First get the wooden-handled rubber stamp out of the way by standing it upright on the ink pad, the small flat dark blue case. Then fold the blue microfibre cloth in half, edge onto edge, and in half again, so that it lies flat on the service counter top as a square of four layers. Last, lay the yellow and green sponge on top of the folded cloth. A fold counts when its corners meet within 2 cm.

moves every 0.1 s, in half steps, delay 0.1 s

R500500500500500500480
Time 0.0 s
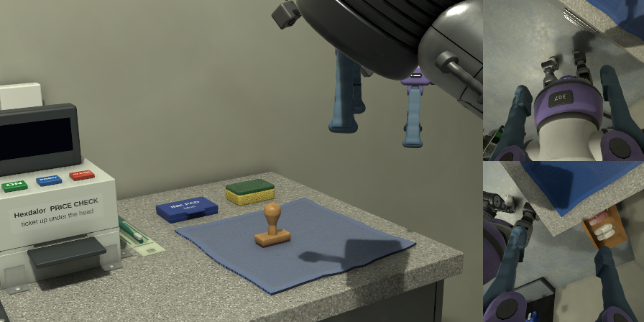C515 R571563519500600500525500597100e648522539 L531538439500600500525500597100e524499361

R486504500502502504500
R462512500504506508500
R436522498506512514500
R416528498508516520500
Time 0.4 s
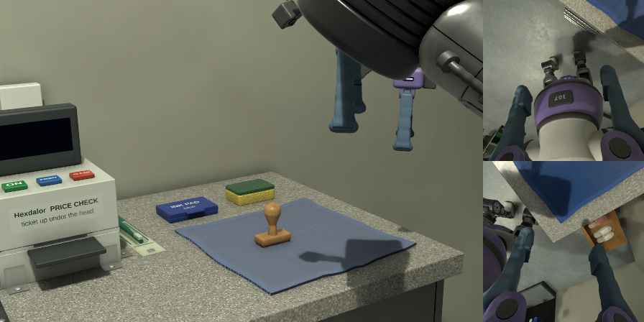C515 R565565519496600502528499596080e645521539 L531538439500600500525500597100e524499361

R404530500510518524500
R396532500512518526500
R394532498512518526500
R394532498510520526500
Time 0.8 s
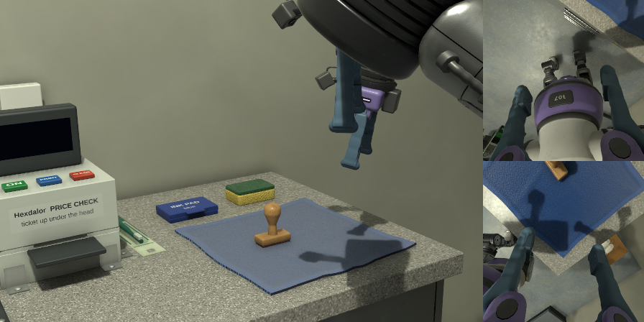C515 R541573519479597513543497590080e628508538 L531538439500600500525500597100e524499361

R398530498510518526500
R406528498510516524500
R422522500508514520500
R442516500506510516500
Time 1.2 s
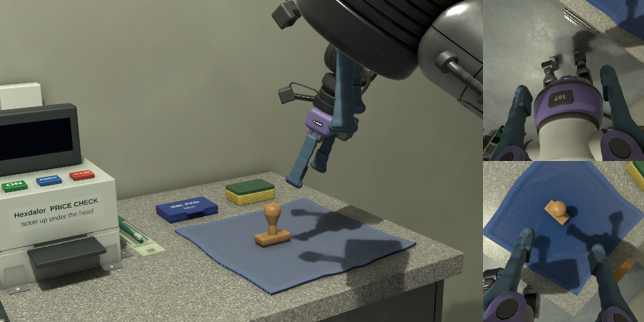C515 R523579518467592523553498585080e614501533 L531538439500600500525500597100e524499361

R468510500504506512500
R488502500
hold
hold
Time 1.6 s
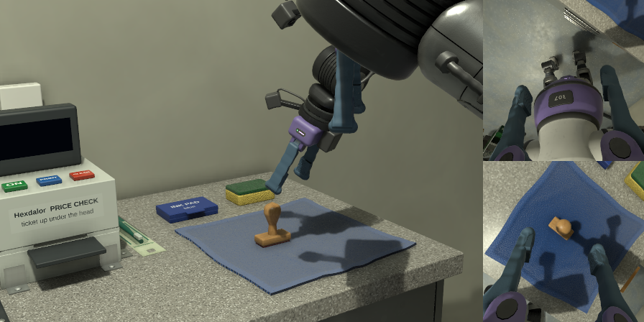C515 R517580518462589526557500582080e606499531 L531538439500600500525500597100e524499361

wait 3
R500500502
hold
R500500502
hold
hold
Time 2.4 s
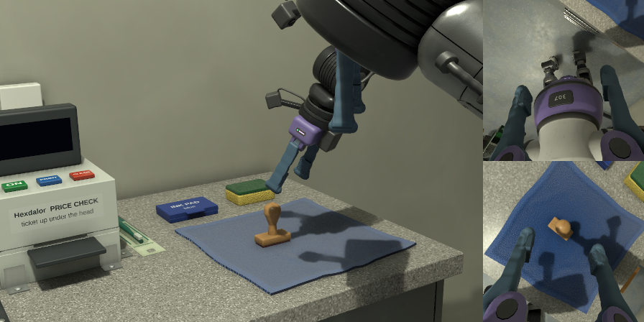C515 R517580519462589526557500582080e606499531 L531538439500600500525500597100e524499361

hold
R502496506
R508492518500502502500
R514488532500504504500
R522484544502506506500
R528480554502508508500
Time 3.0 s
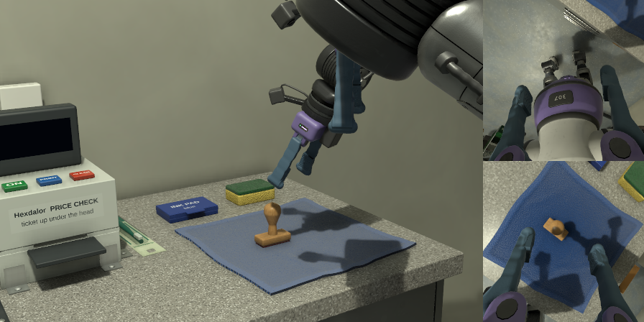C515 R519579522461588526558501582080e610501533 L530538439500600500525500597100e524499361

R532482558500508508500
R536488558500508508500
R538496552498506508500
R534504542496502508500e564570526
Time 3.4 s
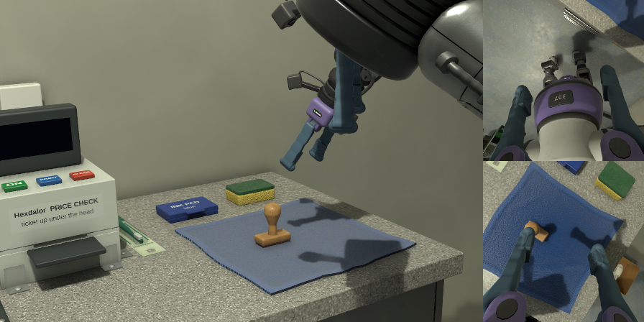C515 R525575535457586529562504578080e624508538 L531538439500600500525500597100e524499361

R526510530496500510500e554580524
R516518516496498508500e540586522
R504522500494494508500e524590520
R494522486494490508500e510590516
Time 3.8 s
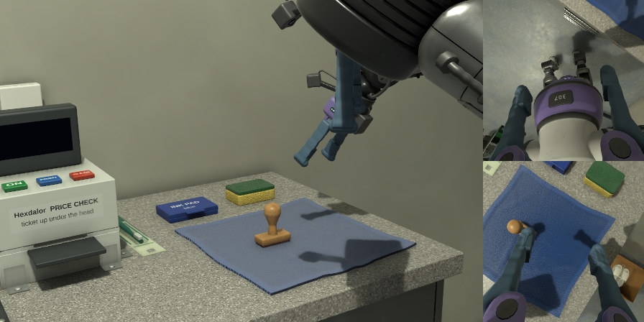C515 R531578542451583525561513578080e638531544 L531538439500600500525500597100e524499361

R484520476494486508500e496582512
R476516468496484508500e486576512
R474510464498486506500e478570510
R474508462498486506500e478558506
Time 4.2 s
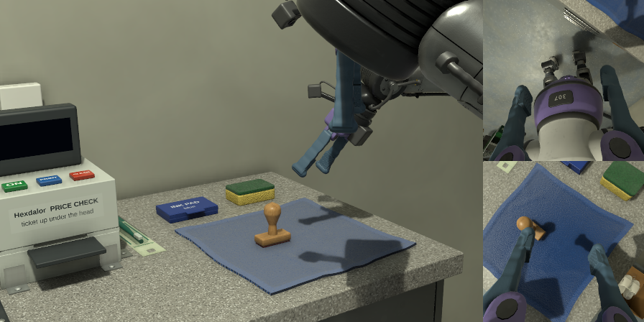C515 R527582536443581515551520584080e635548546 L531538439500600500525500597100e524499361

R476504466500488506500e480540504
R482500474500490504500
R488498484500494502500
hold
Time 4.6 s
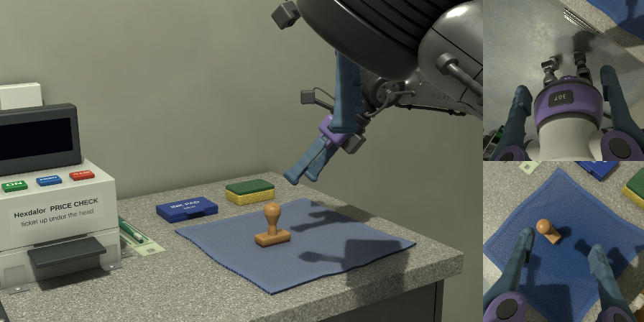C515 R523582529440579510543522588080e631555547 L530538439500600500525500597100e524499361

hold
hold
R488512488508502494495
R474522474516504488480
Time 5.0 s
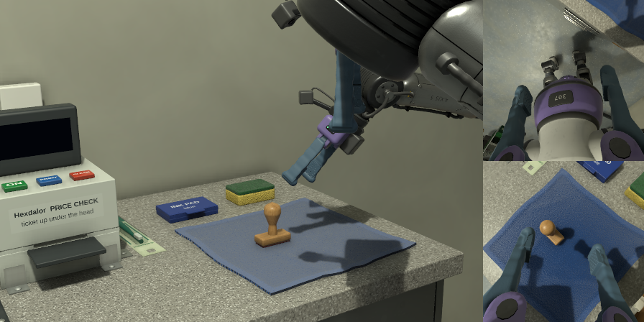C515 R522582529440579511543520588080e627560547 L531538439500600500525500597100e524499361

R460532466522504484500
R456538468522506484500
R462542484516504488500
R468544502
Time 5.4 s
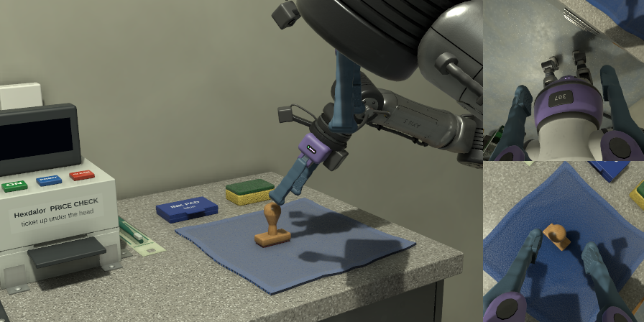C515 R514590522449583525547502588060e607575542 L530538439500600500525500597100e524499361

R474542510
R482534510
R490520506
hold
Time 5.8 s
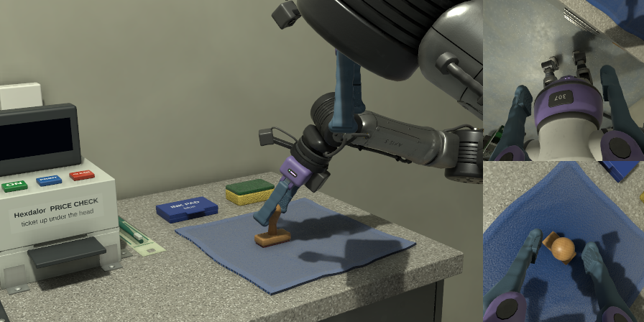C515 R509598524451583526547500588060e605577541 L530538439500600500525500597100e524499361

hold
R500498500500500500460
R500498500500500500460
R500500500500500500460
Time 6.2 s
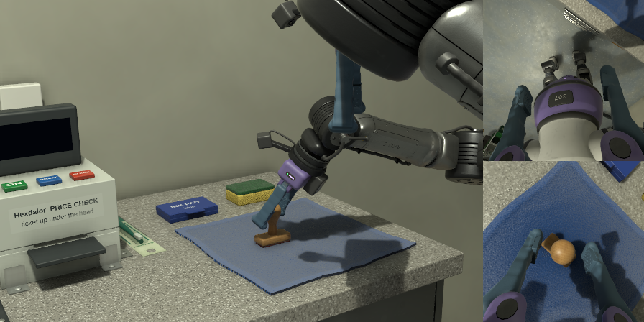C515 R509598524451583526547500588055e605577541 L531538439500600500525500597100e524499361

R500500500500500500460
R500500500500500500475
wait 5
R500500498
hold
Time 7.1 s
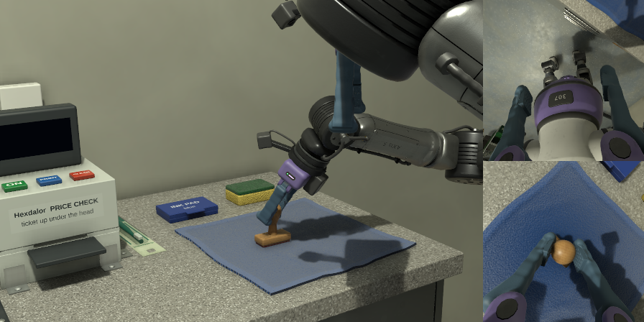C515 R509598524451583526547500588023e605578541 L531538439500600500525500597100e524499361

hold
hold
R496478502
R492454508
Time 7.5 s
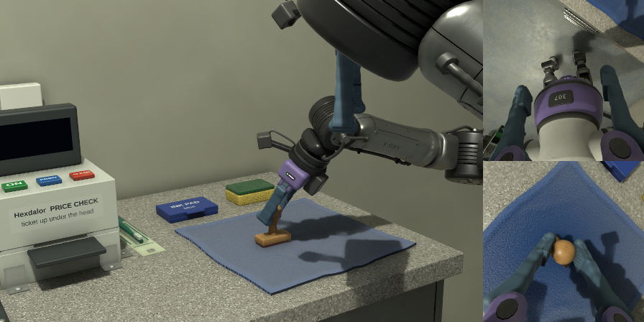C515 R508597524450583526547500588023e604577541 L531538439500600500525500597100e524499361

R480440522500502500500
R466438536
R450458554500504500500
R436486568500506500500 L498500496
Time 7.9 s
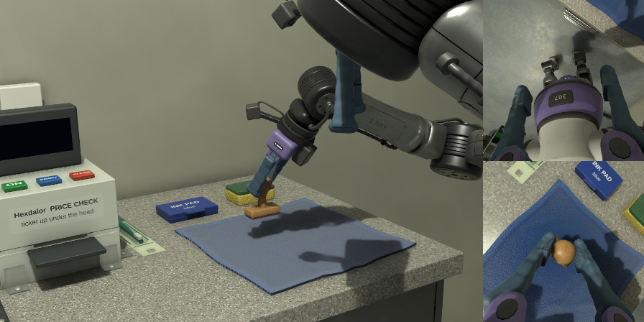C515 R503585530451583527548500588023e599574541 L531538439500600500525500597100e524499361

R430498574502506502500e450500482 L494500478
R430500574502506502500 L488500456
R430500574502506502500 L484500436
R428500574502506502500 L480500424
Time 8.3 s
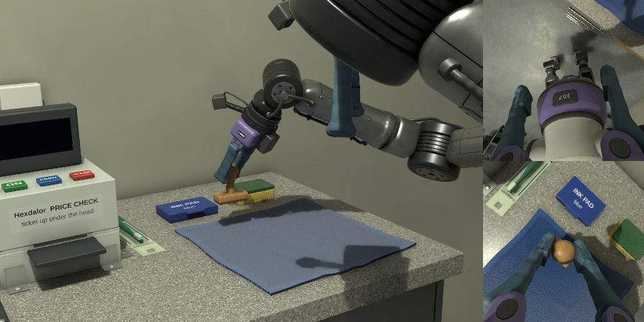C515 R486585548453583529552501585023e585572536 L528538430500600500525500597100e522499352

R428500576502506500500 L478500420
R432502572502506500500 L478500420e492504422
R442512560502506502500 L480500420
R456522550e458472476 L482498424
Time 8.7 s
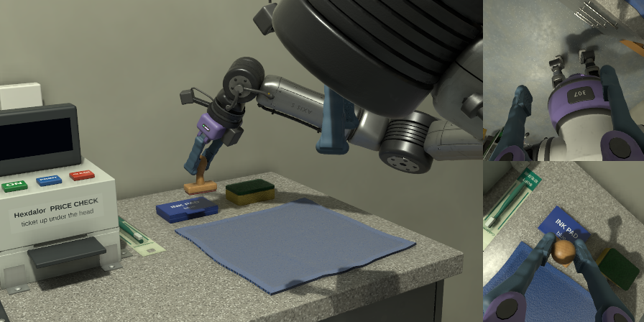C515 R471586563454584530556501583023e570565529 L524538412500600501525500597100e519501334

R468528536e470480482 L484498440
R480530524 L488500458
R490520512 L494500480
R498506504 L498500494
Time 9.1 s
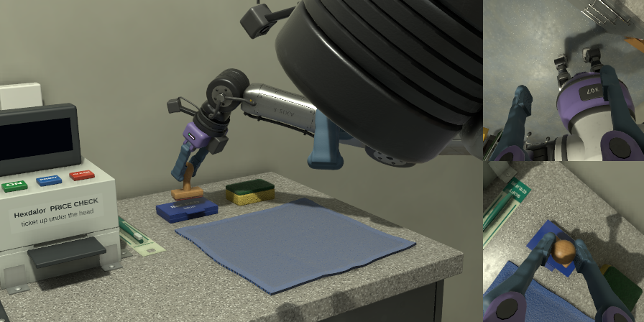C515 R466591568454583531556500583023e566562526 L521538403500600500525499597100e519503326

hold
hold
R500508500
R498514500
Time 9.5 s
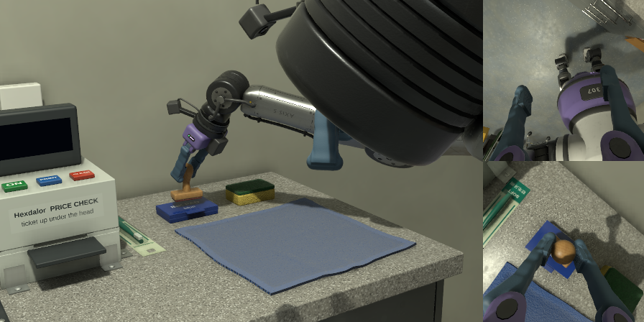C515 R466591568454583531556500583023e566562526 L521538402500600500525500597100e519503325

R498518500
R500516498500500500531
hold
R500502500
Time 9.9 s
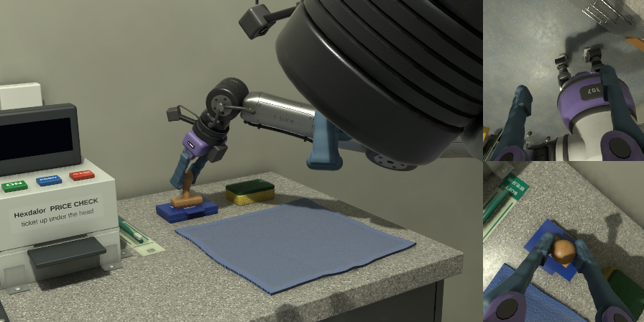C515 R466595568454583531556500583047e566564526 L521538402500600500525500597100e519503325

hold
hold
hold
R508478494
R518456490500502500477
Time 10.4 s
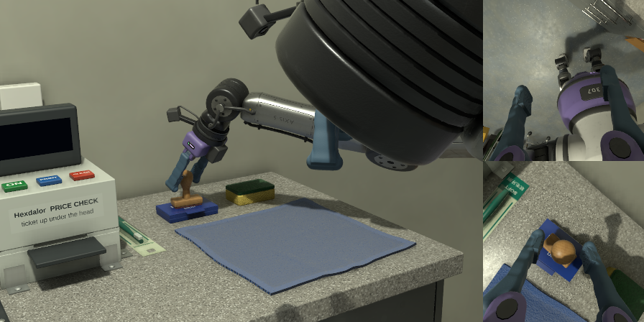C515 R466595568454583531556500583055e567564526 L521538402500600500525500597100e519503325

R536438488498504498500
R552436490494506492500
R576458502486512484500
R596488514478518478500
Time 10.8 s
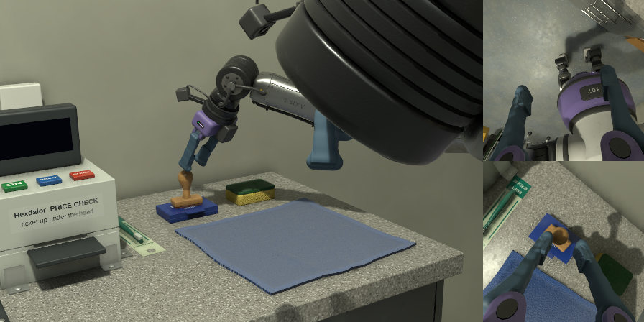C515 R475582566458585531559500580032e573560532 L521538402500600500525500597100e519503325

R604506524474520476500
R604512526472522474500e528496518
R606514526472522472500
R606516524472522474500
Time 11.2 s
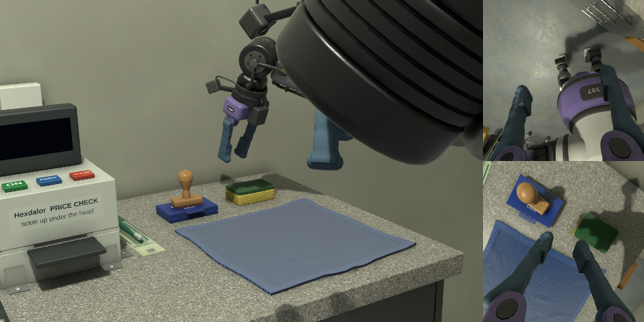C515 R497582571478596519572503570032e581559537 L521538402500600500525500597100e519503325

R602522524474522476500e538490522
R594530524478518476500e542488520
R574542520484512482500e540494518
R552556514490508490500
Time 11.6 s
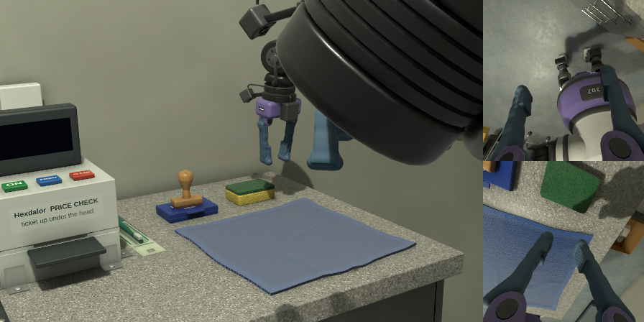C515 R519588576497600503581500558032e590558541 L521538402500600500525500597100e519503325

R538566510
R528568508
R520556506
R512540502
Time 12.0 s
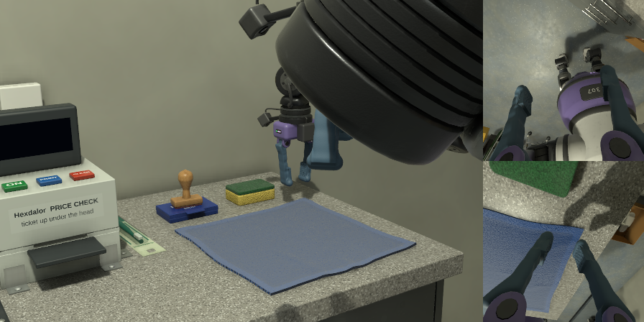C515 R527602578500600500583500556032e598563543 L521538402500600500525500597100e519503325

R508522502
hold
hold
hold
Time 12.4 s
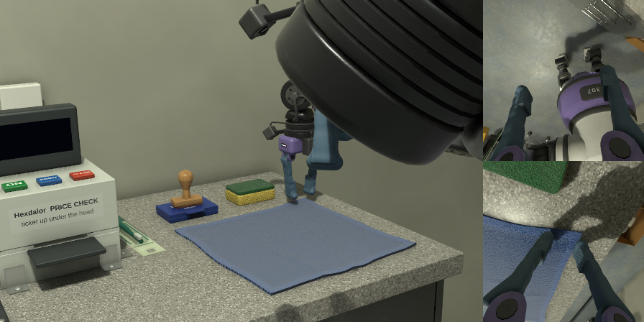C515 R528606579500600500583500556032e599564543 L521538402500600500525500597100e519503325

R498502500
R498506500
R498510500
R500512500498500500500
R500512500
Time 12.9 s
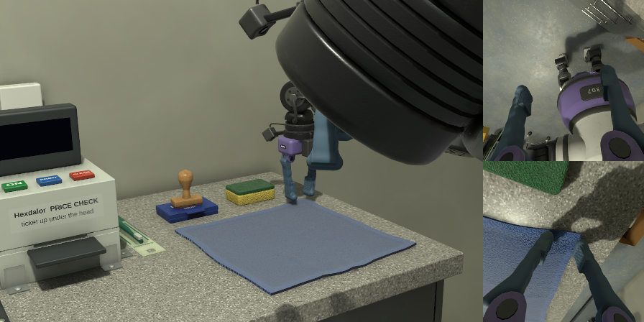C515 R528607579500600500583500556032e599564543 L521538402500600500525500597100e519503325

R500510500
R500510500
R500508502
R500508502
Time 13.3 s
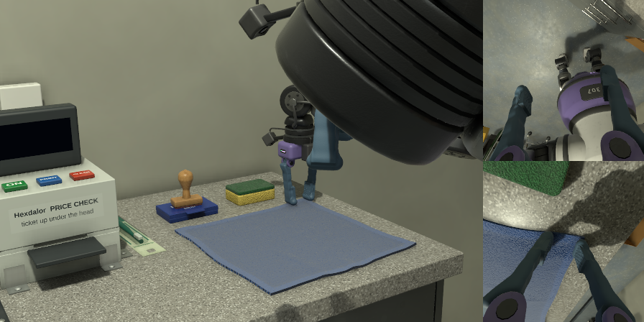C515 R528610578500600500583500556032e599565543 L521538402500600500525500597100e519503325

R500512500
R500502500
hold
hold
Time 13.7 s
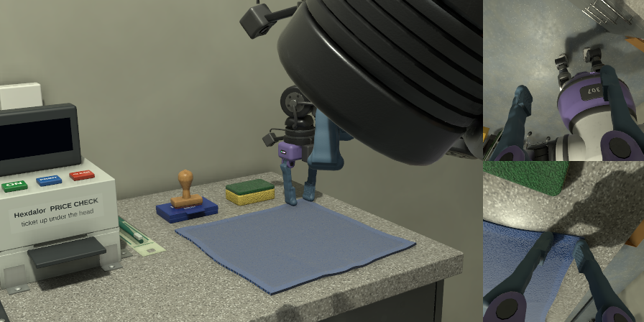C515 R528610578500600500583500556031e599565543 L521538402500600500525500597100e519503325

hold
hold
hold
R500502500500500500492
R496502498
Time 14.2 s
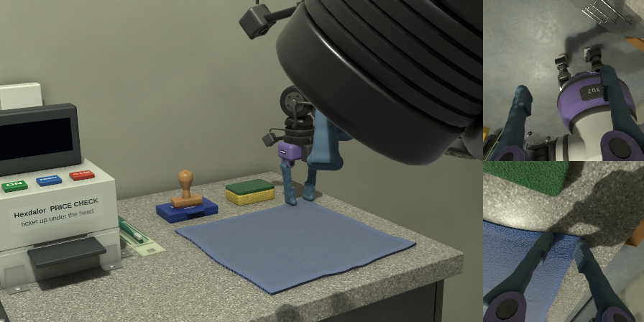C515 R528610578500600500583500556031e599565543 L521538402500600500525500597100e519503325

R494504496500500500490
R492504496500500500490
R492502496500500500490
R492502496500500500493
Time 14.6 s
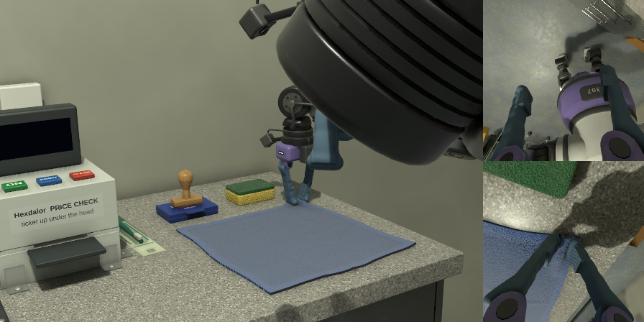C515 R526610578500600500583500556012e597565543 L521538402500600500525500597100e519503325

R492502494500500500494
R492502494500500500495
R492502496
R496504498
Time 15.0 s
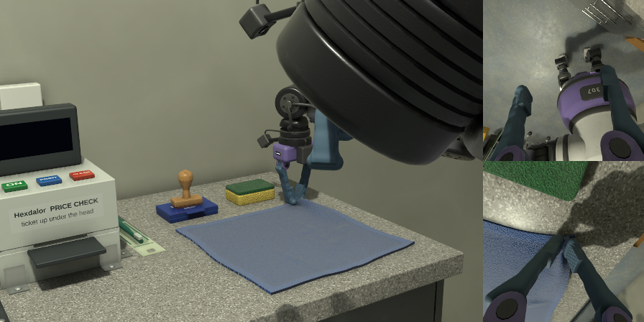C515 R524610577500600500583500556004e596565542 L521538402500600500525500597100e519503325

hold
hold
R500502500
R498490500
R498474498
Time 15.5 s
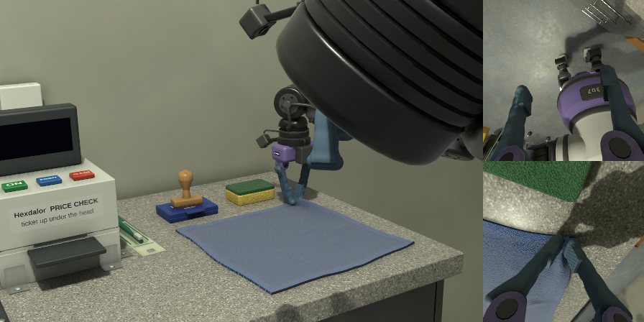C515 R524610576500600500583500556004e596565542 L521538402500600500525500597100e519503325

R498458498
R496450498
R498466498
hold
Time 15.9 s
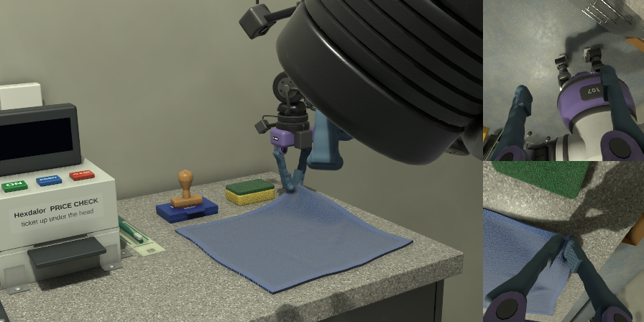C515 R523601576500600500583501556004e595562542 L521538402500600500525500597100e519503325

hold
hold
hold
R486482492504500500500
R470466484506500498500
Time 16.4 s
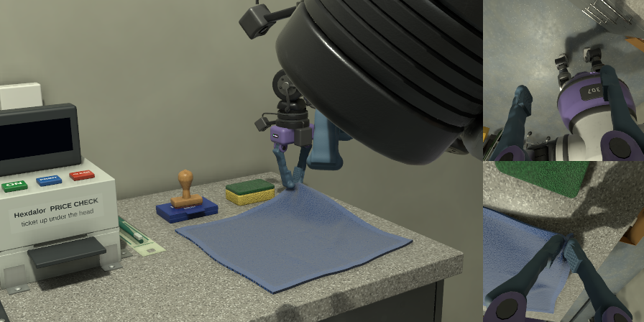C515 R522599575500600501583500556004e594561542 L521538402500600500525500597100e519503325

R456452474510498496500
R446446466512498498500
R438452460514498498500
R432462458516498496500
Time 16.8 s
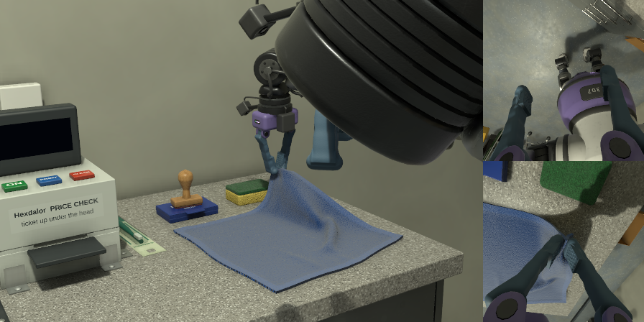C515 R513590569501600508582495557004e586558540 L521538402500600500525500597100e519503325

R426476456518500496500
R424488454518500498500
R424502452518498498500
R426514454518498496500
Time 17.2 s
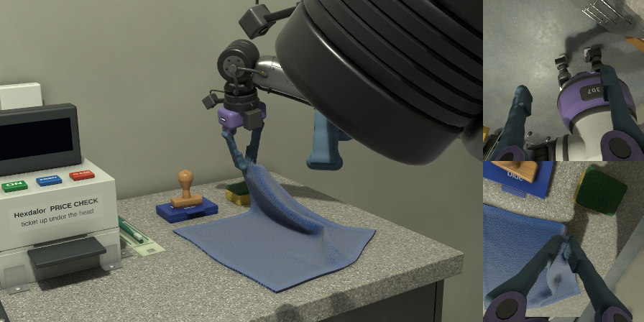C515 R495586558504597522581484556004e568553529 L521538402500600500525500597100e519503325

R432526460518498496500
R442534466516498498500
R456532474512498500500
R470526482510498500490
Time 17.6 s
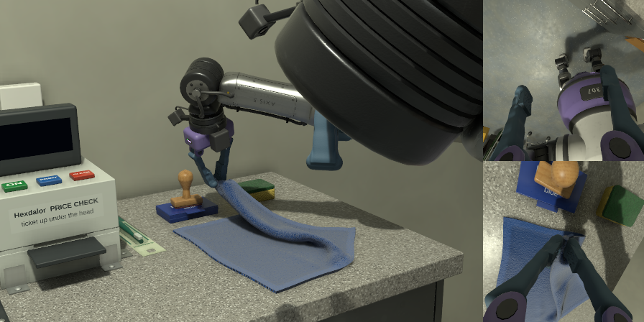C515 R483591551506594532580476555004e558553520 L521538402500600500525500597100e519503325

R484514492
hold
R500500500
hold
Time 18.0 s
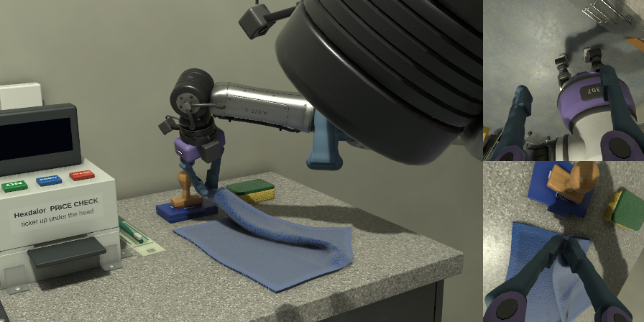C515 R480594549506593536580474554004e555554516 L521538402500600500525500597100e519503325

hold
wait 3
R490512496500500498500
R482524492
R482530490
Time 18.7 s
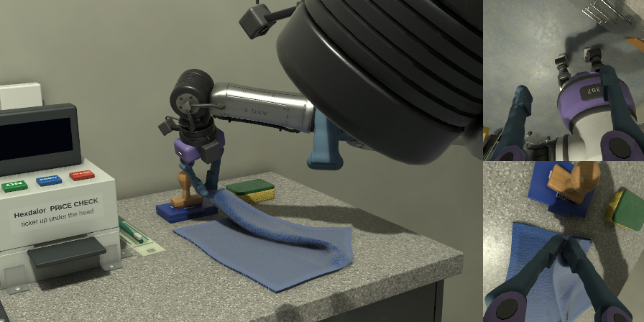C515 R479595549506593535580474555004e554553514 L521538402500600500525500597100e519503325

R486532492
R492534494
R494534496
R496530498
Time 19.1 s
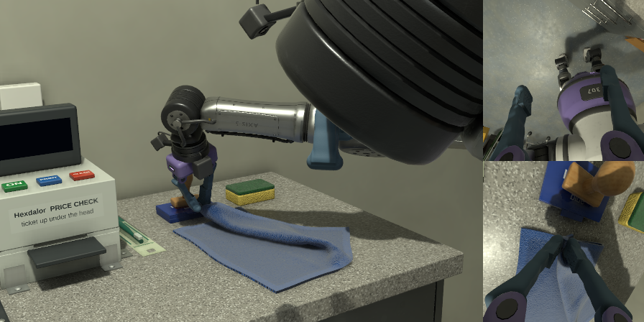C515 R476602547507593536580474555004e550555509 L521538402500600500525500597100e519503325

R496522498500500500513
R496510496
R494498496500500500524
R496494498
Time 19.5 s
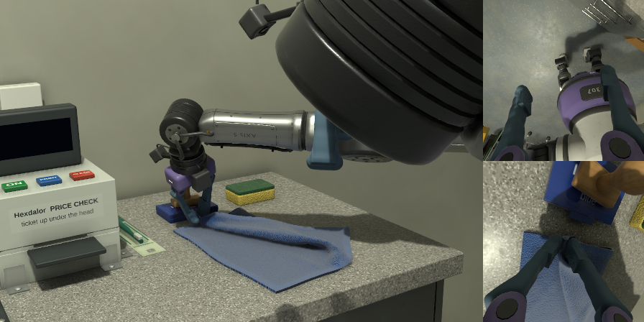C515 R475607546507593535580474555024e549556506 L521538402500600500525500597100e519503325

R496494496
hold
R498496498
R492482496
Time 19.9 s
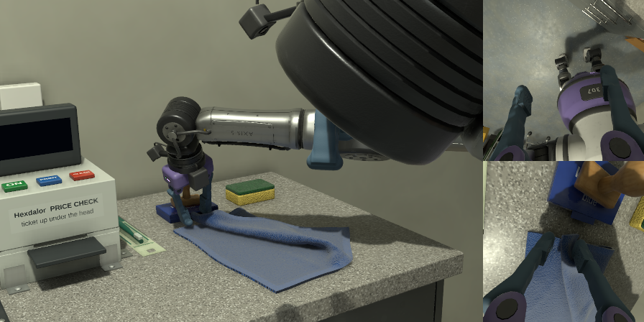C515 R474606546507593535580474554028e548555505 L521538402500600500525500597100e519503325

R484468490500500500504e466456434
R486466488500498500500e478468460
R502476486498496500500e514508536
R514482496496494500500
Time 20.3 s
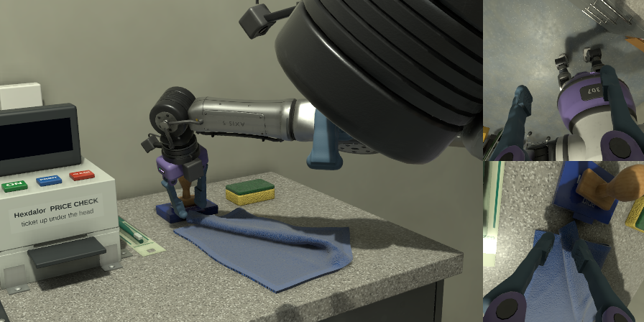C515 R472599543506593535579474555032e546551501 L521538402500600500525500597100e519503325

R516486496496492498500
R514482490496492498500
R526486488494488498500
R548496492492482498500
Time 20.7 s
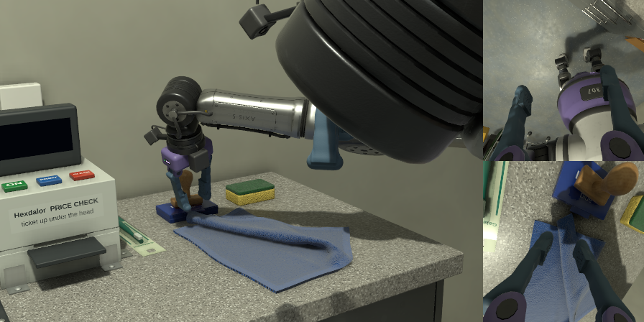C515 R475596542505594533576475560032e550553509 L521538402500600500525500597100e519503325

R564500494490480498500
R576498492486474496500
R592496488484468496500e596508582
R604498486482464496500e612484585
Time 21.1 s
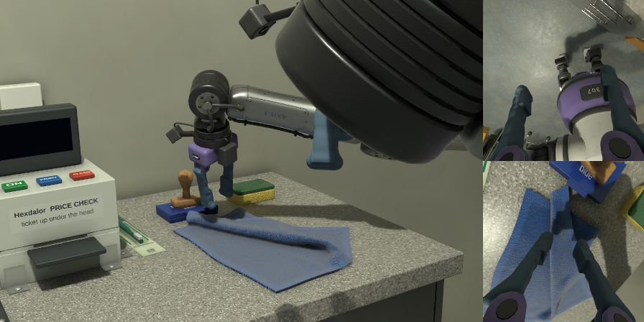C515 R490595540501597526562479575032e571560530 L521538402500600500525500597100e519503325

R612500485480462494500e610482571
R612500483480462494500e606490554
R610498485480462494500e604494542
R608500487480462494500e602492532
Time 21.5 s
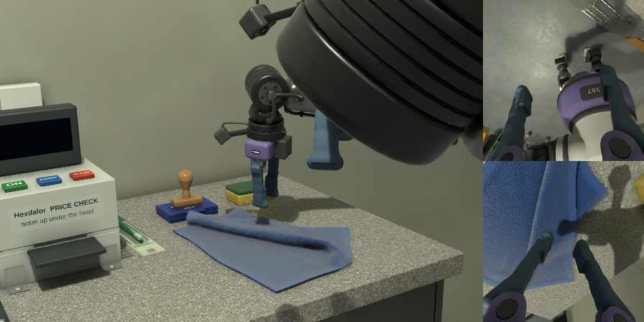C515 R511595537498599515541487590032e589558541 L521538402500600500525500597100e519503325

R606506486480464494500e600488524
R594520486484472494500
R572540490490484496500
R552550494494492498500
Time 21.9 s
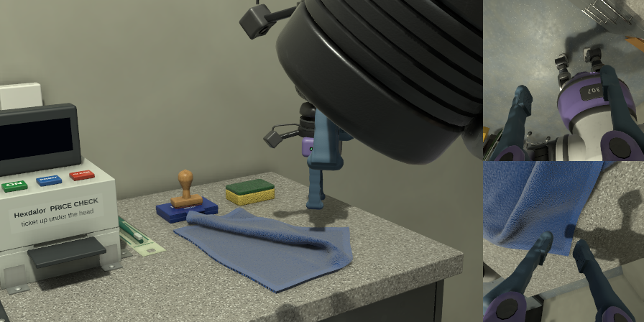C515 R536598533500600502515498599032e615555547 L521538402500600500525500597100e519503325

R536548496
R522534498
hold
R502502500
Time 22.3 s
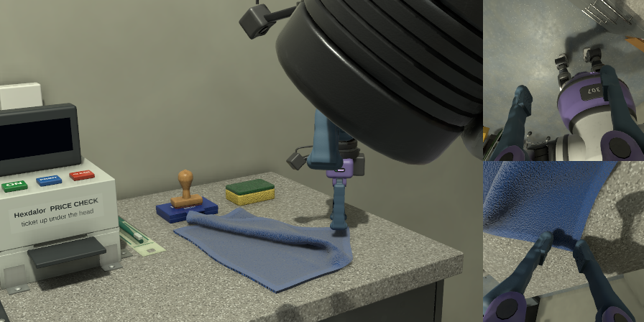C515 R542606533500600500513500599032e621555547 L521538402500600500525500597100e519503325

hold
hold
R500510502
R502518502502500502500
R502518500
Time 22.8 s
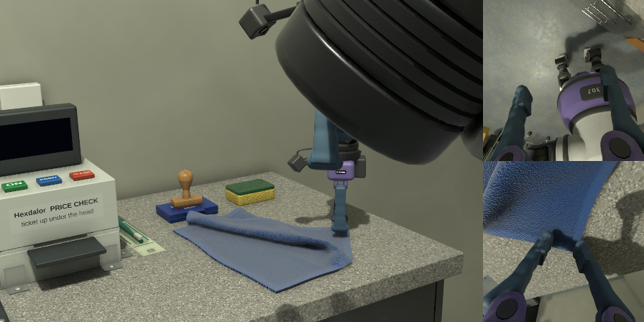C515 R543607533501600500513500599032e621555547 L521538402500600500525500597100e519503325

R500514500
hold
R500506500500500500490
R500506496500500500490
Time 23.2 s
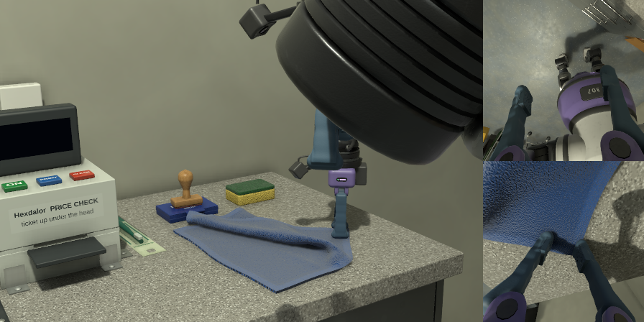C515 R543610533500600501513499599032e622555547 L521538402500600500525500597100e519503325

R498506492500500498490
R498506492500500498490
R498506492500500500490
R500506492500500500493
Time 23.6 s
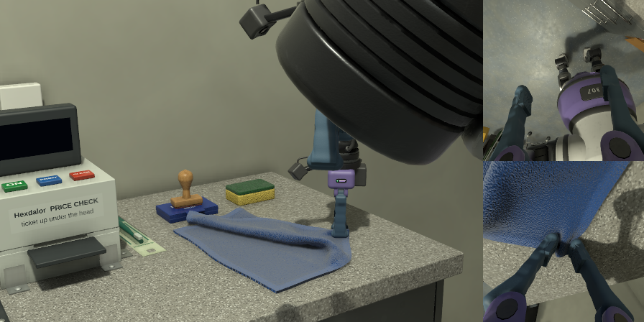C515 R542610532500600501513499599015e621555547 L521538402500600500525500597100e519503325

R500504490500500500494
R500504490
R500504490
hold
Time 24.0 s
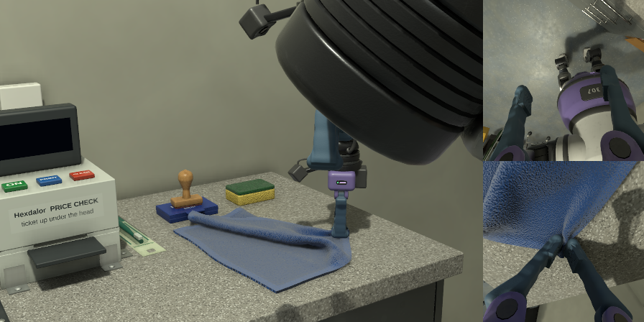C515 R542610530500600501513499599005e621556547 L521538402500600500525500597100e519503325

hold
R500504500498500500490
hold
R500492498
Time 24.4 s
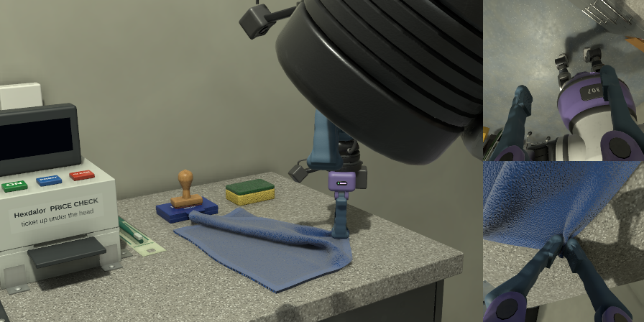C515 R542610529500600500513500599004e620556547 L521538402500600500525500597100e519503325

R500476496
R498458496
R500448496
R500466496
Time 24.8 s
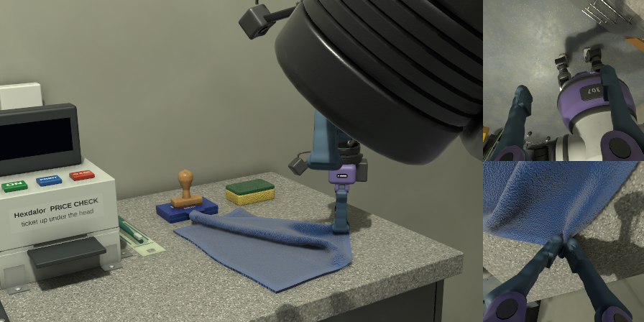C515 R542604528499600500513500599004e620555548 L521538402500600500525500597100e519503325

hold
hold
hold
R500500500
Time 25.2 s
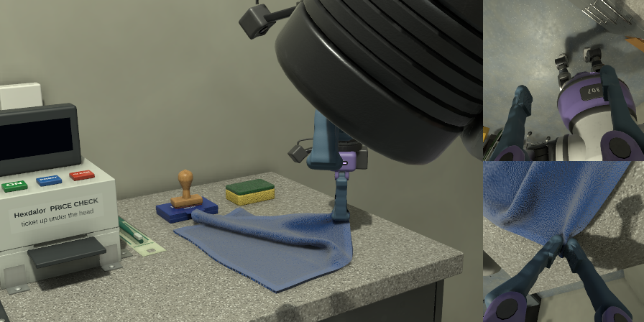C515 R542601528500600500513500599004e620554547 L521538402500600500525500597100e519503325

R498496498502502500500
R488484492504508498500
R478470482506514496500
R466456472508522494500
R456450462510528492500e416502490
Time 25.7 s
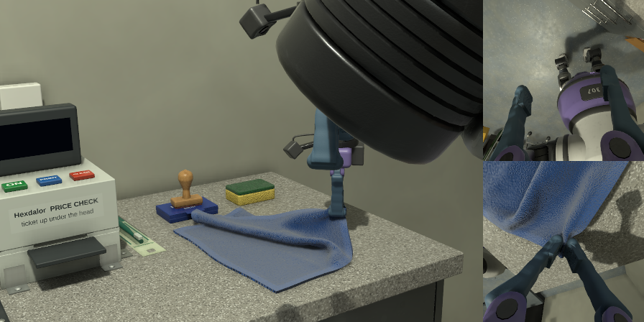C515 R539596525502600503521496598004e611556547 L521538402500600500525500597100e519503325

R452456450512534492500e406486484
R452466440514538492500e404470478
R452480434514538492500e408456474
R452494430514540492500e408452466
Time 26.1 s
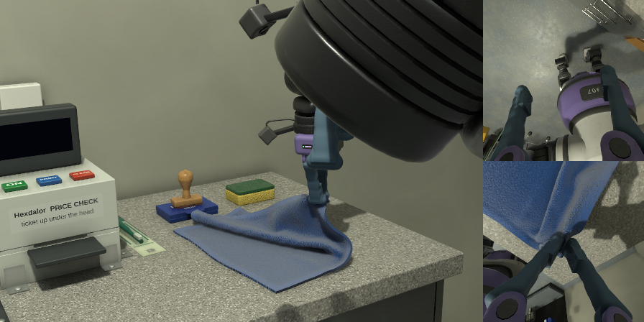C515 R530588515509599510542487590004e595553544 L521538402500600500525500597100e519503325

R456506428516540492500e412454458 Le500496498
R462516428514538492500e418452452
R474524432512538492500e430460452
R484524438512534494500e444466456
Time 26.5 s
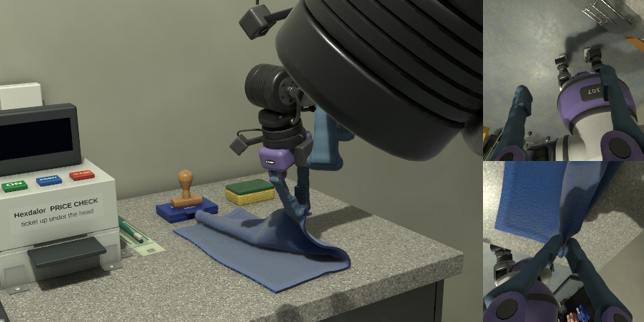C515 R519590498521596518567472569004e572540532 L521538402500600500525500597100e519503325

R492522450510526496500e456472462
R498518464506520496500e474476474
R500510480
hold
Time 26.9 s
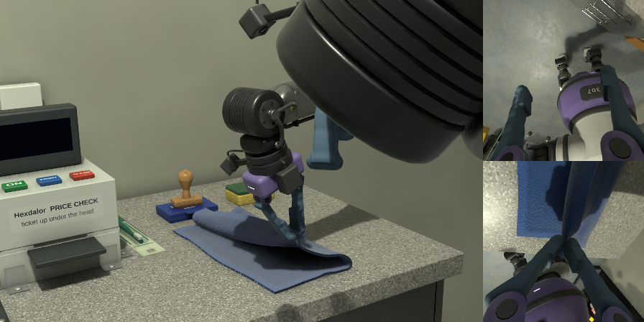C515 R518594488528594520577465554004e565535526 L521538402500600500525500597100e519503325

hold
R500500500500502500500
hold
hold
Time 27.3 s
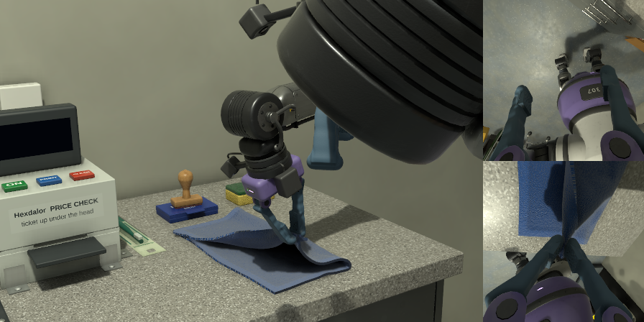C515 R518594487528594520577466553004e565535526 L521538402500600500525500597100e519503325

hold
hold
hold
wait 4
R492512492e490494490
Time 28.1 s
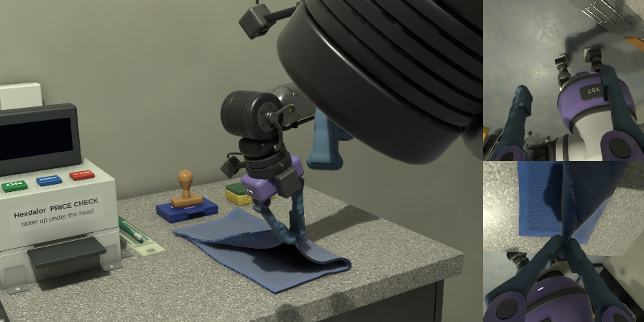C515 R518594487528594520577466553004e565535526 L521538402500600500525500597100e519503325

R482524484500498500500e482486480
R482528484
R488530490
R492534496
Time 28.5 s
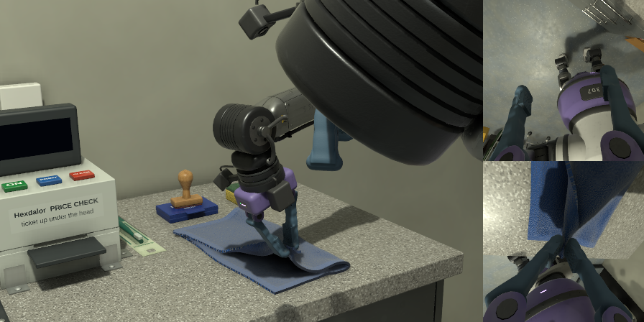C515 R515600484528594520577465554004e561535522 L521538402500600500525500597100e519503325

R494536498
R496530496
R496522496500500502512
R498510500494500510500
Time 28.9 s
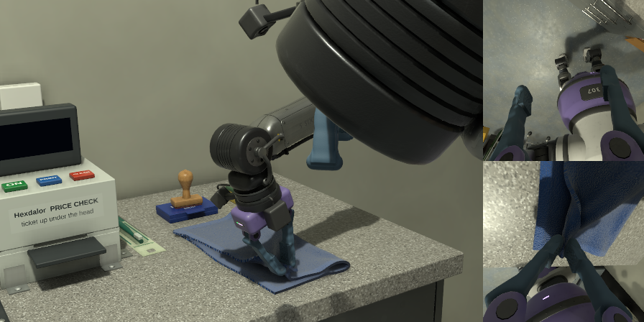C515 R513606484528594520577466554005e560538521 L521538402500600500525500597100e519503325

R502502502486500518530
R504498502482500526500
R502500502480500528500
R502502502482500526500
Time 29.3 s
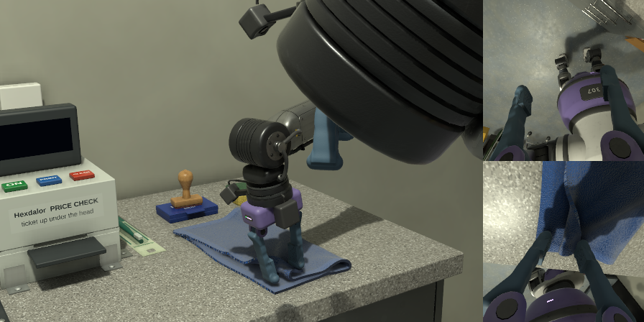C515 R514607484513599510581483557035e566539527 L521538402500600500525500597100e519503325

R500504500484500522500
R486504490490500514500
R472502480
R462502474
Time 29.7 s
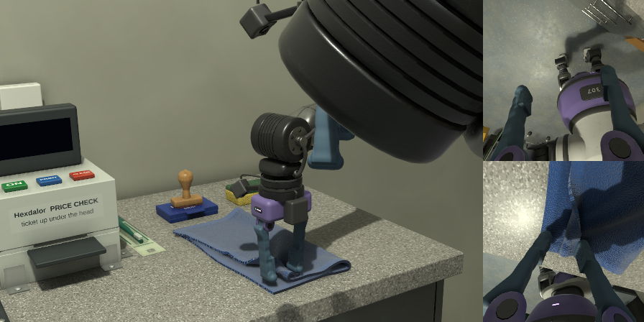C515 R511607482500600500582500558036e572541532 L521538402500600500525500597100e519503325

R460498474
R468482478e472486476
R474466486500504500503
R476460514500520500500
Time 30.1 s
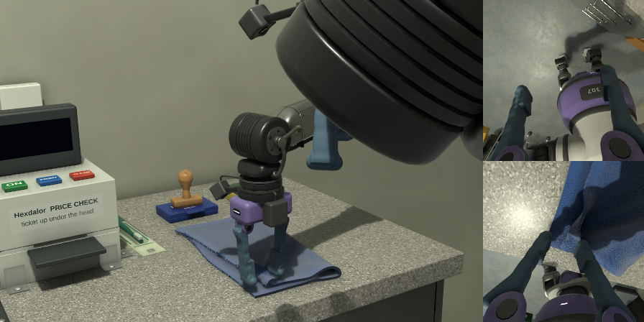C515 R504604477500600500582500557035e566539527 L521538402500600500525500597100e519503325

R476464542500536500500
R476480564500548500500
R478496572500554500500
R478502574500558500500
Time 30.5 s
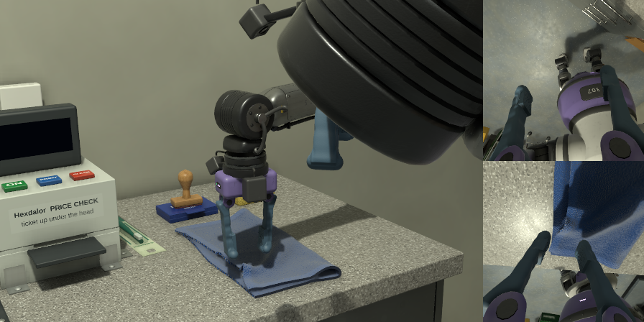C515 R498599490501600500597499526039e568537528 L521538402500600500525500597100e519503325

R476502574502558500500
R476500576502556500500
R478500576502556502500
R478502574500556502500
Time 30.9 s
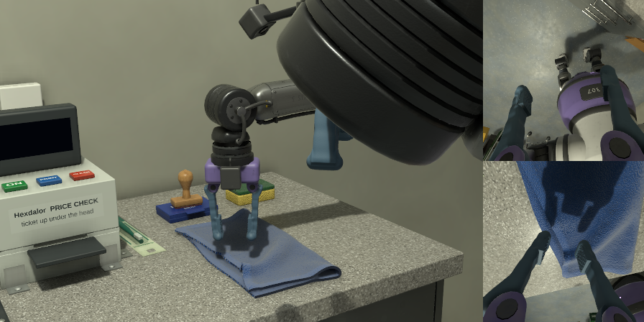C515 R493599506501600500598499482039e569538530 L521538402500600500525500597100e519503325

R476502574500556500500e496498496
R476500574502558500500
R476498572502556502500
R476502574502556500500
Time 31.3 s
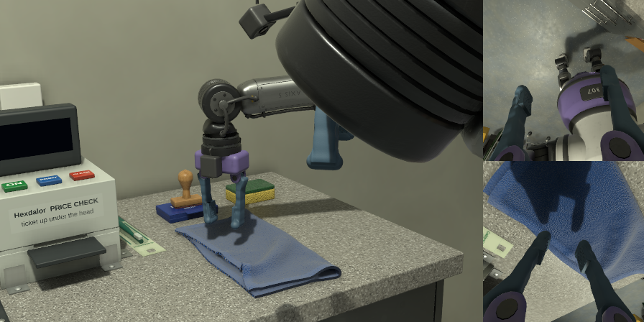C515 R488599521501600500584499446039e568538529 L521538402500600500525500597100e519503325

R476504574500554500500
R478516570502542502500
R478526566502528502500
R484530550502514500500
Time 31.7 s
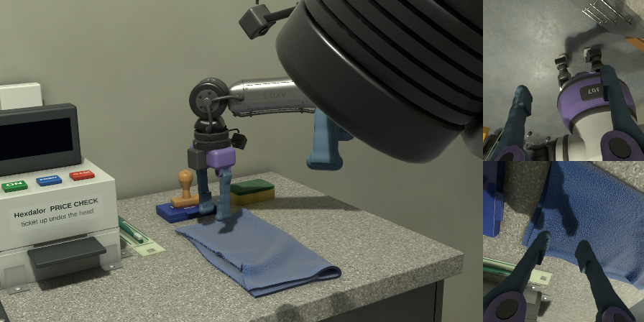C515 R483602538500600500558500419039e561543523 L521538402500600500525500597100e519503325

R490528532
R494518516
hold
hold
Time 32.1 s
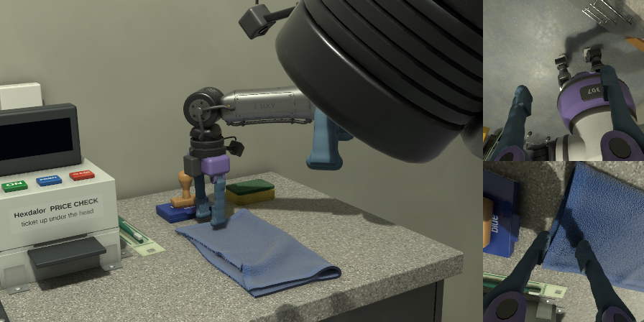C515 R481606543501600500557500418039e558546519 L521538402500600500525500597100e519503325

hold
R508494482500506500461
R518488460500512502500
R530484440500514502500
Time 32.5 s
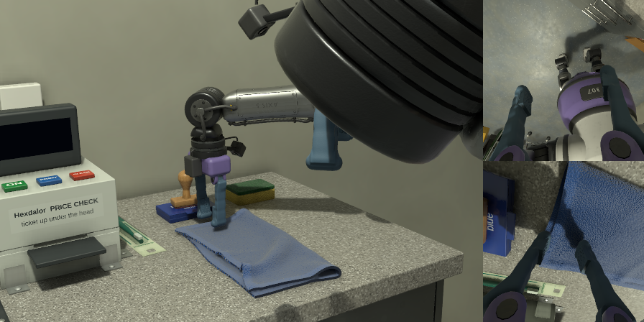C515 R483606540501600501554500416039e559545521 L521538402500600500525500597100e519503325

R538484424498516500500
R540488412
R540492408
R536500416e524486514
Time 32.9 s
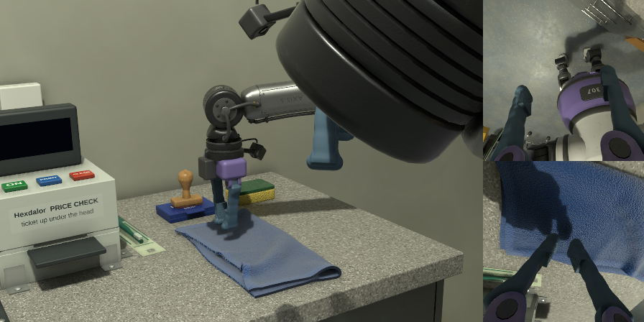C515 R492602520499600501547501412000e571540531 L521538402500600500525500597100e519503325

R532508426e514490508
R528518438
R524526450
R522520460
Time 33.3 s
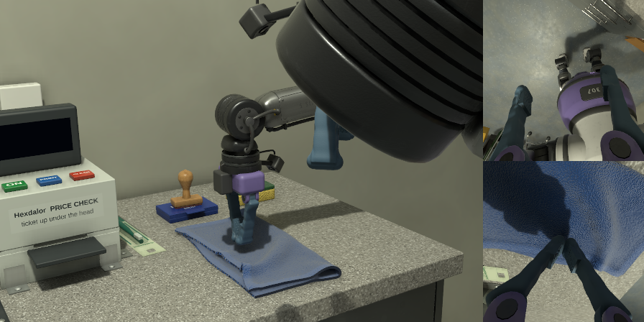C515 R498606506500600500547500412000e573539533 L521538402500600500525500597100e519503325

R518510464
R516502466500502500500
R516500466
R518500468
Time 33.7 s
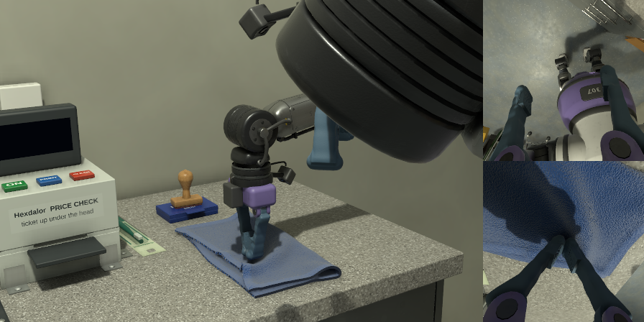C515 R502607499500600500546501411000e574539533 L521538402500600500525500597100e519503325

R518500468
R516500470
R514500472
R508500484
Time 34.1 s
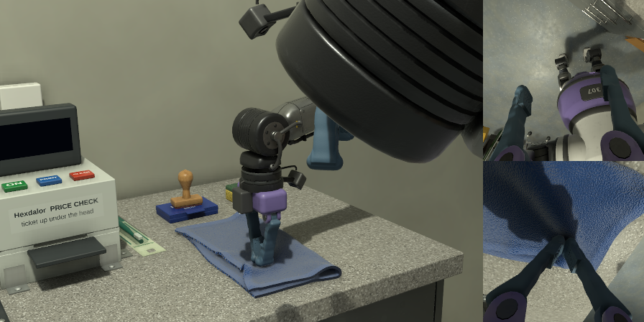C515 R506607493500600500546501411000e574539533 L521538402500600500525500597100e519503325

R502500494
hold
R500500500
R498500500
R486500500
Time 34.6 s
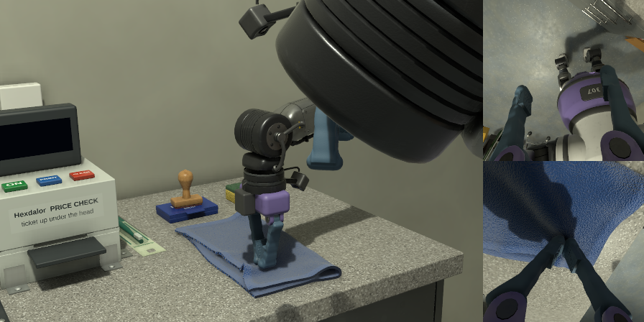C515 R506607491500600500546500411000e574539533 L521538402500600500525500597100e519503325

R474500498
R470502496
R472502492
R486500484
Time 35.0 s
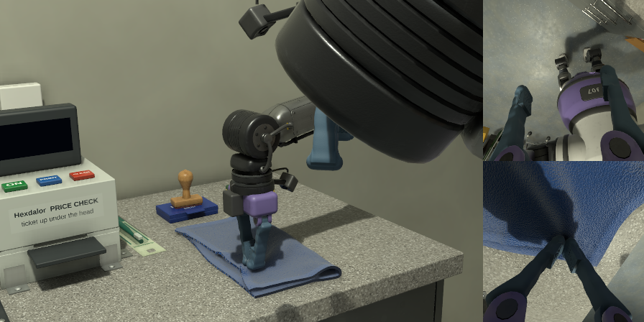C515 R501608491500600500546500411000e570539531 L521538402500600500525500597100e519503325

R500498476
R508500474
R510500476e496494496
R508500486e502492500
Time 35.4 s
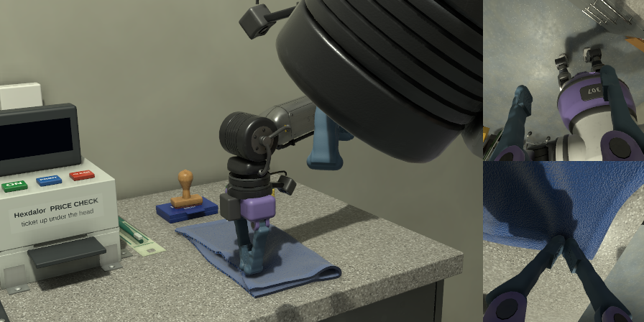C515 R501608485500600500546500411000e567539528 L521538402500600500525500597100e519503325

hold
R500500500
hold
R498496500500500500539
R498476504
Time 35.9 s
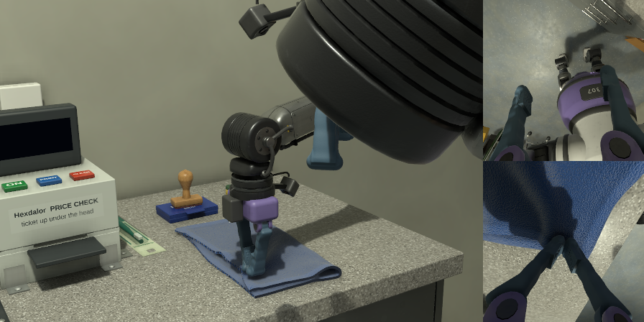C515 R502607485500600500546500411000e567538528 L521538402500600500525500597100e519503325

R494458516
R484464548
R474480580
R468492598
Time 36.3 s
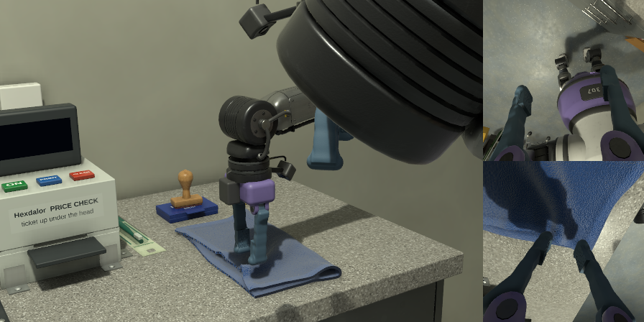C515 R499600492500600500546500411039e570536530 L521538402500600500525500597100e519503325

R466498602
R468500602500498500500
R468498602
R468500602
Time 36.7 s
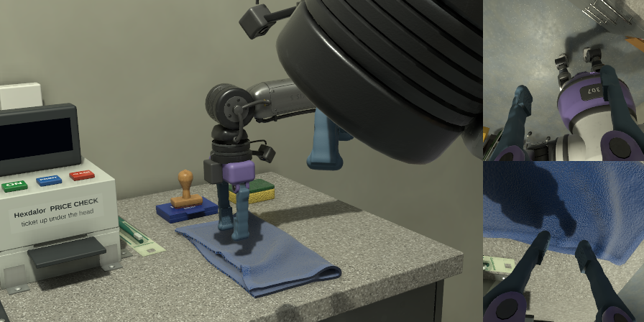C515 R492600512500600500547500412039e570538530 L521538402500600500525500597100e519503325

R466502600
R470514590
R474526574
R482530556
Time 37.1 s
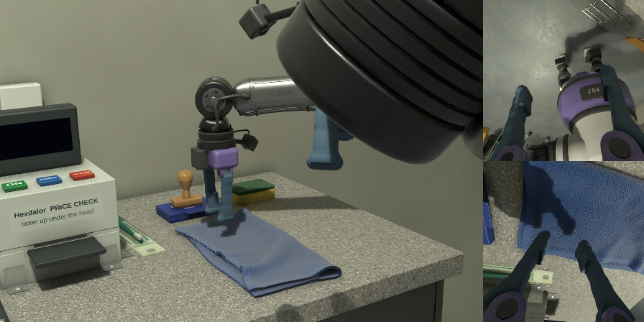C515 R486601533500600499547499412039e565541527 L521538402500600500525500597100e519503325

R488528536
R492518518
hold
hold
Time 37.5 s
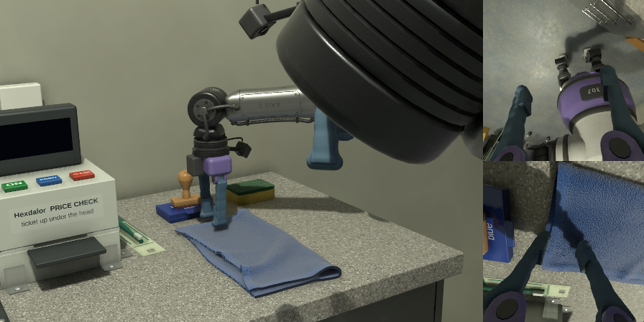C515 R483606542500600499547499412039e560545522 L521538402500600500525500597100e519503325

hold
R502508498
R504514498500502500500
R502516498
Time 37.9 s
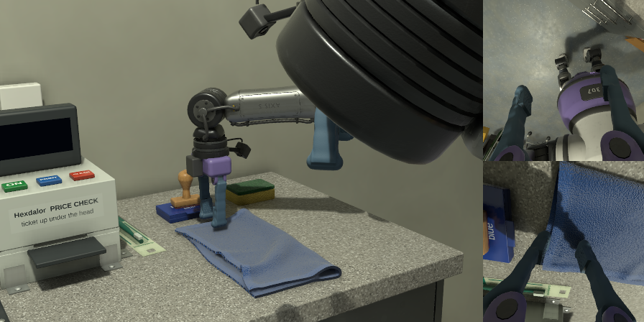C515 R483607542500600500547500412039e560546522 L521538402500600500525500597100e519503325

R500514500
R500510500
R502506498500500500490
R504506496
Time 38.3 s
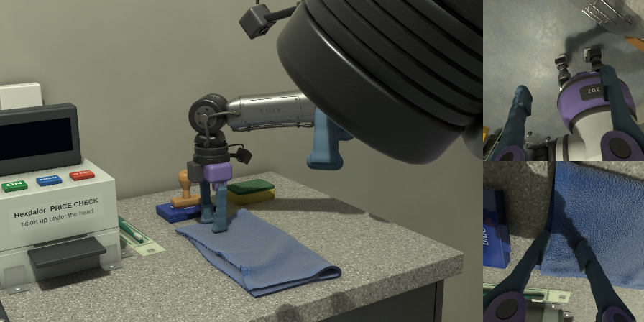C515 R483609541500600500546500411039e561547523 L521538402500600500525500597100e519503325

R504506492500500500490
R504506492502500500490
R506506490500500500490
R506506490500500500490
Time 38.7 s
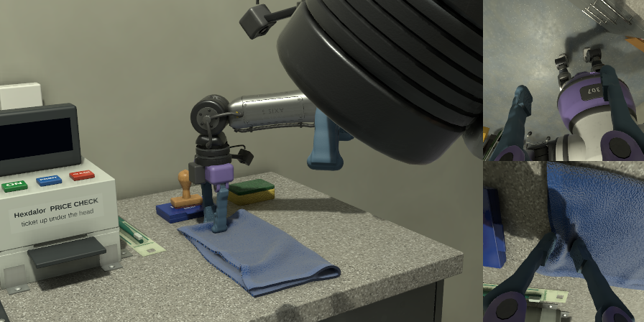C515 R484610540500600500546500411020e562546524 L521538402500600500525500597100e519503325

R506506490500500500491
R504506490500500500494
R504506490500500498495
R504506494
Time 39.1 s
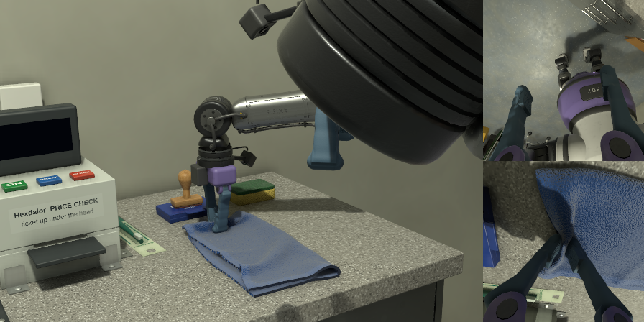C515 R485610538499600500546501411007e564546526 L521538402500600500525500597100e519503325

hold
hold
R502504498
R502492498e502486500
R502478498
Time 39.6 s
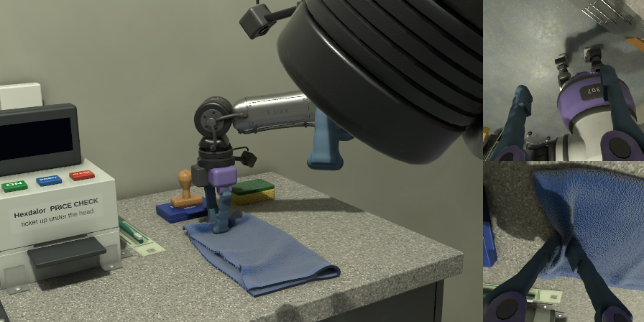C515 R485610537500600500546500411007e564545526 L521538402500600500525500597100e519503325

R502458496
R502450494
R502466496
R500488500
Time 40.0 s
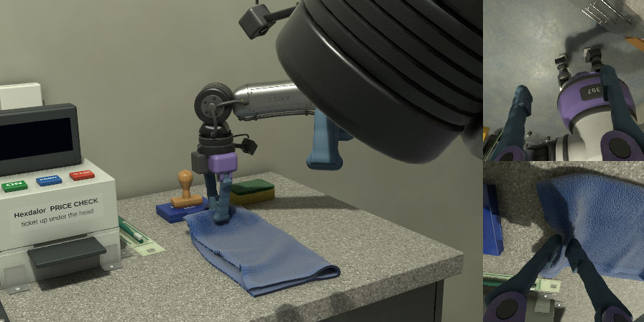C515 R486602536500600500546500411007e565541527 L521538402500600500525500597100e519503325

hold
hold
hold
R508486484506500504500
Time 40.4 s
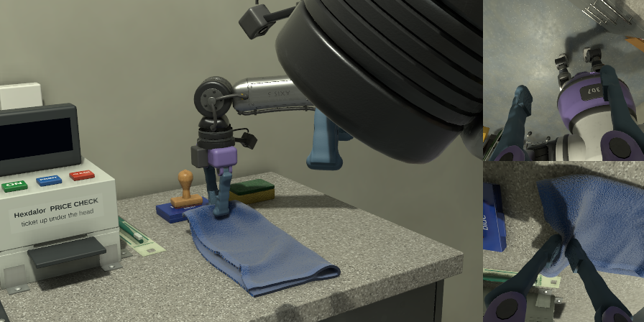C515 R486600536500600500546500411007e565540527 L521538402500600500525500597100e519503325

R518470468512500506500
R528456450518500510500
R534452438522500512500
R538460428526500514500
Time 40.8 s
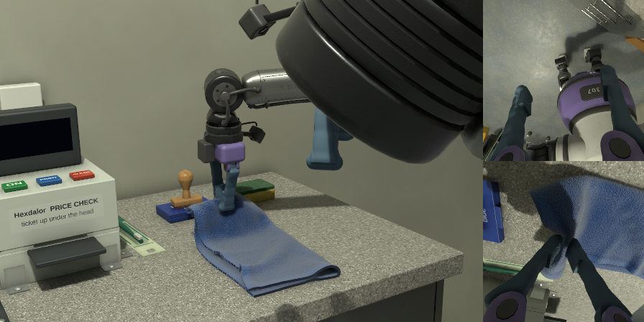C515 R490593528494599511546513412007e574533533 L521538402500600500525500597100e519503325

R540474424528500514500
R540490422530500514500
R542504422530500514500
R538516424528500514500
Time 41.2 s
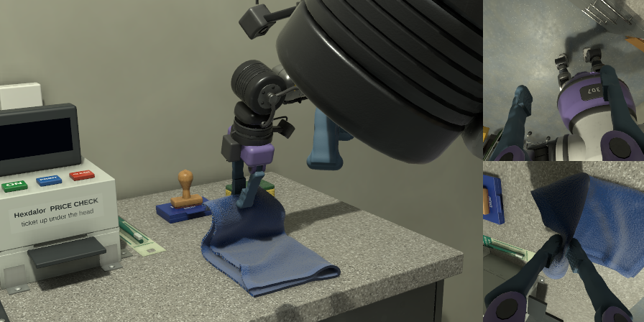C515 R499589511483593533543537418007e577528533 L521538402500600500525500597100e519503325

R534524432526500514500
R526524448522500510500
R520520464516500506500
R510512482508500504500
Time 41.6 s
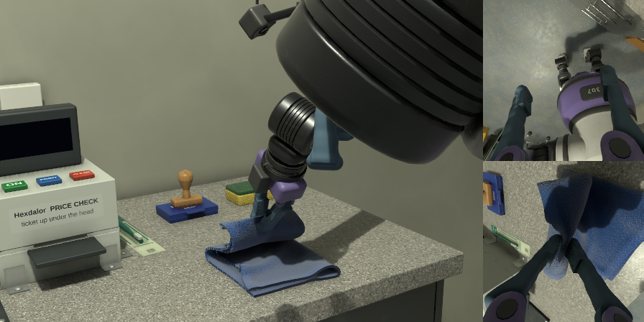C515 R506593499475584548539554426006e573528530 L521538402500600500525500597100e519503325

hold
hold
hold
hold
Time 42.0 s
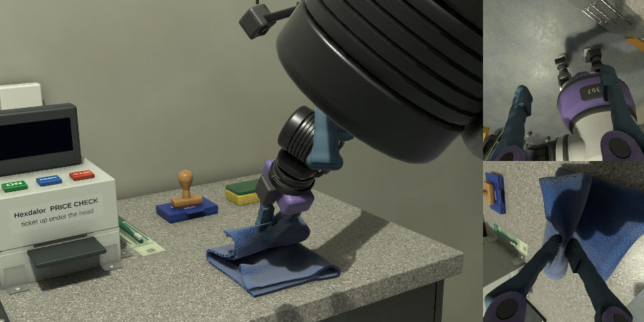C515 R507594497473582551538557428006e571528529 L521538402500600500525500597100e519503325

hold
R500500500
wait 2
R504500486
R506502476e486492486
R506512478
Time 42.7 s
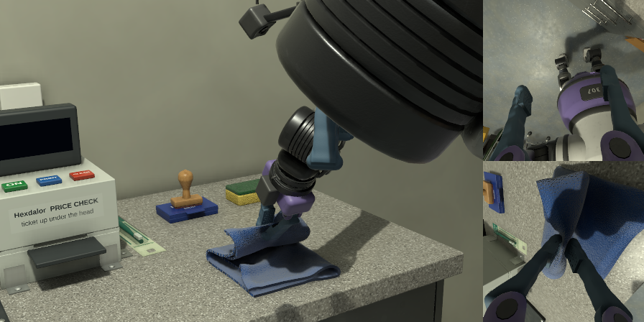C515 R508595494473582551538557427006e569527527 L521538402500600500525500597100e519503325

R506526484
R506534488
R504536492
R504530494
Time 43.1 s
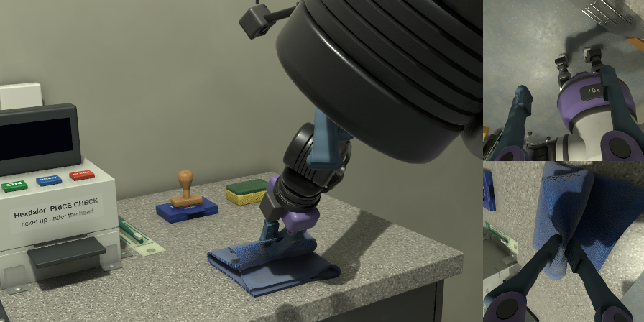C515 R509601491473582551538557428006e567530526 L521538402500600500525500597100e519503325

R504522494500502500518
R502508494
R502496496498500498540
R502492494494498496536
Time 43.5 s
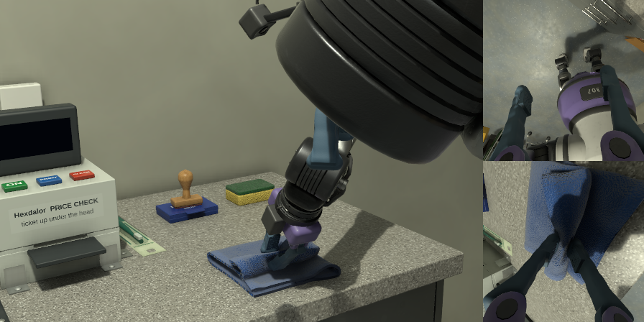C515 R510603490474582550538557427036e566531525 L521538402500600500525500597100e519503325

R504492494486500494528
R502492496476500488500
R500496498468500484500
R500502498460500480500
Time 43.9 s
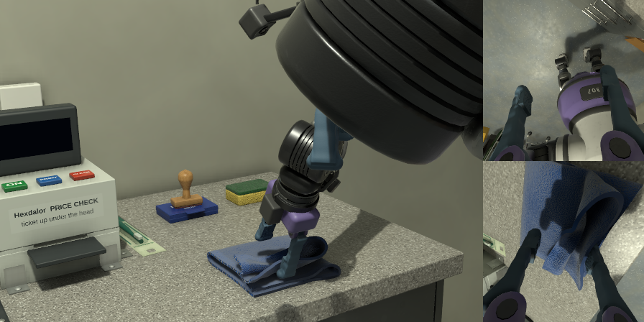C515 R510602489480590539542544420064e569531528 L521538402500600500525500597100e519503325

R502506500454500476500
R500510500452500476500
R498510500458500480500
R500506500476500488500
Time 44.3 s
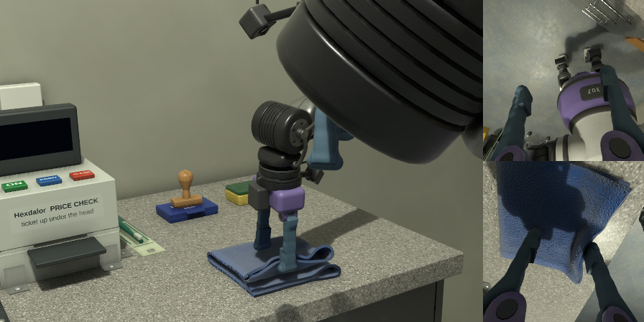C515 R510603489496600506546507411064e575536533 L521538402500600500525500597100e519503325

R500500500492500496500
hold
hold
hold
R506502480
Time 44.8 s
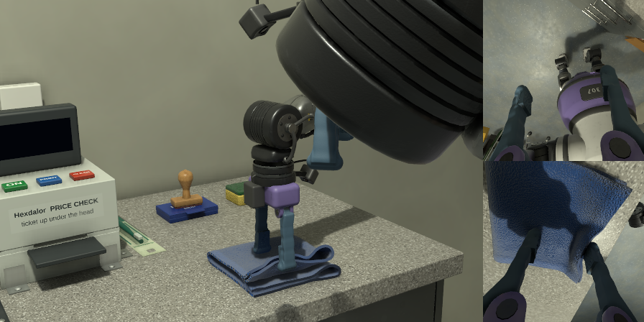C515 R510604489500600499546499411064e576538534 L521538402500600500525500597100e519503325

R510502460
R512500450e482488486
R512500450e480488484
R512500450
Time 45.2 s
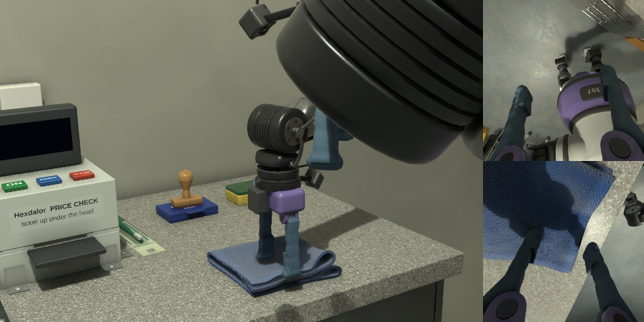C515 R512604481500600500546500411064e572536532 L521538402500600500525500597100e519503325

R512496450
R512480460
R508462470
R506456482
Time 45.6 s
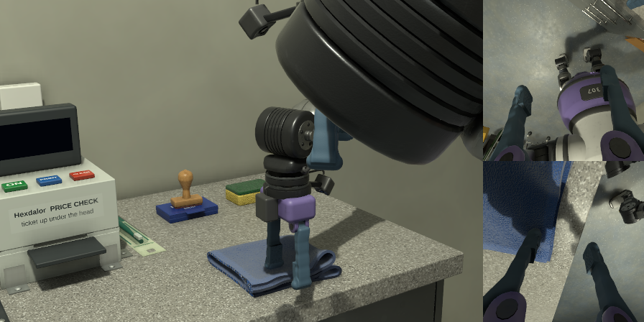C515 R515602472500600500546500411064e569535529 L521538402500600500525500597100e519503325

R504460492
R502476498
hold
hold
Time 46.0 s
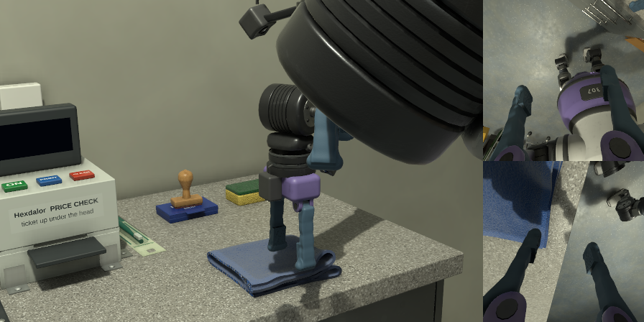C515 R515594469500600500546500411064e569532529 L521538402500600500525500597100e519503325

hold
R498498524500500500536
R494496548502498500500
R492494572504498502500
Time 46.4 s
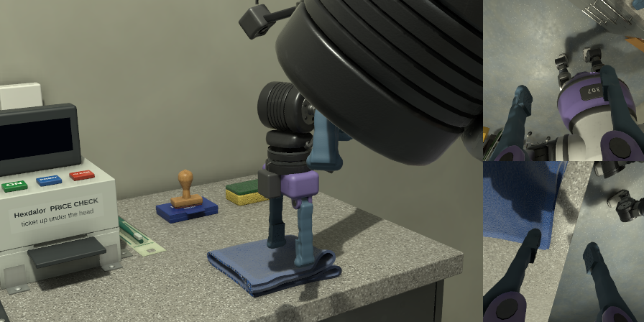C515 R515594474500600500547500412078e572532530 L521538402500600500525500597100e519503325

R490494588506500502500
R488494596506500502500
R488494600506498502500e544500526
R488492602506498504500e540500522
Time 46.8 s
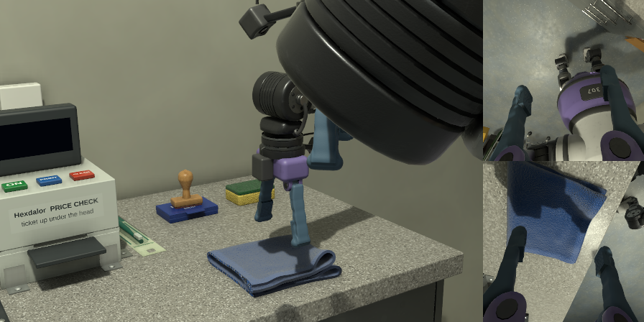C515 R512592495498600504547504412100e581533536 L521538402500600500525500597100e519503325

R488492602506498504500e534504518
R488492602506498502500e528504514
R488494602506498502500e526502512
R490494602506498504500
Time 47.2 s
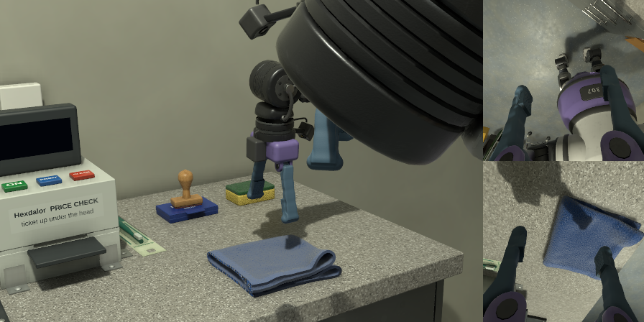C515 R509591518496600508549509413100e587534540 L521538402500600500525500597100e519503325

R490492602506500504500
R488492602506500504500
R486494600506498502500
R488494600506498502500
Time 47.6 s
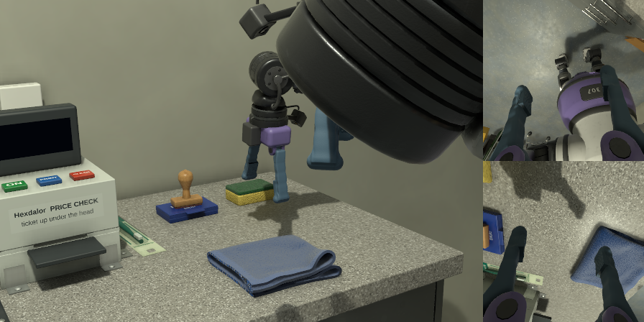C515 R507589538493599511549513414100e590535541 L521538402500600500525500597100e519503325

R488494600506498504500
R488496602506498504500
R488502602506500502500
R488512600506500502500e474500488
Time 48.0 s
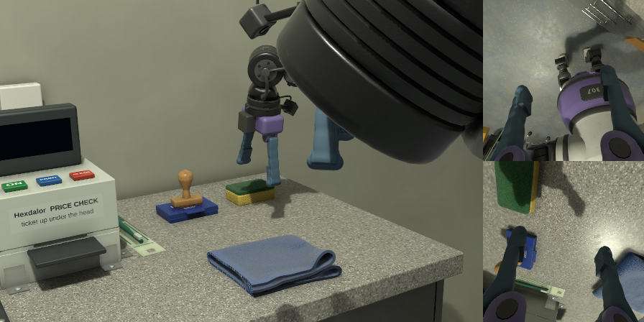C515 R504588563492599514550517415100e588536540 L521538402500600500525500597100e519503325

R488522596e464506484
R488526588
R488530580
R490524562
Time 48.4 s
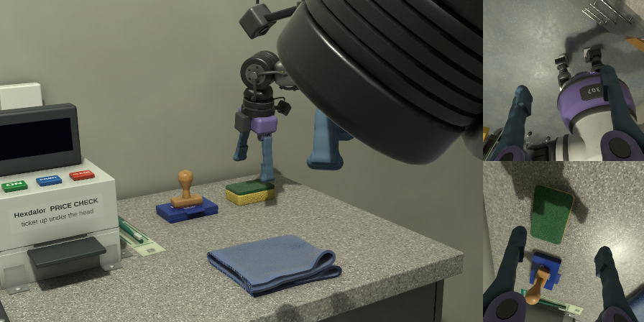C515 R502594583491598515550518415100e577540535 L521538402500600500525500597100e519503325

R492516540
R494508520
hold
hold
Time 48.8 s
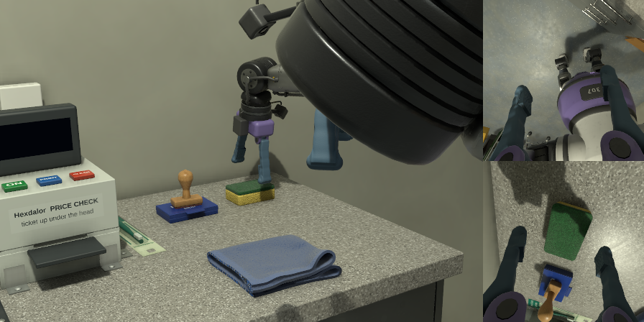C515 R501596589491598516550518415100e569543530 L521538402500600500525500597100e519503325

R500500500
hold
R500502500
R498516502
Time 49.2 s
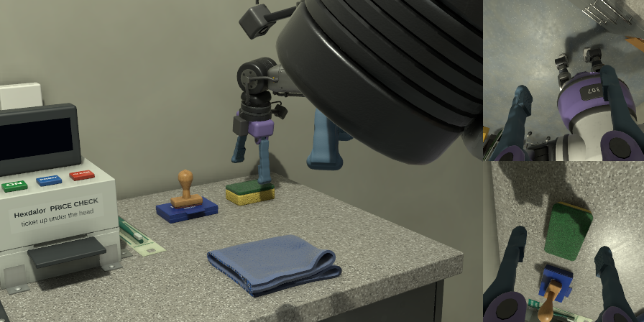C515 R501596589491598516550519415100e570543531 L521538402500600500525500597100e519503325

R498532504
R496540502500498502500
R498542502
R500536502500500500500
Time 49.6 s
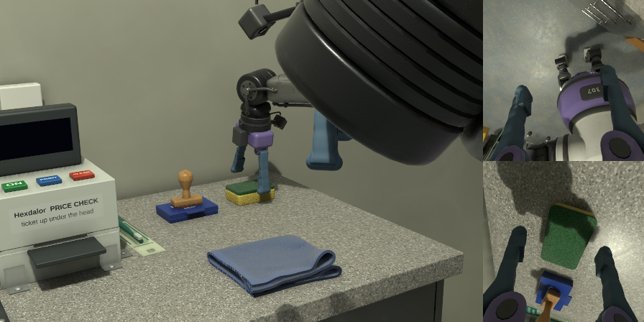C515 R501604589490598516550519416100e569547530 L521538402500600500525500597100e519503325

R500530500
R500516500
hold
hold
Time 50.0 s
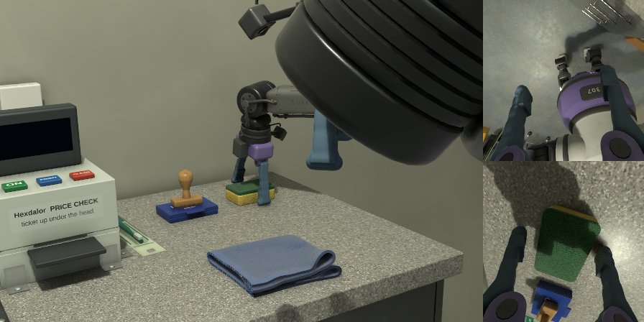C515 R501608589490598516550519416100e568549529 L521538402500600500525500597100e519503325

R500500500500500500460
R500500500500500500460
R500500500500500500460
R500500500500500500464
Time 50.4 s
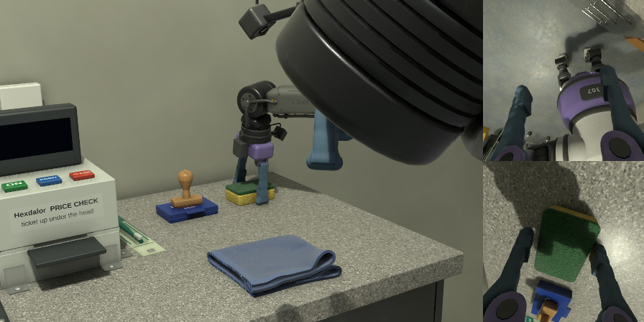C515 R501608589490598516550519416071e568549529 L521538402500600500525500597100e519503325

hold
hold
hold
hold
R500476492
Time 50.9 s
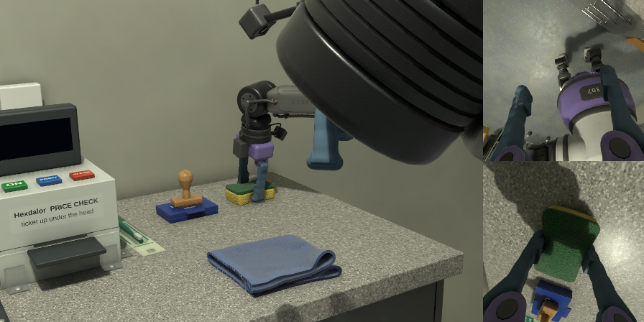C515 R501608589490598516550519416049e568549529 L521538402500600500525500597100e519503325

R500450482
R504430466
R506428448
R508450422
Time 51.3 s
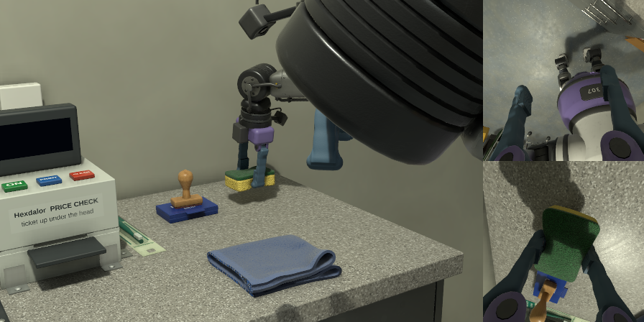C515 R501597583490598516550519416049e575543534 L521538402500600500525500597100e519503325

R510478402
R513494392
R511498390
R509500388
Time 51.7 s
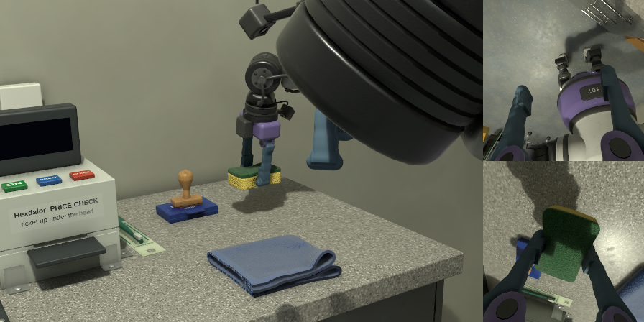C515 R504592559490598517550520416049e589537541 L521538402500600500525500597100e519503325

R509500388e510488502
R511500388
R511500388
R509500390
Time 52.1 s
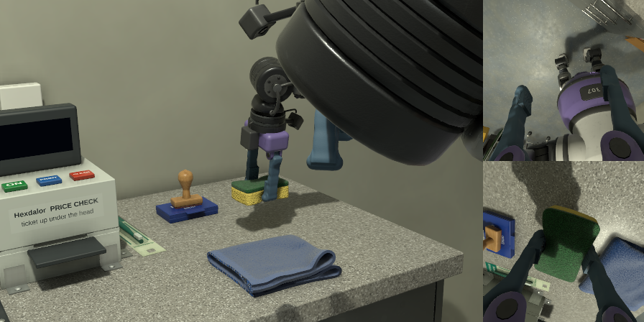C515 R506592538490598517550520416049e591535541 L521538402500600500525500597100e519503325

R509500390
R509500390
R509502392e470484484
R508510406
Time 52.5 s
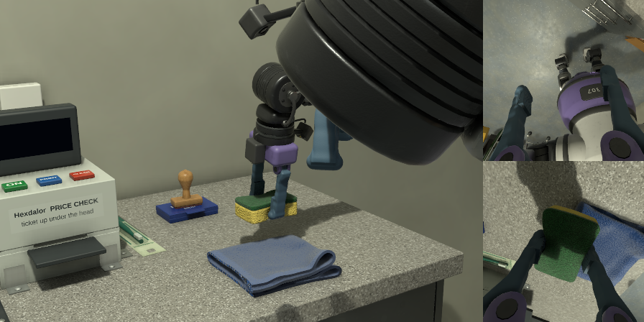C515 R508592511490598517550519416049e585533539 L521538402500600500525500597100e519503325

R508518424
R506528446
R502530466
R500520484
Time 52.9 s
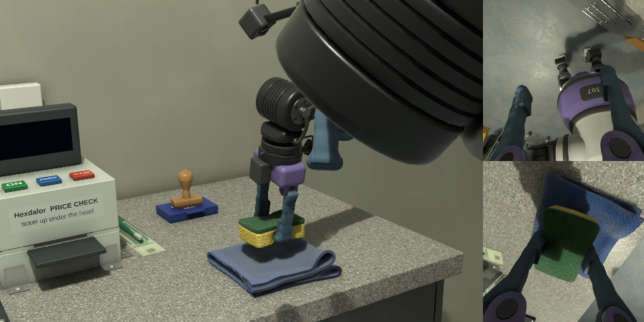C515 R510596499490598517550519416049e580533536 L521538402500600500525500597100e519503325

hold
hold
hold
hold
R500510500
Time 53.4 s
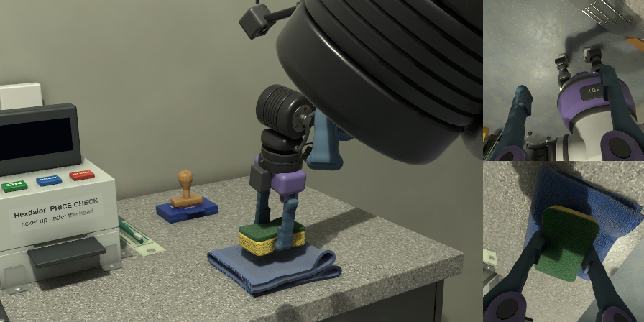C515 R510598498490598516550519416049e579534536 L521538402500600500525500597100e519503325

R500518502
R500520502
R500516502500500500540
R500510500500500500540
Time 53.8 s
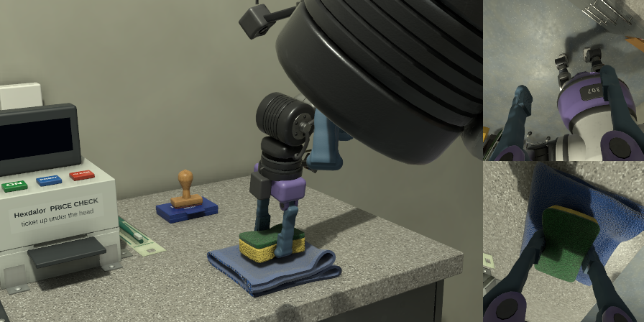C515 R510601498490598516550519416049e579535536 L521538402500600500525500597100e519503325

R500504500500500500540
R500500500500500500537
hold
hold
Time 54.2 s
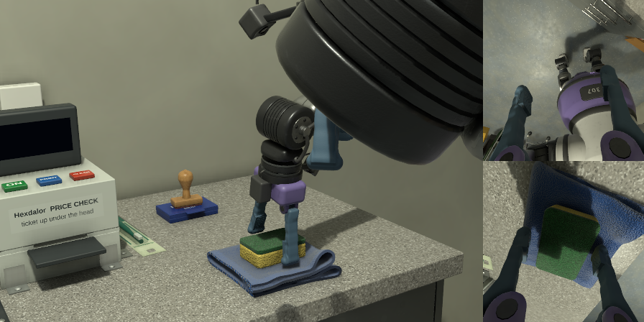C515 R510602498491598516550519416092e579536536 L521538402500600500525500597100e519503325

hold
hold
R500496500
R500480500
R500460500
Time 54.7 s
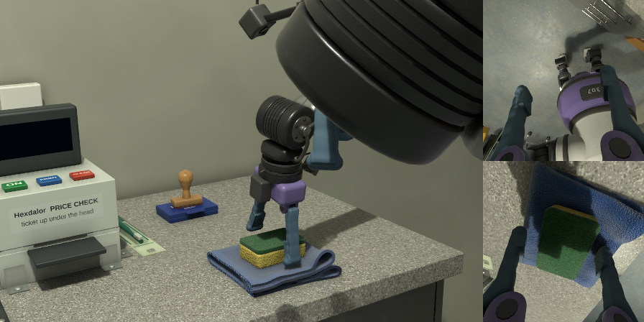C515 R510601498491598516550519416100e579535536 L521538402500600500525500597100e519503325

R502448498
R504442498
R512434496
R518428492
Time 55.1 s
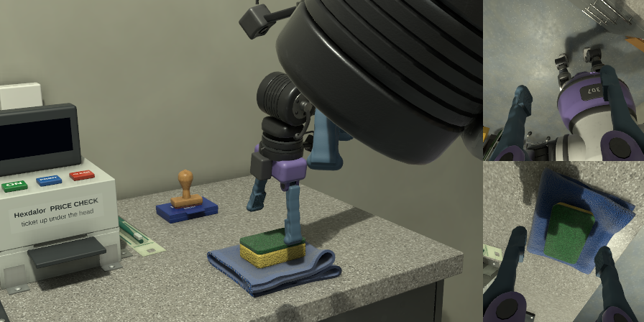C515 R510589498490598516550519416100e581530536 L521538402500600500525500597100e519503325

R522424490e514464498
R522428492
R518442494
R512462494
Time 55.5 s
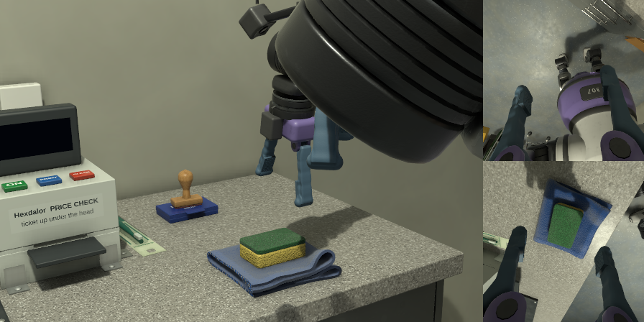C515 R515573496490598516550519416100e584524536 L521538402500600500525500597100e519503325

R506480498
hold
hold
hold
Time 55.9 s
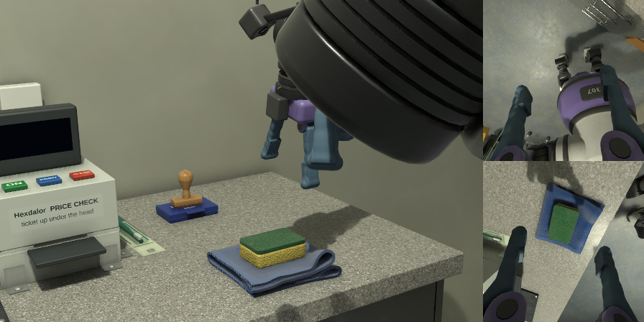C515 R516569495490598516550519416100e584523536 L521538402500600500525500597100e519503325

hold
hold
hold
hold
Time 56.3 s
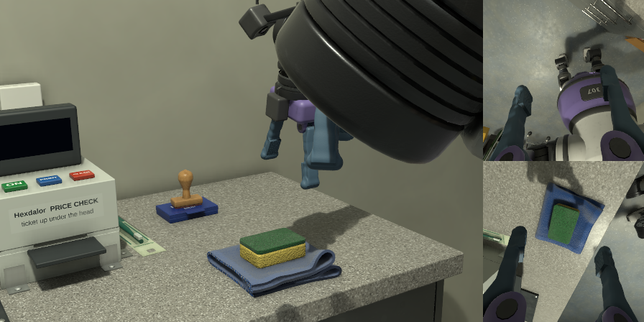C515 R516569495490598516550519416100e584523536 L521538402500600500525500597100e519503325

hold
hold
hold
hold
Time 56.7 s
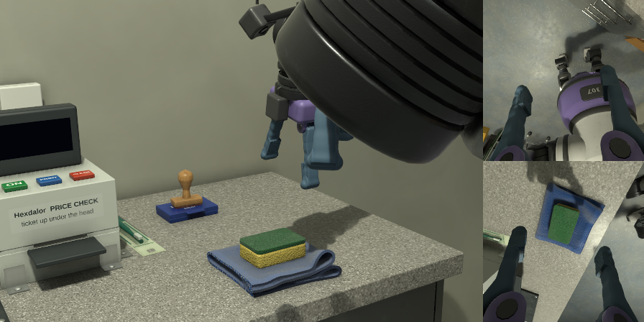C515 R516569495490598516550519416100e584523536 L521538402500600500525500597100e519503325

done
